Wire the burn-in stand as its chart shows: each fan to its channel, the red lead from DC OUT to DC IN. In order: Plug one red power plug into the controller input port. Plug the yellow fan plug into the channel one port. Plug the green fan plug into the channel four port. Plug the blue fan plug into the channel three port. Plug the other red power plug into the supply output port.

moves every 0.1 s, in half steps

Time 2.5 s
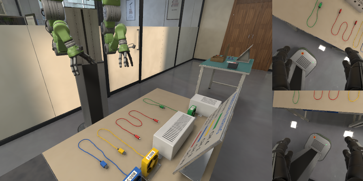C526 R415565464537593506452524416126t518426647i518574647m482574647r482426647e354543517 L482568495516594471471477407126t518574647i518426647m482426647r482574647e439550569

hold
B504500503
B513501511
B526503521
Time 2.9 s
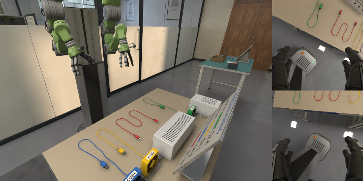C526 R416565464537593506453524415126t518426647i518574647m482574647r482426647e355543515 L483568495517594471472477407126t518574647i518426647m482426647r482574647e440550568

B538505530
B548507538
B554508543
B557508546
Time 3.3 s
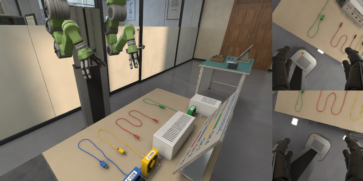C526 R440565447536593511464524410126t518426647i518574647m482574647r482426647e370543495 L502568487520594474483477404126t518574647i518426647m482426647r482574647e449550557

B555508545
B550507541
B543506535
B533504527
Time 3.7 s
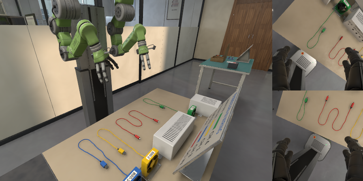C526 R463565437534593515474524407126t518426647i518574647m482574647r482426647e388543475 L520568483523595476494477403126t518574647i518426647m482426647r482574647e459550546

B520503517
hold
hold
hold
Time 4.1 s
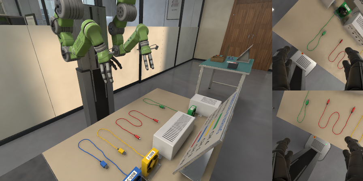C526 R466565436534593515476524406126t518426647i518574647m482574647r482426647e393543471 L523568483523594477496477403126t518574647i518426647m482426647r482574647e462550544

hold
hold
hold
hold
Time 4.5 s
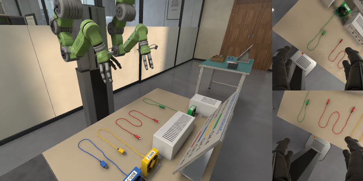C526 R466565436534593515476524406126t518426647i518574647m482574647r482426647e393543471 L522568483523594477496477403126t518574647i518426647m482426647r482574647e462550544

hold
hold
hold
hold
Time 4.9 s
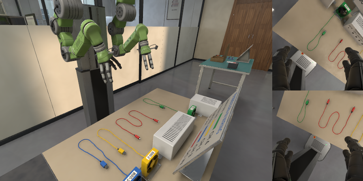C526 R466565436534593515476524406126t518426647i518574647m482574647r482426647e393543471 L522568483523594477496477403126t518574647i518426647m482426647r482574647e462550544

hold
hold
hold
hold
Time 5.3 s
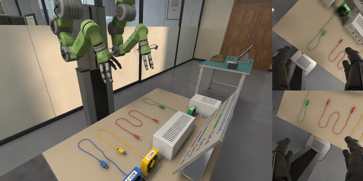C526 R466565436534593515476524406126t518426647i518574647m482574647r482426647e393543471 L523568483523594477496477403126t518574647i518426647m482426647r482574647e462550544

hold
hold
hold
hold
R518504481500502500500t500504500i500496500m500496500r500504500 L509514476502508496500t500496500i500504500m500504500r500496500
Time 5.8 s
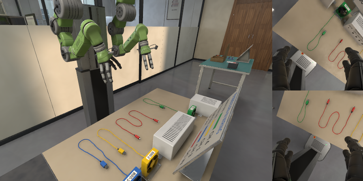C526 R466565436534593515476524406126t518426647i518574647m482574647r482426647e393543471 L522568483523594477496477403126t518574647i518426647m482426647r482574647e462550544

R536510460497504500500t500509500i500491500m500491500r500509500 L517530453502516493500t500490500i500510500m500510500r500490500
R555516438494504500500t500512500i500489500m500489500r500511500 L524544428504524489500t500488500i500512500m500512500r500488500
R565520426494506500500t500510500i500489500m500489500r500511500 L525552414504528486500t500490500i500511500m500511500r500489500
R570520419494508500500t500507500i500489500m500489500r500511500 L519556403504530486500t500493500i500511500m500511500r500489500
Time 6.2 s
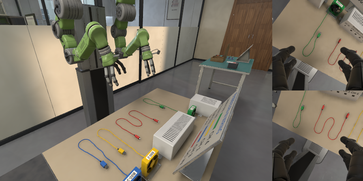C526 R476568425535593512473522406107t518439647i518562647m482562647r482438647e403546462 L527576470526593476480481404106t518561647i518439647m482439647r482561647e470555539

R570520416493508498500t500505500i500489500m500489500r500511500 L512556402504530486500t500495500i500511500m500511500r500489500
R566522418492508497500t500505500i500489500m500489500r500511500 L502556402502530485500t500495500i500511500m500511500r500489500
R562522416492508497500t500506500i500489500m500489500r500511500 L495556403502532485500t500494500i500511499m500511499r500489499
R558522414490508498500t500507500i500489500m500489500r500511500 L486556406502530485500t500493500i500511494m500511494r500489494
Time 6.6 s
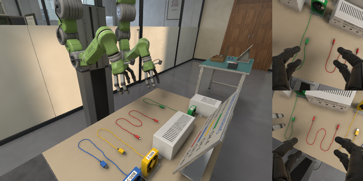C526 R490573407535593507468519407086t518446647i518548647m482548647r482452647e417548450 L528589450530592473458488410086t518554647i518452647m482452647r482548647e478559531

R555524411490510498500t500508500i500489500m500489500r500511500 L480556405502530485500t500492500i500512489m500512489r500488489
R548528409490510498500t500509500i500489500m500489500r500511500 L472556408505528485500t500491498i500513485m500513485r500487485
R538530407489512496500t500509500i500488500m500488500r500512500 L468552416504528486500t500491494i500511489m500511489r500489489
R518536406488514495500t500509500i500488500m500488500r500512500 L471540434504522489500t500491491i500510494m500510494r500490494
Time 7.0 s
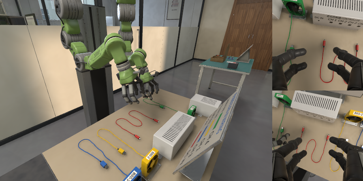C526 R501579388536593499462514409062t518457647i518535647m482535647r482465647e427548439 L524600430534589471440497420057t518543645i518469632m482469632r482531632e482561521

R497542409485514495500t500510500i500487500m500487500r500513500 L477528456501516492500t500491489i500510499m500510499r500490499
R467546420485516495500t500512499i500494499m500494499r500507499 L487512479499508496500t500489489i500507500m500507500r500493500
R439548434485518495500t500512499i500494499m500494499r500506499e470532508 L495504497t500490493i500505500m500505500r500495500e500498497
R419550451485516495500t500512500i500496500m500496500r500504500 Lt500491497i500504500m500504500r500496500e500500500
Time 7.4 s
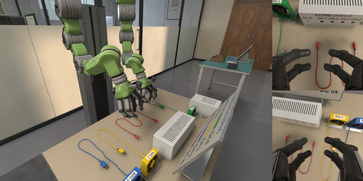C526 R496589370538592488453508412037t518471646i518524646m482524646r482476646e426552436 L521604424536588470434500424035t518529631i518478631m482478631r482522631e482561518

R410548465486514496500t500503499i500492498m500492498r500508498 Lt500492499
R404544489487514498500t500516494i500473489m500473489r500527489
R409536506487514498500t500503500i500500501m500500501r500500501 L500498500t500496500
R425528515490510498500t500510498i500490497m500490497r500510497 Lt500499500
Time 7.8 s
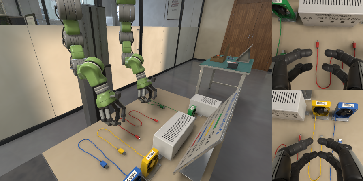C526 R479597366538590478445502416009t518483643i518508642m482508642r482493642e415558447 L521604424536588469434500425025t518522630i518481631m482481631r482519631e482561518

R450516513493506498500t500496503i500513505m500513505r500487505 Lt500497498i500507497m500507497r500493497
R474508507 Lt500498500i500501500m500501500r500499500
Rt500495502 Lt500496499i500505498m500505498r500495498
R499500501i500505501 Lt500499501i500497501m500497501r500503501
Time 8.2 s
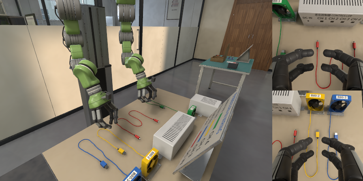C526 R470600368539588473442500418020t518481646i518517646m482518646r482482646e412559452 L521604424536588469434500425018t518519630i518484630m482484630r482516630e482561518

R500500503 Li500497501m500497501r500503501
hold
hold
R498496504 L498496504
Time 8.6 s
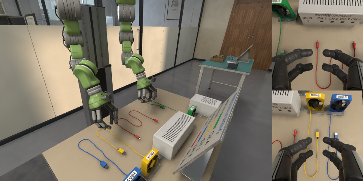C526 R470601368538588473442500418024t518480646i518520647m482520647r482480647e412559452 L521604424535588469434500425020t518518630i518482630m482482630r482518630e482561518

L498496504
hold
R500498503 L500500503
hold
hold
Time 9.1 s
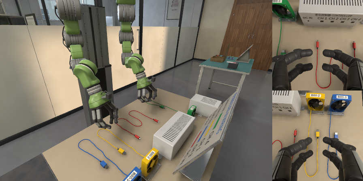C526 R470600368538588473442500418024t518480646i518520647m482520647r482480647e412559453 L521604424535588469434500425020t518518630i518482630m482482630r482518630e482561518

R500502503 L500502503
R500514503e501514499 L499514501e500516500
R499532501e501532499 L499530501e501534499
R499546501e501548499 L499546501e501550499
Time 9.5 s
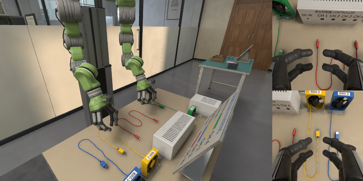C526 R470605368538588473442500418024t518480646i518520647m482520647r482480647e411562453 L521609424535588469434500425020t518518630i518482630m482482630r482518630e482564518

R499554501e500552500 L501554501e500554500
R500558503e500550500 L500558503e500552500
R501554501e500548500 L500554503e500548500
R500546503e500546500 L499548501e500546500
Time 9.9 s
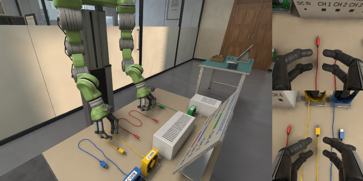C526 R470617368538588473442500418024t518480646i518520647m482520647r482480647e411573453 L521621424536588469434500424020t518518630i518482630m482482630r482518630e482575518

R499540501e501546499 L499542501e500546500
R499530501e502544496 L499530501e500544497
R499516501e502528496 L500514503e500528497
hold
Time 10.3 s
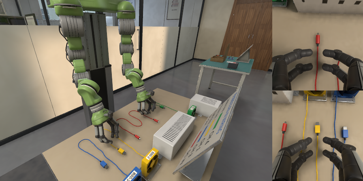C526 R470622368538588473442500418024t518480646i518520647m482520647r482480647e412581453 L521626424535588469434500425020t518518630i518482630m482482630r482518630e482583518

hold
hold
hold
R506502498507500507500 L503504497505500506500
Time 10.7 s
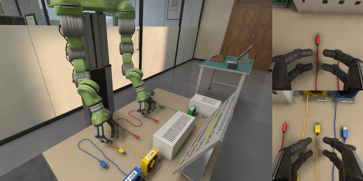C526 R470623368538589473442500418024t518480646i518520647m482520647r482480647e411581453 L521626424535588469434500425020t518518630i518482630m482482630r482518630e482583518

R510506494512500516500 L507508493512500513500
R518510490517500522500 L512514489519500521500
R519512488520502528500 L513518488523500525500
R521512487522502531500 L515516487525500528500
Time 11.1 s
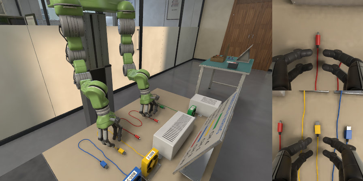C526 R473625366522596485442500419025t518480646i518520647m482520647r482480647e418578442 L523630422521596482434500425020t518518630i518482630m482482630r482518630e486581508

R519512486522500531500 L515514487525500528500
R516512488522500531500 L515514490523500525500
R516512491520500528500 L512514492520500522500
R513510494516500521500 L509512495513500518500
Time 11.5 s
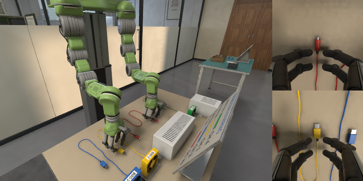C526 R476628364503600498442500419025t518480646i518520647m482520647r482480647e430572428 L525633420505600497434501425020t518518630i518482630m482482630r482518630e493576494

R510510496510500515500 L506512498508500512500
R504512499505500509500 L504516499505500506500
R504514499t500502500i500497500m500497500r500503500 L503516497503500503500t500497500i500503500m500503500r500497500
R503512500500500500500t500505500i500495500m500494500r500505500 L501512501t500494500i500505500m500505500r500495500
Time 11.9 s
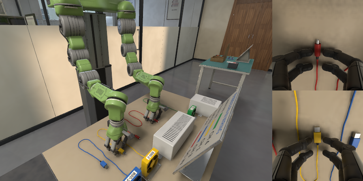C526 R478631363495600504441500419022t518481646i518519647m482519647r482481647e434569423 L526636419498600501434500425017t518516630i518483630m482483630r482517630e496574489

R501506501i500495500r500506500 L501506501
R500502503500500500500t500504500i500495500m500494500r500506500 Li500505500m500505500r500495500
Rt500504500i500495500m500494500r500506500 Lt500498500i500504500m500505500r500495500
Rt500505500i500494500m500494500r500506500 Lt500502500i500500501m500505500r500495500
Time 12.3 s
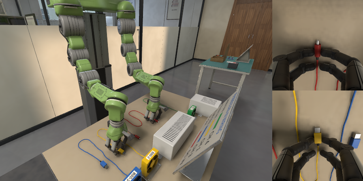C526 R478632362495600503441500419015t518485647i518517647m482513647r482487647e435569422 L526636419499600501434500425010t518513630i518486630m482488631r482512631e496574489

Rt500499500i500499500m500494500r500506500 Li500499500m500505500r500495500
Rt500499500m500494500r500506500 Lm500505500r500495500
Rt500508497i500487495m500490495r500510495 Lm500505500r500495500
Rt500525488i500465481m500470480r500530480 Lm500505500r500495500
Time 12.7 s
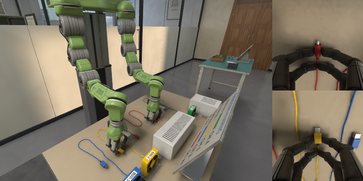C526 R478632362495600503441500419012t518487646i518516647m482506646r482494646e435569422 L527636419499600501434500425013t518514630i518486630m482492631r482508631e496574489

Rt500536476i500450463m500456461r500544461 Lm500505500r500495500
Rt500539471i500447455m500454455r500546455 Lm500506499r500494499
Rt500538473i500448456 Lt500495498i500506497m500507495r500493495
Rt500537473m500455457r500545457 Lt500485492i500520488m500521484r500479484
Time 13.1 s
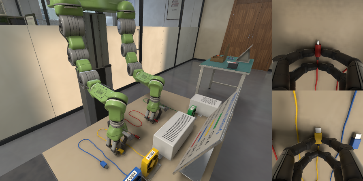C526 R478632362495600503441500419009t518490645i518515646m482504644r482496644e435569422 L527636419498600501434500425009t518512629i518487629m482492631r482507631e496574489

Lt500478485i500529477m500531471r500469471
Lt500478483i500531474m500534467r500466467
hold
hold
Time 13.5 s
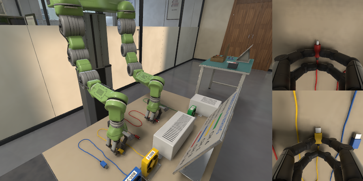C526 R478632362495600503441500419009t518490645i518515646m482504644r482496644e435569422 L527637419498600501434500425005t518509628i518488628m482493630r482506630e496574489

Lt500479485m500534468
Li500532474r500466468
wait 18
R497480497499500499500 L504484502499500499500
R493462493497500497500 L510468502496500496500
R488458484491502487500 L517466501488500487500t500479483m500535466r500466466
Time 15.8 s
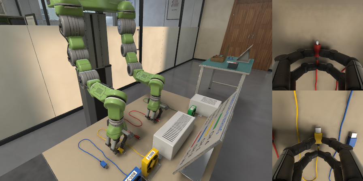C526 R478630362496600503441500419009t518490645i518515646m482504644r482496644e434568423 L527635419499600501434500425005t518509629i518488629m482493631r482506631e496574490

R483466478482504476500 L521476503480500478500
R476472473476506470500 L527484503476500473500
R475474469475506469500 L531486502473500470500
R475476466475506469500 L535490501473500470500
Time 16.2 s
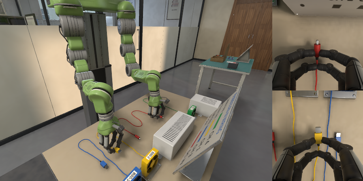C526 R474623356513599490439500421009t518490645i518515646m482504644r482496644e426573429 L533630419515598487434500425005t518509629i518488629m482493631r482506631e492578498

R477478465473506470500 L537492499475500469500
R477480465476506470500 L535494501475500469500
R478480466478504472500 L533492501475500472500
R482482473480504478500 L525494502480500478500
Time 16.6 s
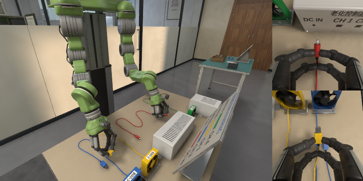C526 R470618347535589471436500424009t518490645i518515646m482504644r482496644e418577435 L542628418537587468434500425005t518509629i518488629m482493631r482506631e488582508

R485488484485504484500 L518494500485500484500
R493494493492502491500 L510498502491500490500
Li500533472
hold
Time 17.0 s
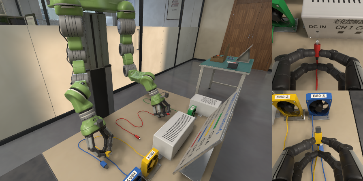C526 R468616344541584465434500425009t518490645i518515646m482504644r482496644e416578437 L545627417543582462434500425005t518509629i518488629m482493631r482506631e486583512

hold
hold
L499498501
L500498500504500504500
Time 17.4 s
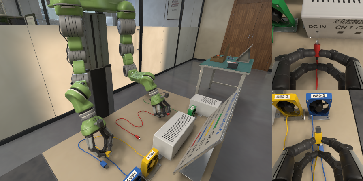C526 R468616344541584465434500425009t518490645i518515646m482504644r482496644e416578438 L544627417544582462434500425005t518509629i518488630m482493631r482506631e486583512

L501496499511500512500
L504496499517500519500
L506496498523500525500
L507494496525500528500
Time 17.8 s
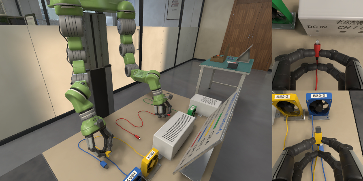C526 R468616344541584465434500425009t518490645i518515646m482504644r482496644e416578438 L545627417531592474434500425005t518509629i518488630m482493631r482506631e491580504

L507494496525500531500
L506494495526500533500
L506496495528500531500
L506496498524500527500
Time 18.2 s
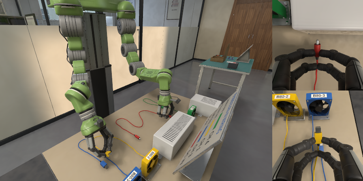C526 R468616344541584465434500425009t518490645i518515646m482504644r482496644e416578438 L546627416509599492434500425005t518509629i518488630m482493631r482506631e501572490

L504496499520500522500
L506496498513500515500
L512496492507500507500
L515500490
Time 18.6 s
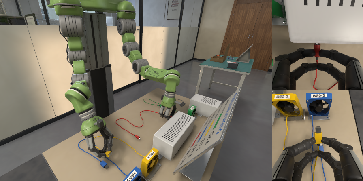C526 R468616344541584465434500425009t518490645i518515646m482504644r482496644e416578438 L547627415500600500434500425005t518509629i518488630m482493631r482506631e507566481

L518498487
L518496487
L522492483
L524492482
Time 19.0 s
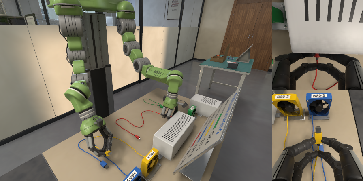C526 R468616345541584465434500425009t518490645i518515646m482504644r482496644e416578438 L549627413499600501434500425005t518509629i518488630m482493631r482506631e510563478

hold
hold
hold
L509496495
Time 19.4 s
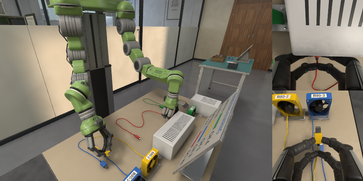C526 R468616345541584465434500425009t518490645i518515646m482504644r482496644e416578437 L550627413499600501434500425005t518509629i518488630m482493631r482506631e510562477

L501498499
L497498503
L494500505
L494500505
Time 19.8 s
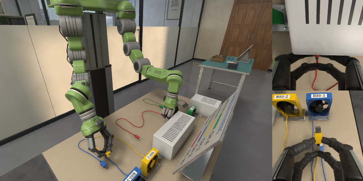C526 R468616344541584465434500425009t518490645i518515646m482504644r482496644e416578437 L550627413500600500434500425005t518509629i518488630m482493631r482506631e509563479

hold
hold
L499500501t500481485i500530475m500532470r500469470
L501500499t500494494i500515489m500514487r500487487
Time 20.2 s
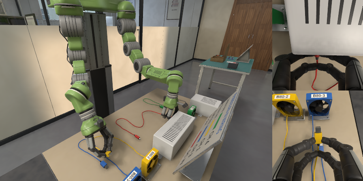C526 R468616344541584465434500425009t518490645i518515646m482504644r482496644e416578438 L550627413500600500434500425005t518509629i518488630m482493631r482506631e509563479

L503500497t500511502i500493499m500489498r500512498
Lt500519502i500484501m500479499r500521499
Lt500520503i500482502m500476501r500524501
Lt500511501m500485501r500515501
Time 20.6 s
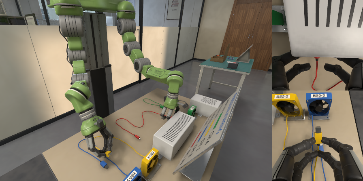C526 R468616344541584465434500425009t518490645i518515646m482504644r482496644e416578438 L550627412500600500434500425039t519528631i518473630m482473630r482526630e510563478

L500498503t500502500i500496500m500495500r500505500
L498492504
L494472508i500501500m500501500
L485452510499500499500
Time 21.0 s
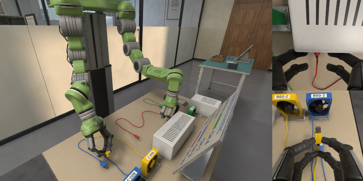C526 R468616344541584465434500425009t518490645i518515646m482504644r482496644e416578438 L550625413500600500434500425041t519528631i518471630m482471630r482529630e509563479

L478454506492500491500
L470468500484500482500
L465480496477500475500
L459484493473500470500
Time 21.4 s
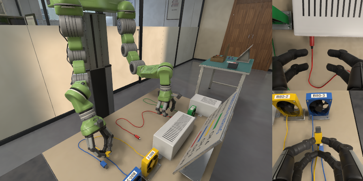C526 R468616344541584465434500425009t518490645i518515646m482504644r482496644e416578438 L544617412514598487434500425040t519528631i518472630m482472630r482529630e501569486

L455488492473500470500
L448490487473500470500t500497499i500503500m500502500r500498500
L435494478476500473500t500495499i500505500m500508500r500492500
L420498467479500476500t500496500m500505500r500493500
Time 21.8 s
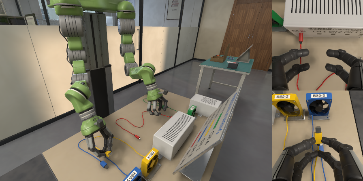C526 R468616344541584465434500425009t518490645i518515646m482504644r482496644e416578438 L532615408533590471434500425033t519525630i518475630m482476630r482524630e490577497

L406502457483500481500t500497500i500505500m500505500
L398510454488500487500i500505500m500504500r500496500
L395518451492500491500t500498500i500505500
L395528454t500497500
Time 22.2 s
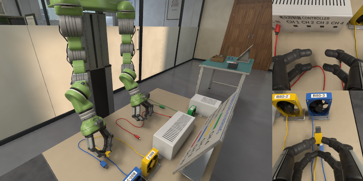C526 R468616344541584465434500425009t518490645i518515646m482504644r482496644e416578438 L514617399542584465434501425026t519522630i518480630m482480630r482520630e482578496

L399536458501500504500t500496500
L409540463508500512500t500496498i500507497m500507497r500493497
L429536474508502512500t500499500i500500501m500501500r500499500
R500498503 L451526484506502510500t500497499i500505498m500505498r500495498
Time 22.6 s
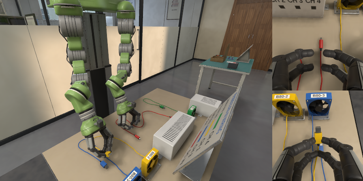C526 R468616344541584465434500425009t518490645i518515646m482504644r482496644e416578438 L494626390537587469434501425018t519518630i518484630m482484629r482516629e477575487

L475514496t500500502i500497502m500497502r500503502
Lt500501501i500497501
L500500503
L501498501
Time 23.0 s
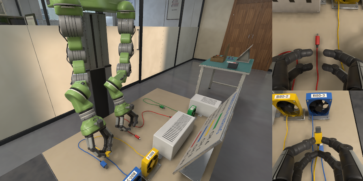C526 R468616344541584465434500425009t518490645i518515646m482504644r482496644e416578438 L492627389535588469434500425021t519519631i518482631m482482631r482518631e477574486

hold
L504500499505500506500
L507506496512500513500
L512510492519500521500
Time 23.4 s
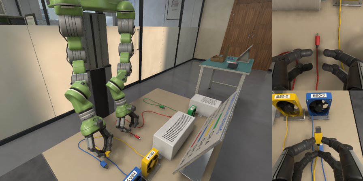C526 R468616344541584465434500425009t518490645i518515646m482504644r482496644e416578438 L493628389532591473434500425021t519519631i518481631m482482631r482518631e478573483

L513512491523500525500
L515512490524500530500
L515512492524500530500
L513510494521500527500
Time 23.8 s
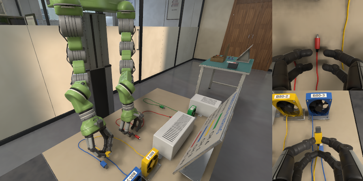C526 R468616344541584465434500425009t518490645i518515646m482504644r482496644e416578438 L495632387511599491434500425021t519519631i518481631m482482631r482519631e483565471

L512510495520500522500
L509512495515500516500
L506512498508500512500
L506514500504500507500
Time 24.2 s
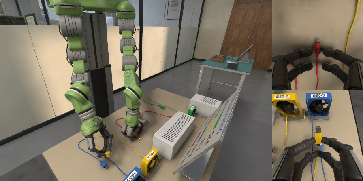C526 R468616344541584465434500425009t518490645i518515646m482504644r482496644e416578438 L497635386500600500434500425021t519519631i518481631m482482631r482519631e488555461

L504514499t500496500i500503500m500503500r500497500
L503510500501500501500t500494500i500505500m500505500r500495500
L500506503t500494500i500505500m500505500r500495500
Li500505500m500505500r500495500
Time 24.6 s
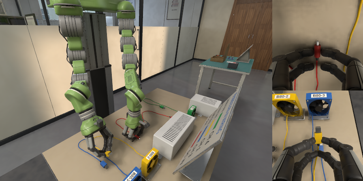C526 R468616344541584465434500425009t518490645i518515646m482504644r482496644e416578438 L497636385498600501434500425012t519513630i518485630m482486631r482514631e489552458

Lt500498500i500505500m500505500r500495500
Lt500497500i500500501m500505500r500495500
Lt500502500i500499500m500505500r500495500
Lm500505500r500495500
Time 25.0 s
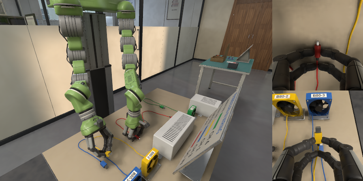C526 R468616344541584465434500425009t518490645i518515646m482504644r482496644e416578438 L497636385499600501434500425010t519513630i518486630m482491631r482509631e489552458

Lm500505500r500495500
Lm500505500r500495500
Lm500506499r500494499
Lm500506499r500494499
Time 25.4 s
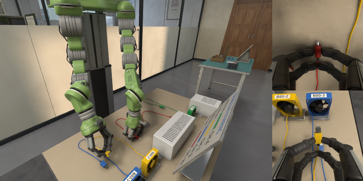C526 R468616344541584465434500425009t518490645i518515646m482504644r482496644e416578438 L497636385498600501434500425013t519515630i518486630m482493632r482507632e489551457

Lt500498500m500502498r500498498
Lt500489494i500514492m500516489r500484489
Lt500481487i500526481m500527476r500472476
Lt500477482i500532472m500534466r500466466
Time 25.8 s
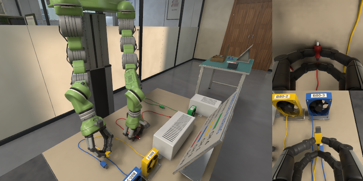C526 R468616344541584465434500425009t518490645i518515646m482504644r482496644e416578438 L497637385498600502434500425006t519511629i518488629m482493631r482507631e489551457

Li500531474m500534467r500466467
L500502506t500479484i500531475m500534468
Lt500479484r500466468
L501496507499500499500i500532474m500535468
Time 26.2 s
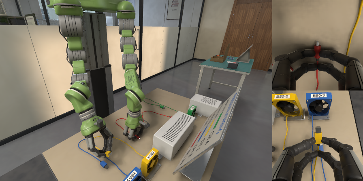C526 R468616344541584465434500425009t518490645i518515646m482504644r482496644e416578438 L497637385498600502434500425005t517510628i518488628m482493630r482506630e489552457

L504476510
L509456516495500494500
L515446529487500485500
R505496509 L523448547480500478500t502478484m500535465r500466466
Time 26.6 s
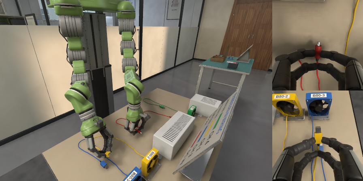C526 R468616344541584465434500425009t518490645i518515646m482504644r482496644e416578438 L500628389505600495434500425005t517510629i518489628m482494631r482506631e488560466

R522494528499500499500 L530448559476500473500
R545492548 L536448565476500470500
R564494566499500499500 L538454570478500472500
R578492576 L542460578480498475500
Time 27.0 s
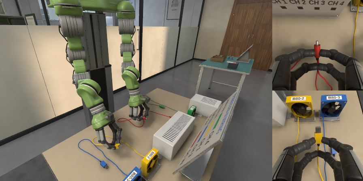C526 R478615355542584464434500425009t518490645i518515646m482504644r482496644e416579443 L508618402524595478434499425005t519509630i518488630m482494631r482506631e484573488

R581492583499500499500e499508533 L548470588488498484500t500478482i500533472r500465465
R581490583497500497500e501508528 L555476595
R581492583e503504521 L556482600499500496500
R583492582e509500513 L556486603e496516581
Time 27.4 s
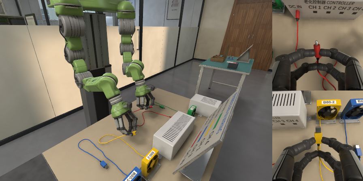C526 R493614369542583463434500425009t518490645i518515646m482504644r482496644e417580449 L517614418529592474434499425005t520509629i518488629m482494632r482506631e484578507

R581494583499500499500e512500508 L556490603500500497500e491516577
R581494583e517500507 L556490603500500497500e487510573
R580494581e524496503 L556490603e480502571
R580498581e530496500 L556492603499498496500e473500564
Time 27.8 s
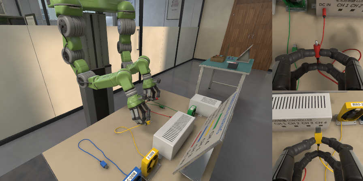C526 R511613386542582462434499425009t518490645i518515646m482504644r482496644e420580450 L529612439530591473434499425005t520509629i518488629m482494632r482506631e481580523

R580502581e535494501 L558494601e468500555
R577512578e540496502 L562498600e466498540
R571532571e523496501 L566502596500500497500e469498525
R557550562e529502506 L568506592e482498510
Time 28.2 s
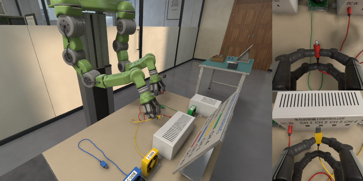C526 R528618404542582462434499425009t518490645i518515646m482504644r482496644e428578450 L544611462531591471434499425005t520509629i518488629m482494632r482506631e475580532

R540548545 L570510588
R524536527 L576512585
R508518512 L577518581503498500500
L577520578
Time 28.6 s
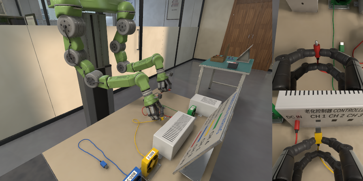C526 R533624409542582462434500425009t518490645i518515646m482504644r482496644e432579451 L560615479531591472434499425005t520509629i518488629m482494632r482506631e473580529

R499500501500498497500 L578522576503500500500
L572520570503500500500
L555516553
L536510535
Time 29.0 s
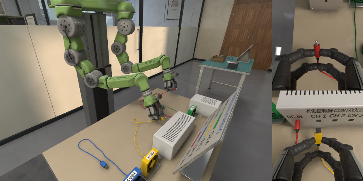C526 R533624409544582462434500424009t518490645i518515646m482504644r482496644e431579451 L572619491530591472434499425005t520509629i518488629m482494632r482506631e481581525

L515504516
L502498506
hold
R497498500
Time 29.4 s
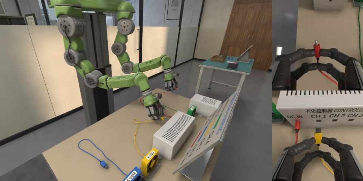C526 R533624409544582462434500424009t518490645i518515646m482504644r482496644e431579451 L575619494530591473434499425005t520509629i518488629m482494632r482506631e482581525

R497498500
hold
R497498497 L497500497
hold
L497498497
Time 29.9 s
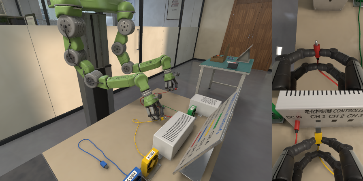C526 R533624409544582462435500424009t518490645i518515646m482504644r482496644e431579451 L575620493530591473434500425005t520509629i518488629m482494632r482506632e482581525

R497500500
hold
hold
hold
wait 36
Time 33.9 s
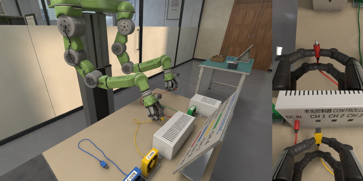C526 R533624409544582462434500424009t518490645i518515646m482504644r482496644e431579451 L575619493530591473434500425005t520509629i518488629m482494632r482506632e482581525

R499496499507500507500
R502496496512502516500
R507494493517502522500
R507494493521500527500
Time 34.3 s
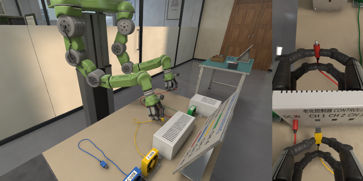C526 R534624408535588468434499425009t518490645i518515646m482504644r482496644e438576449 L575619493530591473434500425005t520509629i518488629m482494632r482506632e482581525

R507492493524500530500
R506492492524502530500
R507492493524502530500
R507494493524500530500
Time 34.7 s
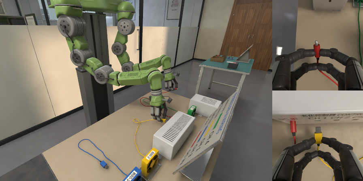C526 R535623407518597482434498425009t518490645i518515646m482504644r482496644e453567442 L575619493530591473434500425005t520509629i518488629m482494632r482506632e482581525

R506494492522500528500
R506494492520500525500
R506494492513500518500
R506496492508500509500
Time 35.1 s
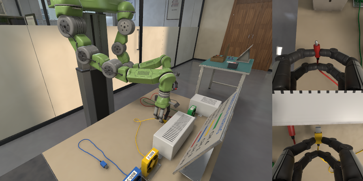C526 R537623406497600497434496425009t518490645i518515646m482504644r482496644e466556435 L575619493530591473434500425005t520509629i518488629m482494632r482506632e482581525

R508498491
R511498488500500500500
R514498485
R518498484
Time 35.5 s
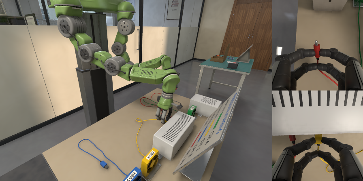C526 R539623404495600499434496425009t518490645i518515646m482504644r482496644e470551433 L575619493530591473434500425005t520509629i518488629m482494632r482506632e482581525

R521496481
R520494480
R518494481
R512496487
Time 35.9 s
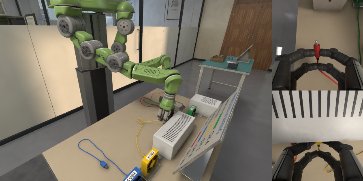C526 R541623402494600499435495425009t517490645i518515646m482504644r482496644e474547431 L574619493531591473434500425005t520509629i518488629m482494632r482506632e482581525

hold
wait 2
R511496488
R506498492
R500498497
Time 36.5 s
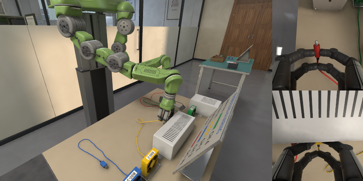C526 R541623402495600499434496425009t517490645i518515646m482504644r482496644e474547431 L574619493531591473434499425005t520509629i518488629m482494632r482506632e482581525

R497498500
R494498502
R494500502
hold
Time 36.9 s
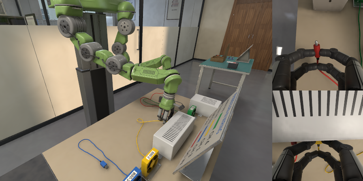C526 R541623402496600498434496425009t518490645i518515646m482504644r482496644e472550432 L575620493530591473434500425005t520509629i518488629m482494632r482506632e482581525

hold
hold
hold
hold
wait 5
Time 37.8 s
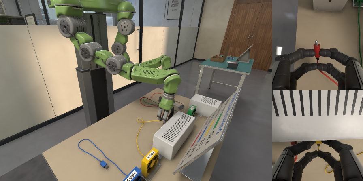C526 R541623402496600498434496425009t518490645i518515646m482504644r482496644e472550432 L575619493530591473434500425005t520509629i518488629m482494632r482506632e482581525

hold
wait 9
R499498499t500533477i500451462m500458463r500542463
R502498496t500518490i500468482m500477484r500523484
R502498496t500497499i500495497m500506499r500494499
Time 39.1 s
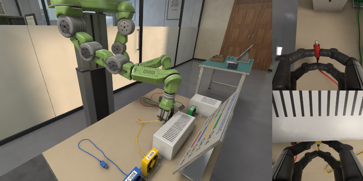C526 R541623402495600498434496425010t518489645i518515646m482505644r482495644e472549432 L574619493530591473434500425005t520509629i518488629m482494632r482506632e482581525

R502498496t500489501i500506500m500517502r500483502
Rt501489502i500507501
R503498497t501491502i500508501
Rt500497501i500504501
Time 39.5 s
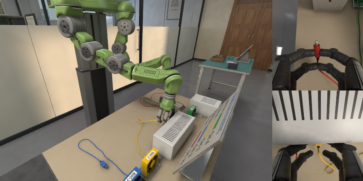C526 R541623401496600498434496425029t519477647i518522647m482520646r482480646e473548431 L575620493530591473434500425005t520509629i518488629m482494632r482506632e482581525

R496494501t500501500i500501500
R490474506i500499500
R487454512
R489454518495500491500e472528520 Le503498500
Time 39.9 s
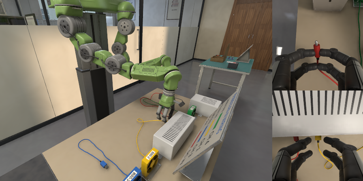C526 R540618403496600498434496425028t519478647i518522647m482521646r482479646e471549432 L575619493530591473434500425005t520509629i518488629m482494632r482506632e482581525

R492468521488500484500e456546531
R491482529483500478500e442558540
R492486534479500473500e436558546
R491490538478500472500e432558547
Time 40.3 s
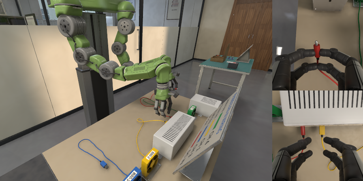C526 R539613409514598485434498425027t519478647i518522647m482521646r482479646e459561440 L575619493530591473434499425005t520509629i518488629m482494632r482506632e482580525

R492490539479498470500t500501500i500498500m500499500r500501500e431554545 L497498500501500499500
R493492544479498470500e434550543 Le500500500
R496494549482500473500i500499500
R499492562496502493500
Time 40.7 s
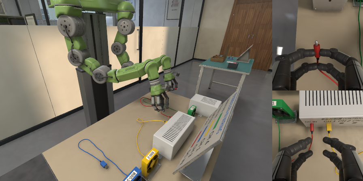C526 R539611418532591472434500425025t519479647i518520647m482520646r482480646e446571449 L574619493531591473434500425005t520509629i518488629m482494632r482506632e482580525

R502492578512502513500
R507496590523502525500
R505502597525502528500
R504512601521502524500
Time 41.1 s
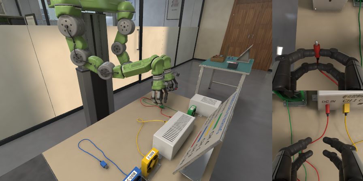C526 R540611434518597484433500426025t519479647i518520647m482520646r482480646e453565452 L575620493531591473434500425005t520509629i518488629m482494632r482506632e482580525

R502522602517500517500
R501534598509500508500
R497540588501500501500e501488531 Le501502499
R496536568499500499500e494484527
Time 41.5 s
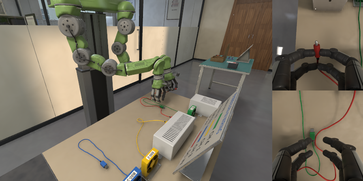C526 R540619456510599489433499426025t519479647i518520647m482520646r482480646e457562458 L575619493531591473434500425005t520509629i518488629m482494632r482506632e482581525

R497526545500500497500e495484518 Le504506499
R499514523e497492508
hold
hold
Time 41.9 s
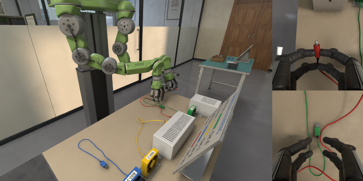C526 R540622461511599490432500426025t519479647i518520647m482520646r482480646e456560461 L575619493531591473434500425005t520509629i518488629m482494632r482506632e482581525

hold
hold
hold
hold
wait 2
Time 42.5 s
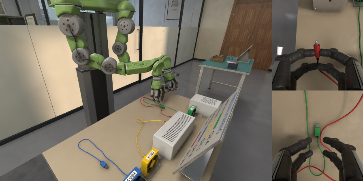C526 R540622460511599490432500426025t519479647i518520647m482520646r482480646e456560461 L575619493531591473434500425005t520509629i518488629m482494632r482506632e482581525

hold
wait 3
R500508497505500506500
R505518493511500512500
R509526492515500516500
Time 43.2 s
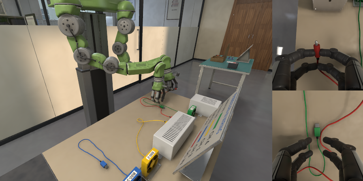C526 R541624460506600494432500426025t519479647i518520647m482520646r482480646e459558460 L575619493531591473434500425005t520509629i518488629m482494632r482506632e482581525

R509528492517502517500
R505524493515502514500
R500520494509500508500
R500516497504500504500
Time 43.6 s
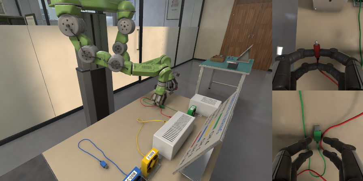C526 R542630459496600503432500427025t519479647i518520647m482520646r482480646e468554457 L575620493531591473434500425005t520509629i518488629m482494632r482506632e482581525

R500514497503500503500t500503500i500497500m500498500r500502500
R500510497t500505500i500495500m500495500r500505500
R499506499t500505500i500495500
Rt500505500i500494500m500495500r500505500
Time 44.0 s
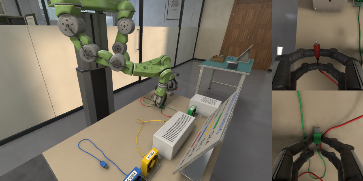C526 R543632458495600504432500427017t519484647i518518647m482516646r482484646e470553456 L575619493531591473434500425005t520509629i518488629m482494632r482506632e482581525

Rt500505500m500495500r500505500
Rt500500499i500494500m500495500r500505500
Rt500499499i500493499m500495500r500505500
Ri500497499m500495500r500505500
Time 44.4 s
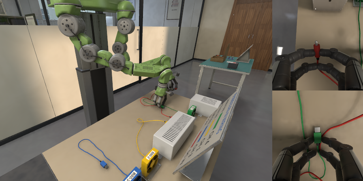C526 R543631458495600504432499427016t519484646i518516648m482511647r482489647e470553456 L575619493531591473434500425005t520509629i518488629m482494632r482506632e482581525

Rm500495500r500505500
Rm500495500r500505500
Rt500499500m500494500r500505500
Rm500494500r500505500
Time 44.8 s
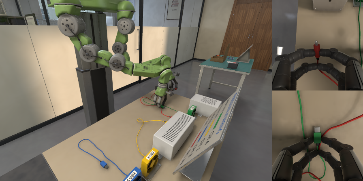C526 R543631458495600504432499427016t519484646i518516647m482508648r482494647e470553456 L575619493531591473434500425005t520509629i518488629m482494632r482506632e482581525

Ri500498499m500493499r500506499
Rt500509497i500486494m500485492r500514493
Rt500525488i500465480m500464475r500533476
Rt500537477i500452462m500451454r500546456
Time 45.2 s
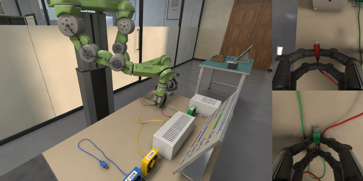C526 R543632458495600504432499427011t519486646i518512646m482507647r482497646e470553456 L575619493531591473434500425005t520509629i518488629m482494632r482506632e482581525

Rt500538473i500450457m500448449r500548451
hold
Rt500537475r500547453
hold
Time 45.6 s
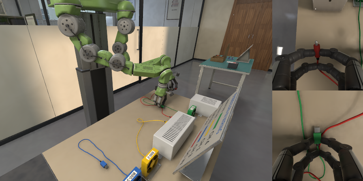C526 R543632458495600504432499426009t519487645i518513645m482507647r482498645e470553456 L575619493531591473434500425005t520509629i518488629m482494632r482506632e482581525

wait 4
R499500501
R496482498500500497500
R492460491498500494500
R484450476488500487500
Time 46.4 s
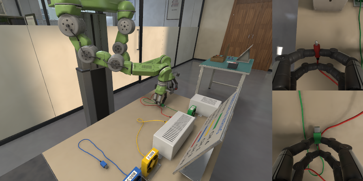C526 R542626457498600503432501426009t519487645i518513645m482507647r482498645e468553456 L575620493531591473434500425005t520509629i518488629m482494632r482506632e482581525

R477454462480498478500 L497496500500500500500
R470458451475498474500
R468458446472498471500
R466464437472498471500
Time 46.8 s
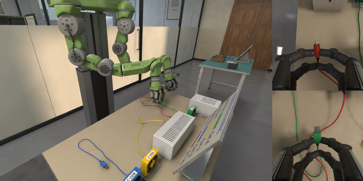C526 R537618446518597485433501425009t519487645i518513645m482506647r482498645e451561456 L575619493530591473434500425005t520509629i518488629m482494632r482506632e482581525

R462470427472498471500 L499500501
R459476411475498474500
R454484399476500476500
R451490394477500475500e417538491
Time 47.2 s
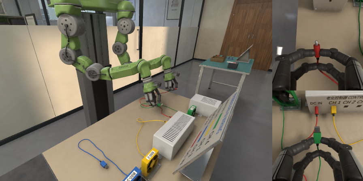C526 R530613430533590472434501425009t519487645i518513645m482506647r482498645e433568455 L575619493530591473434500425005t520509629i518488629m482494632r482506632e483581525

R448496393479500476500 Le500498500
R450498392484500485500e442522495 L497498500
R451496391e466512492
R451504391
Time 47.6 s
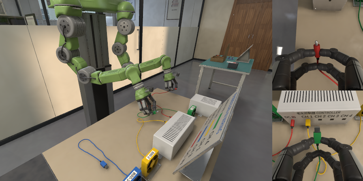C526 R521613407543582463434500424009t519487645i518513645m482506647r482498645e421573453 L574620493530591473434500425005t520509629i518488629m482494632r482506632e483582525

R454510394
R456534405
R461552420
R471554443
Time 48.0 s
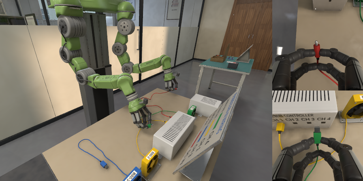C526 R511620385543582463434500424009t519487645i518513645m482506647r482498645e420575450 L575619493530591473434500425005t520509629i518488629m482494632r482506632e483582525

R481542463
R491524484
hold
R499500501499500499500
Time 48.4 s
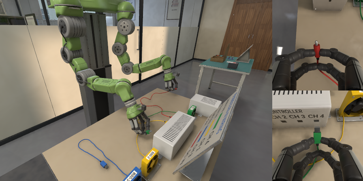C526 R510625382543582463434500425009t519487645i518513645m482506647r482498645e420576449 L575619493530591473434500425005t520509629i518488629m482494632r482506632e483582525

hold
hold
hold
hold
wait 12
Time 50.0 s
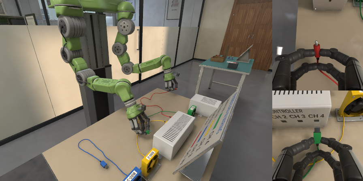C526 R510625382543582462434500425009t519487645i518513645m482506647r482498645e420576450 L575619493530591473434500425005t520509629i518488629m482494632r482506632e483582525

hold
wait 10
R500498500505500506500
R503496497510500515500
R506494495517500522500
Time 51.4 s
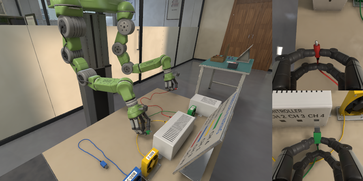C526 R510625382538586466434499425009t519487645i518513645m482506647r482498645e422575448 L575619493530591473434500425005t520509629i518488629m482494632r482506632e483582525

R507494496522500528500
R507490493524502530500
R507492493524502530500
R507492493524500530500
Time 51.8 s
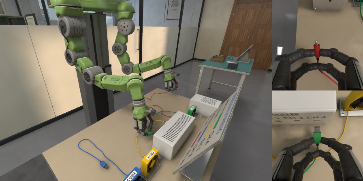C526 R511624381521596480434498425009t519487645i518513645m482506647r482498645e436568438 L575619493530591473434500425005t520509629i518488629m482494632r482506632e483582525

R506492495524500530500
R506492495522500528500
R506494495520500525500
R506496495513500518500
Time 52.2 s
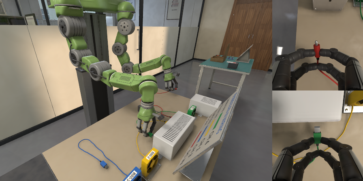C526 R513623380499600497435497424009t519487645i518513645m482506647r482498645e449558428 L575619493530591473434500425005t520509629i518488629m482494632r482506632e483582525

R507496493508500509500
R509498492504500504500
R513498488
R515498487
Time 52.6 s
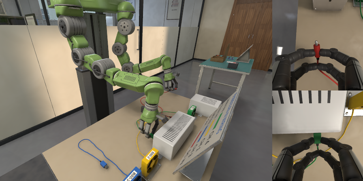C526 R515623378495600499435496424009t519487645i518513645m482506647r482498645e455553424 L575619493530591473434500425005t520509629i518488629m482494632r482506632e482582525

R518498484
R521496481
R521494481
R519494483
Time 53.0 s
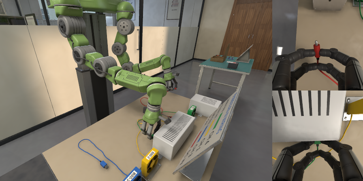C526 R517623376494600500435496424009t518487645i518513645m482506647r482498645e459550421 L574619493531591473434500425005t520509629i518488629m482494632r482506632e483582525

R513498488
hold
hold
hold
R506498495
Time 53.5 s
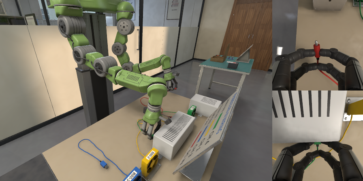C526 R517623376494600499435496424009t518487645i518513645m482506647r482498645e460550420 L574619493531591473434500425005t520509629i518488629m482494632r482506632e483582525

R501498499
R497500503
R496500504
R496500504
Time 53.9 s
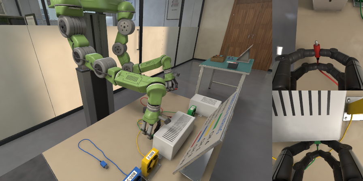C526 R517623376495600499435496424009t519487645i518513645m482506647r482498645e458551422 L575620493530592473434500425005t520509629i518488629m482494632r482506632e483582525

hold
hold
hold
hold
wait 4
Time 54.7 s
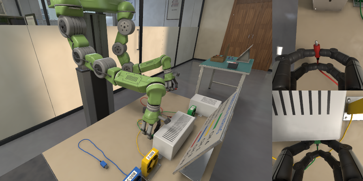C526 R517623376496600499435496424009t519487645i518513645m482506647r482498645e457551422 L575619493530591473434500425005t520509629i518488629m482494632r482506632e482582525

hold
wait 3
R499500499t499535476i500451459m500449451r500546455 L510504481
R502500496t499525486i500462475m500462470r500533473 L520508459
R503500497t500506497i500488494m500491492r500504494 L532514437499500499500
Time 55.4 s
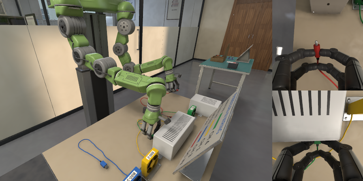C526 R517623376495600499435496424010t518487645i518513646m482507647r482498645e458551422 L577621488530592474434500425005t520509629i518488629m482494632r482506632e485582524

R503500497t500493502i500507501m500513499r500482501 L542518423
Rt500491502i500509501m500515500r500480502 L543518419497500497500
Rt500491502i500510501r500484503 L542516423
Rt500496500i500506501 L531512441
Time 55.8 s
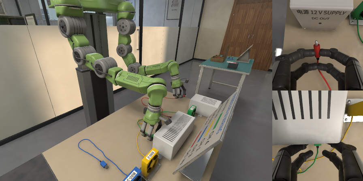C526 R518623375495600499435496424026t518478647i518521646m482519646r482480646e459551421 L586625473531591473434500425005t520509629i518488629m482494632r482506632e496581519

R496492501i500501500 L519504462
R490470506t500501500 L505500482
R484452509497500497500 L500498494
R478454506494500490500e465520521 Le501498499
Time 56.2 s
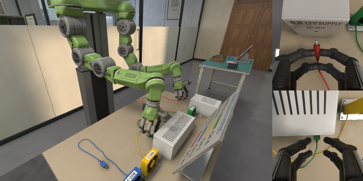C526 R516617376497600497435496424028t518478647i518522646m482521646r482478647e456551423 L589626468532591473434500425005t520509629i518488629m482494632r482506632e499581517

R470470500487500482500 L499498501499500499500
R463482495482500476500
R458488495479500473500
R454490493479500470500
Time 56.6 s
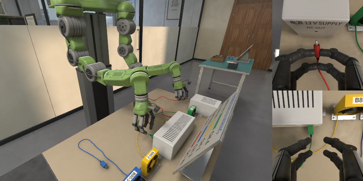C526 R510613375515598485434498425028t518478647i518522646m482521646r482478647e442560431 L589626467532591472434500425005t520509629i518488629m482494632r482506632e499581517

R451492490478500469500t500501500i500498500m500499500r500501500
R444492485476498470500t500504499i500495499m500495499r500506499
R436496479478498472500t500501500i500499500m500499500r500501500
R420498467483498478500
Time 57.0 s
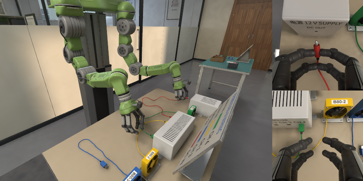C526 R498612371535589471435501424023t518480646i518519646m482519646r482481646e425569442 L589626468532591472434500425005t520509629i518488629m482494632r482506632e499581517

R403502457487498485500
R398508454489498488500
R398514454491498490500
R398522454
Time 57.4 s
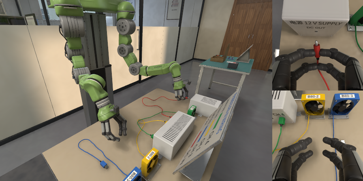C526 R478614361543583466436501423025t518480647i518520646m482520646r482480647e414573449 L589626467532591472434500425005t520509629i518488629m482494632r482506632e499581517

R401526454499500501500
R408534459504500507500
R414536464508500512500
R432530472508500512500
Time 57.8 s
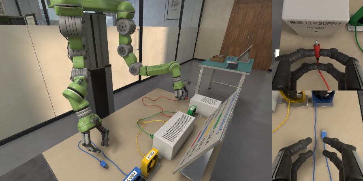C526 R461620354540586468437501423025t518480647i518520646m482520646r482480647e413573447 L589626467532591472434500425005t520509629i518488629m482494632r482506632e499581517

R452522481505500509500
R475512493
R492504499
hold
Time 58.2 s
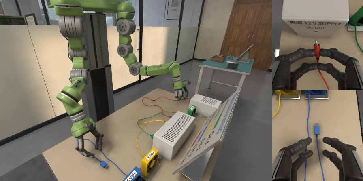C526 R454623351537588471437500422025t518480647i518520646m482520646r482480647e412573444 L589626467532591472434500425005t520509629i518488629m482494632r482506632e499581517

hold
hold
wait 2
R500498503
hold
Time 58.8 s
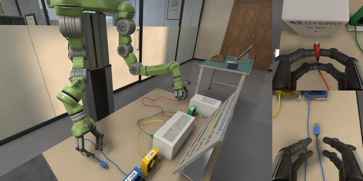C526 R455623351537588470437500423025t518480647i518520646m482520646r482480647e412573444 L589626467532591472434500425005t520509629i518488629m482494632r482506632e499581517

hold
hold
R503502497507500507500
R507504493513500515500
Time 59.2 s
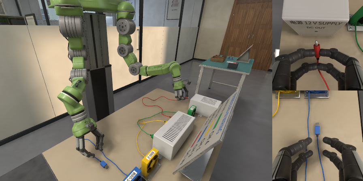C526 R455624351534590473437500423025t518480647i518520646m482520646r482480647e413573443 L589626468532591472434500425005t520509629i518488629m482494632r482506632e499581517

R512506489517500522500
R515510490521500527500
R516510488524502530500
R516510488524502530500e544474423 Le500498500
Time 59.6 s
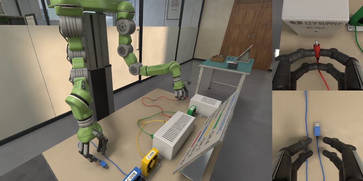C526 R458626349515598487436500423025t518480647i518520646m482520646r482480647e419568430 L589626467532591472434500425005t520509629i518488629m482494632r482506632e499581517

R515508490524500530500
R512508492523500525500
R509508492517500519500
R506510495512500513500
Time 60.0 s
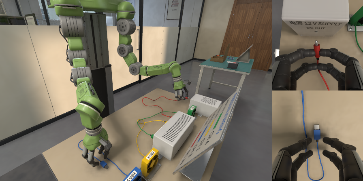C526 R460629347500600501436500423025t518480647i518520646m482520646r482480647e428562417 L589626467532591472434500425005t520509629i518488629m482494632r482506632e499580517

R506514498505500509500
R504516499501500504500t500503500i500498500m500498500r500503500
R503510500t500505500i500496500m500496500r500505500
R500504500500500500500t500505500i500496500m500496500
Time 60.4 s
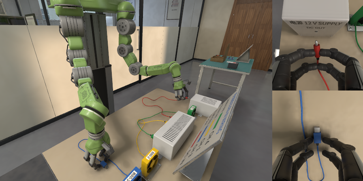C526 R461632346495600504436500423019t518483647i518518646m482518646r482483647e430561413 L589626467532591472434500425005t520509629i518488629m482494632r482506632e499580517

Rt500505500i500496500m500496500r500505500
Rt500505500i500496500m500496500r500505500
Rt500503500i500496500m500496500r500505500
Rt500500499i500501500m500496500r500505500
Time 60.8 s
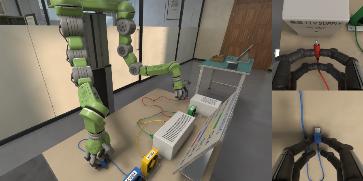C526 R461631346495600504436500423014t518486647i518516647m482514646r482488647e430561413 L589626468532591472434500425005t520509629i518488629m482494632r482506632e499580517

R499502501m500496500r500505500
Rm500496500r500505500
Rm500495500r500505500
Rm500495500r500504500
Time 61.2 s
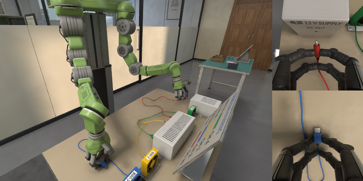C526 R461632346495600504436500423015t518485646i518516646m482509647r482494647e430561413 L589626467532591472434500425005t520509629i518488629m482494632r482506632e499580517

Rm500495500
Rt500507497i500489496m500489495r500512494
R499496501t500523489i500468483m500469479r500533478
R501478504t500535477i500452464m500455459r500547457
R507460507497500497500t500538474i500450459m500453454r500549452
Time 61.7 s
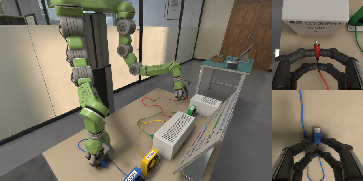C526 R461631347495600504436500423011t518487646i518514645m482505646r482496646e430561414 L589626467532591472434500425005t520509629i518488629m482494632r482506632e499580517

R515454514491500490500m500453455
R521458524484502479500
R528460531480502475500
R533460535478502472500
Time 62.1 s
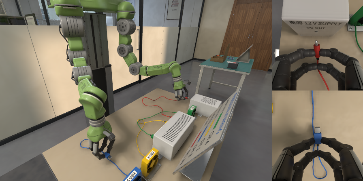C526 R465623350505600496436500424009t518488645i518514645m482505645r482496646e426563423 L589626467532591472434500425005t520509629i518488629m482494632r482506632e499580517

R540464536475502472500
R547470541478502472500
R559476552482502476500
R571480560484502479500
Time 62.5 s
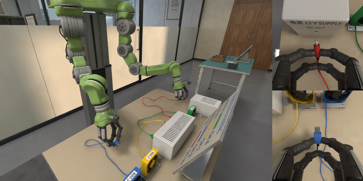C526 R474615357524595479434500424009t518488645i518514645m482505645r482496646e421568438 L589626467532591472434500425005t520509629i518488629m482494632r482506632e499580517

R580486566485500484500
R584492567487500485500
R582496569490500485500
R582500569490500485500
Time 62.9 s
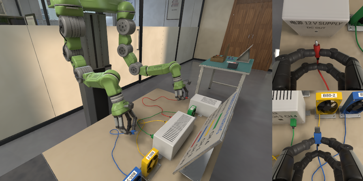C526 R492613370534589469434499425009t518488645i518514645m482505645r482496646e419570447 L589626467532591472434500425005t520509629i518488629m482494632r482506632e499580517

R582504566490498485500
R580512566491498487500
R573528561494500490500
R561546553495500494500
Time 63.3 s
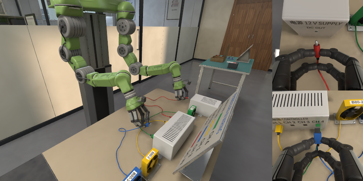C526 R509614384542583463434500425009t518488645i518514645m482505645r482496646e420572450 L589626467532591472434500425005t520509629i518488629m482494632r482506632e499580517

R542548538
R526538523
R512520511
hold
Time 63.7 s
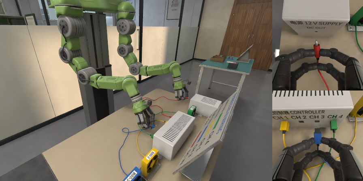C526 R518624391543582462434499425009t518488645i518514645m482505645r482496646e422574450 L589626467532591472434500425005t520509629i518488629m482494632r482506632e499580517

hold
hold
hold
hold
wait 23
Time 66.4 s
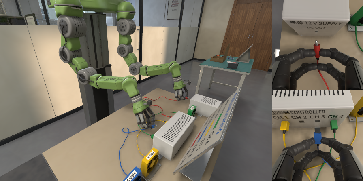C526 R518624391543582462434500425009t518488645i518514645m482505645r482496646e422574450 L589626468532591472434500425005t520509629i518488629m482494632r482506632e499580517

R497498500501500501500
R499498499507500507500
R503496497513500512500
R506496495520502520500
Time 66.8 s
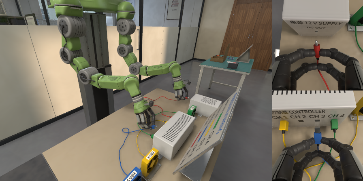C526 R518624391538587467434500425009t518488645i518514645m482505645r482496646e425572448 L589626468532591472434500425005t520509629i518488629m482494632r482506632e499580517

R507496493523502525500e565480461 Le501498499
R509494492525500528500
R508494491525500528500
R506492492527502527500
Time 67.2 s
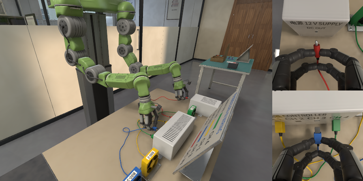C526 R519623390522596481434500425009t518488645i518514645m482505645r482496646e439567440 L589626467532591472434500425005t520509629i518488629m482494632r482506632e499580517

R506494495527502527500
R506494495524500527500
R506494492521500524500
R506494492515502516500
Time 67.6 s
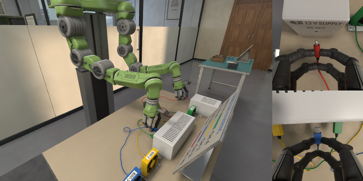C526 R521623388501600500433501426009t518488645i518514645m482505645r482496646e453556430 L589626467532591472434500425005t520509629i518488629m482494632r482505632e499580517

R507496493509500510500
R509500492
R513498488
R515498487
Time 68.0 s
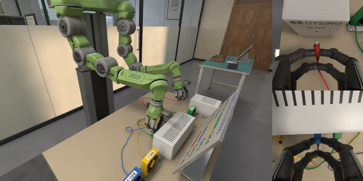C526 R523623386498600503433500426009t518488645i518514645m482505645r482496646e459551426 L589626468532591472434500425005t520509629i518488629m482494633r482505632e499580517

R517498483
R518496481
R521494481
R519494483
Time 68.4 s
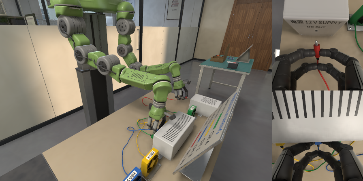C526 R525623384497600503433500426009t517488645i518514645m482505645r482496646e463548423 L588625468532590472434500425005t520509629i518488629m482494633r482505632e499580517

hold
R511496488499502496500
hold
R509496489
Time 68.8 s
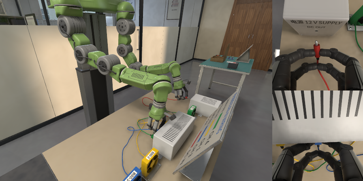C526 R525623384497600503432500426009t516488645i518514645m482505645r482496646e463548423 L588625468532590472434500425005t520509629i518488629m482494633r482505632e499580517

R505498493
R500498497
R497498500
R496500504
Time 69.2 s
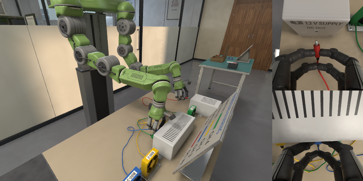C526 R525623385498600503432501426009t517488645i518514645m482505645r482496646e462549424 L589626467532591472434500425005t520509629i518488629m482494633r482505632e499580517

hold
hold
R496498501
hold
hold
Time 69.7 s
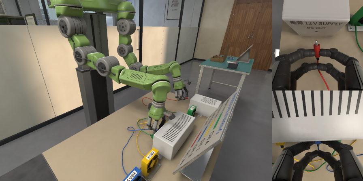C526 R525623385498600502432501426009t518488645i518514645m482505645r482496646e461550424 L589626467532591472434500425005t520509629i518488629m482494633r482505632e499580517

R500498497t501536475i500451460m500454457r500547454 L500496500505502506500
R503498495t501527484i500460474m500464472r500537470 L501496499512504513500
Rt501507496i500484493m500491493r500509492 L504498496520504520500
R503498495t501492501i500505501m500514501r500485500 L507500496524506524500
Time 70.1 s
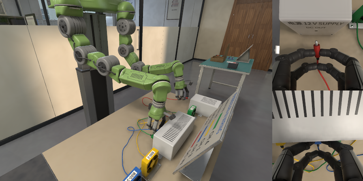C526 R525623385498600503433501426010t518488645i518514645m482505645r482496646e462549424 L589626468526594477433500426005t520509629i518488629m482494633r482505632e505578514

Rt501490501i500508501m500517501r500483501 L509498495525506526500
R503500497t501491501i500509501 L507498496525506526500
Rt500495501i500506501m500508502 L504496496525506526500
R496494504t500500501i500503501 L503496497523506525500
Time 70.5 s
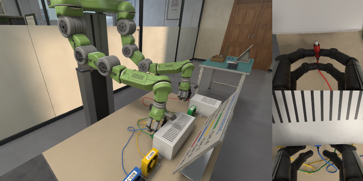C526 R526623384498600503432501426027t519478646i518520646m482520646r482481646e462549423 L590626467507600494430501429005t520509629i518488629m482494633r482505632e519570506

R490474506t500501500 L503496497517506519500
R484454509 L503496497512504511500
R480452507493498493500i500499500 L507496493507502505500
R475462508487498485500 L512498489
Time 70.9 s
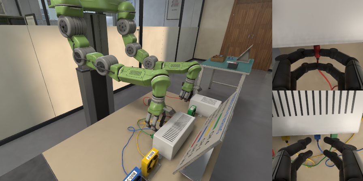C526 R524616385501600500433501426028t519478646i518522647m482522647r482479646e458549426 L592626466495600505427500431005t520509629i518488629m482494633r482505632e527563500

R468474509481498479500 L515498487
R464478505477498475500 L514496485
R457482500475498474500 L517492483
R452482491475500474500t500497500i500503499m500502499r500497500 L521492481
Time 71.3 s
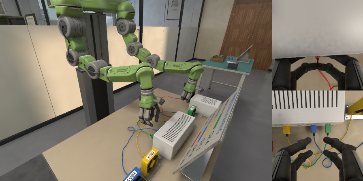C526 R518611386518597485434500425027t519478646i518522647m482522647r482479646e442559436 L594627465494600506427499431005t520509629i518488629m482494633r482505632e530560498

R439484474479500476500t500492500i500509499m500508499r500491500 L519490483
R423484456481500479500t500490500i500511500m500511500r500489500
R413484444484500482500t500492500r500491500
R413486438487500485500
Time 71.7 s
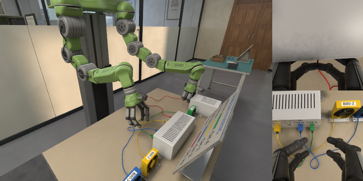C526 R503606378533590472434501425047t519468647i518531647m482531647r482469646e425566444 L595626464494600506428499431005t520509629i518488629m482494633r482505632e532559497

R415488437487500488500
R420490443487500488500
R436492455491500490500
R458494468493500493500
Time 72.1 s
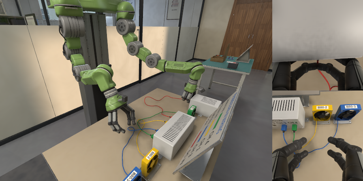C526 R487604367542584465435501424049t519467646i518533647m482533647r482467646e416568448 L595626464494600505428499431005t520509629i518488629m482494633r482505632e532559497

R478498482
hold
R500502497499502501500
hold
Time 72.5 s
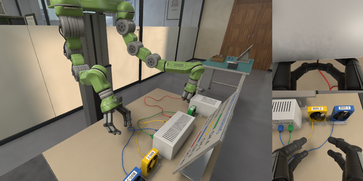C526 R484603364543583463434500425050t519467646i518533647m482533647r482467646e415569449 L595626464494600505428499431005t520509629i518488629m482494633r482505632e532559497

hold
hold
R501502499
R503504497
hold
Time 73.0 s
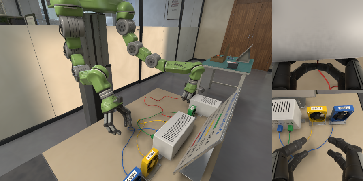C526 R484603364542583463434500425050t519467646i518533647m482533647r482467646e415569449 L595626464494600505428499431005t520509629i518488629m482494633r482505632e532559497

R503504497
hold
hold
hold
L506494492
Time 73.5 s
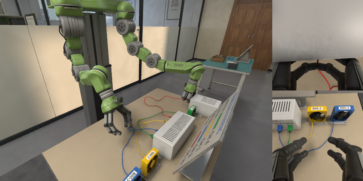C526 R484604364542583463434500425050t519467646i518533647m482533647r482467646e415569449 L595626464494600505428499431005t520509629i518488629m482494633r482505632e532559497

L502496496
L499496499
R499500499 L496498501
L496498501
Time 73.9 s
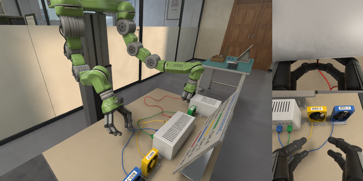C526 R485604364542583463434500425050t519467646i518533647m482533647r482467646e415569449 L595627464495600505427500431005t520509629i518488629m482494633r482505632e530560498

hold
hold
L500498497t498481485i500530476m500532468r500469470
L503498495t499493494i500514490m500514485r500487487
L503498495t499512501i500493499m500489496r500513497
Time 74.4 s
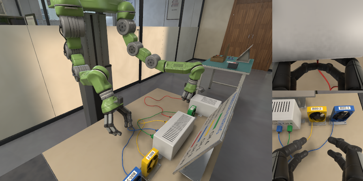C526 R485604364542583463434500425050t519467646i518533647m482533647r482467646e415569449 L595627464494600505428500431006t518510629i518488630m482493633r482506632e531560498

Lt500518501i500484501m500479498r500522499
Lt500520502i500482502m500477500r500525501
Lt500510501i500483501m500485501r500516501
Lt500502500i500488500m500495500r500505500
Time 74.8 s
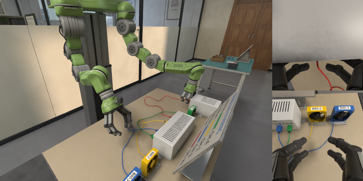C526 R485604364542583463434500425050t519467646i518533647m482533647r482467646e415569449 L595627463495600505428500431040t519529630i518473630m482472630r482529630e531560498

L503490500i500491500
L498470504t500499500
L494452508499502499500i500497500
Re503514495 L485452508495498494500i500502500e494496505
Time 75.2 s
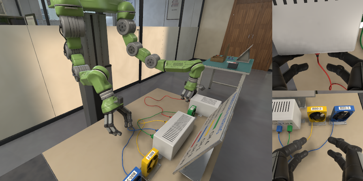C526 R485604364542583463434500425050t519467646i518533647m482533647r482467646e415569449 L595623464495600505428500431047t518528630i518465630m482472630r482529630e529560498

L478464506488496487500i500506500
L473474505481494479500i500507500
L468480507476494476500
L469482504475492474500
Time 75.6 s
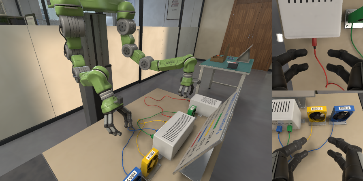C526 R485604364542583463434500425050t519467646i518533647m482533647r482467646e415571448 L590616464509599492430501428041t518528630i518471630m482472630r482529630e518567505

L463482501473492473500t500504500i500497500m500497500r500503500
L451480496473494473500t500505502i500495502m500495502r500504502
L435478490473494473500m500496502r500504502
L420476485476496473500i500498501
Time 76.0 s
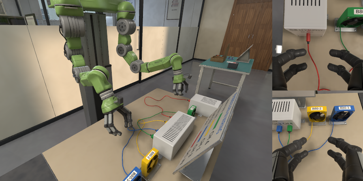C526 R485604364542583463434500425050t519467646i518533647m482533647r482467646e415571448 L583612463526594477433500425048t518532632i518468631m482468631r482531631e499576515

L410476483477500475500
L423480485483502481500
L445486490487500488500
L472494493492500494500
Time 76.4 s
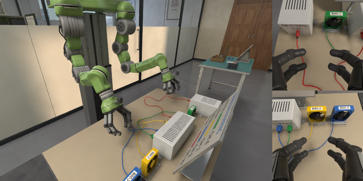C526 R484604364542583463434500425050t519467646i518533647m482533647r482467646e415571448 L567607460541584465434501425050t518533632i518467632m482467632r482533632e482580525

hold
hold
hold
hold
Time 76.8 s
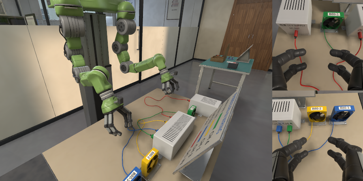C526 R485604364542583463434500425050t519467646i518533647m482533647r482467646e415571448 L565607459542583463434500425050t518533632i518467632m482467632r482533632e480580526

hold
L497498503
hold
hold
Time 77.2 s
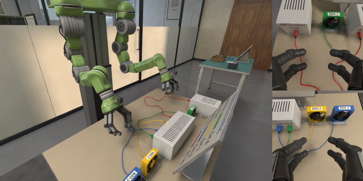C526 R485604364542583463434500425050t519467646i518533647m482533647r482467646e415571448 L565607459542583463434500425050t518533632i518467632m482467632r482533632e480580526

hold
hold
hold
hold
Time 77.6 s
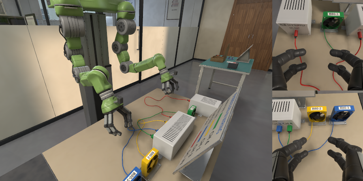C526 R485604364542583463434500425050t519467646i518533647m482533647r482467646e415571448 L565607459542583463434500425050t518533632i518467632m482467632r482533632e480580526

hold
hold
hold
hold
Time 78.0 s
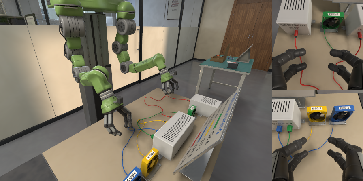C526 R485604364542583463434500425050t519467646i518533647m482533647r482467646e415571448 L565607459542583463434500425050t518533632i518467632m482467632r482533632e480580526

done
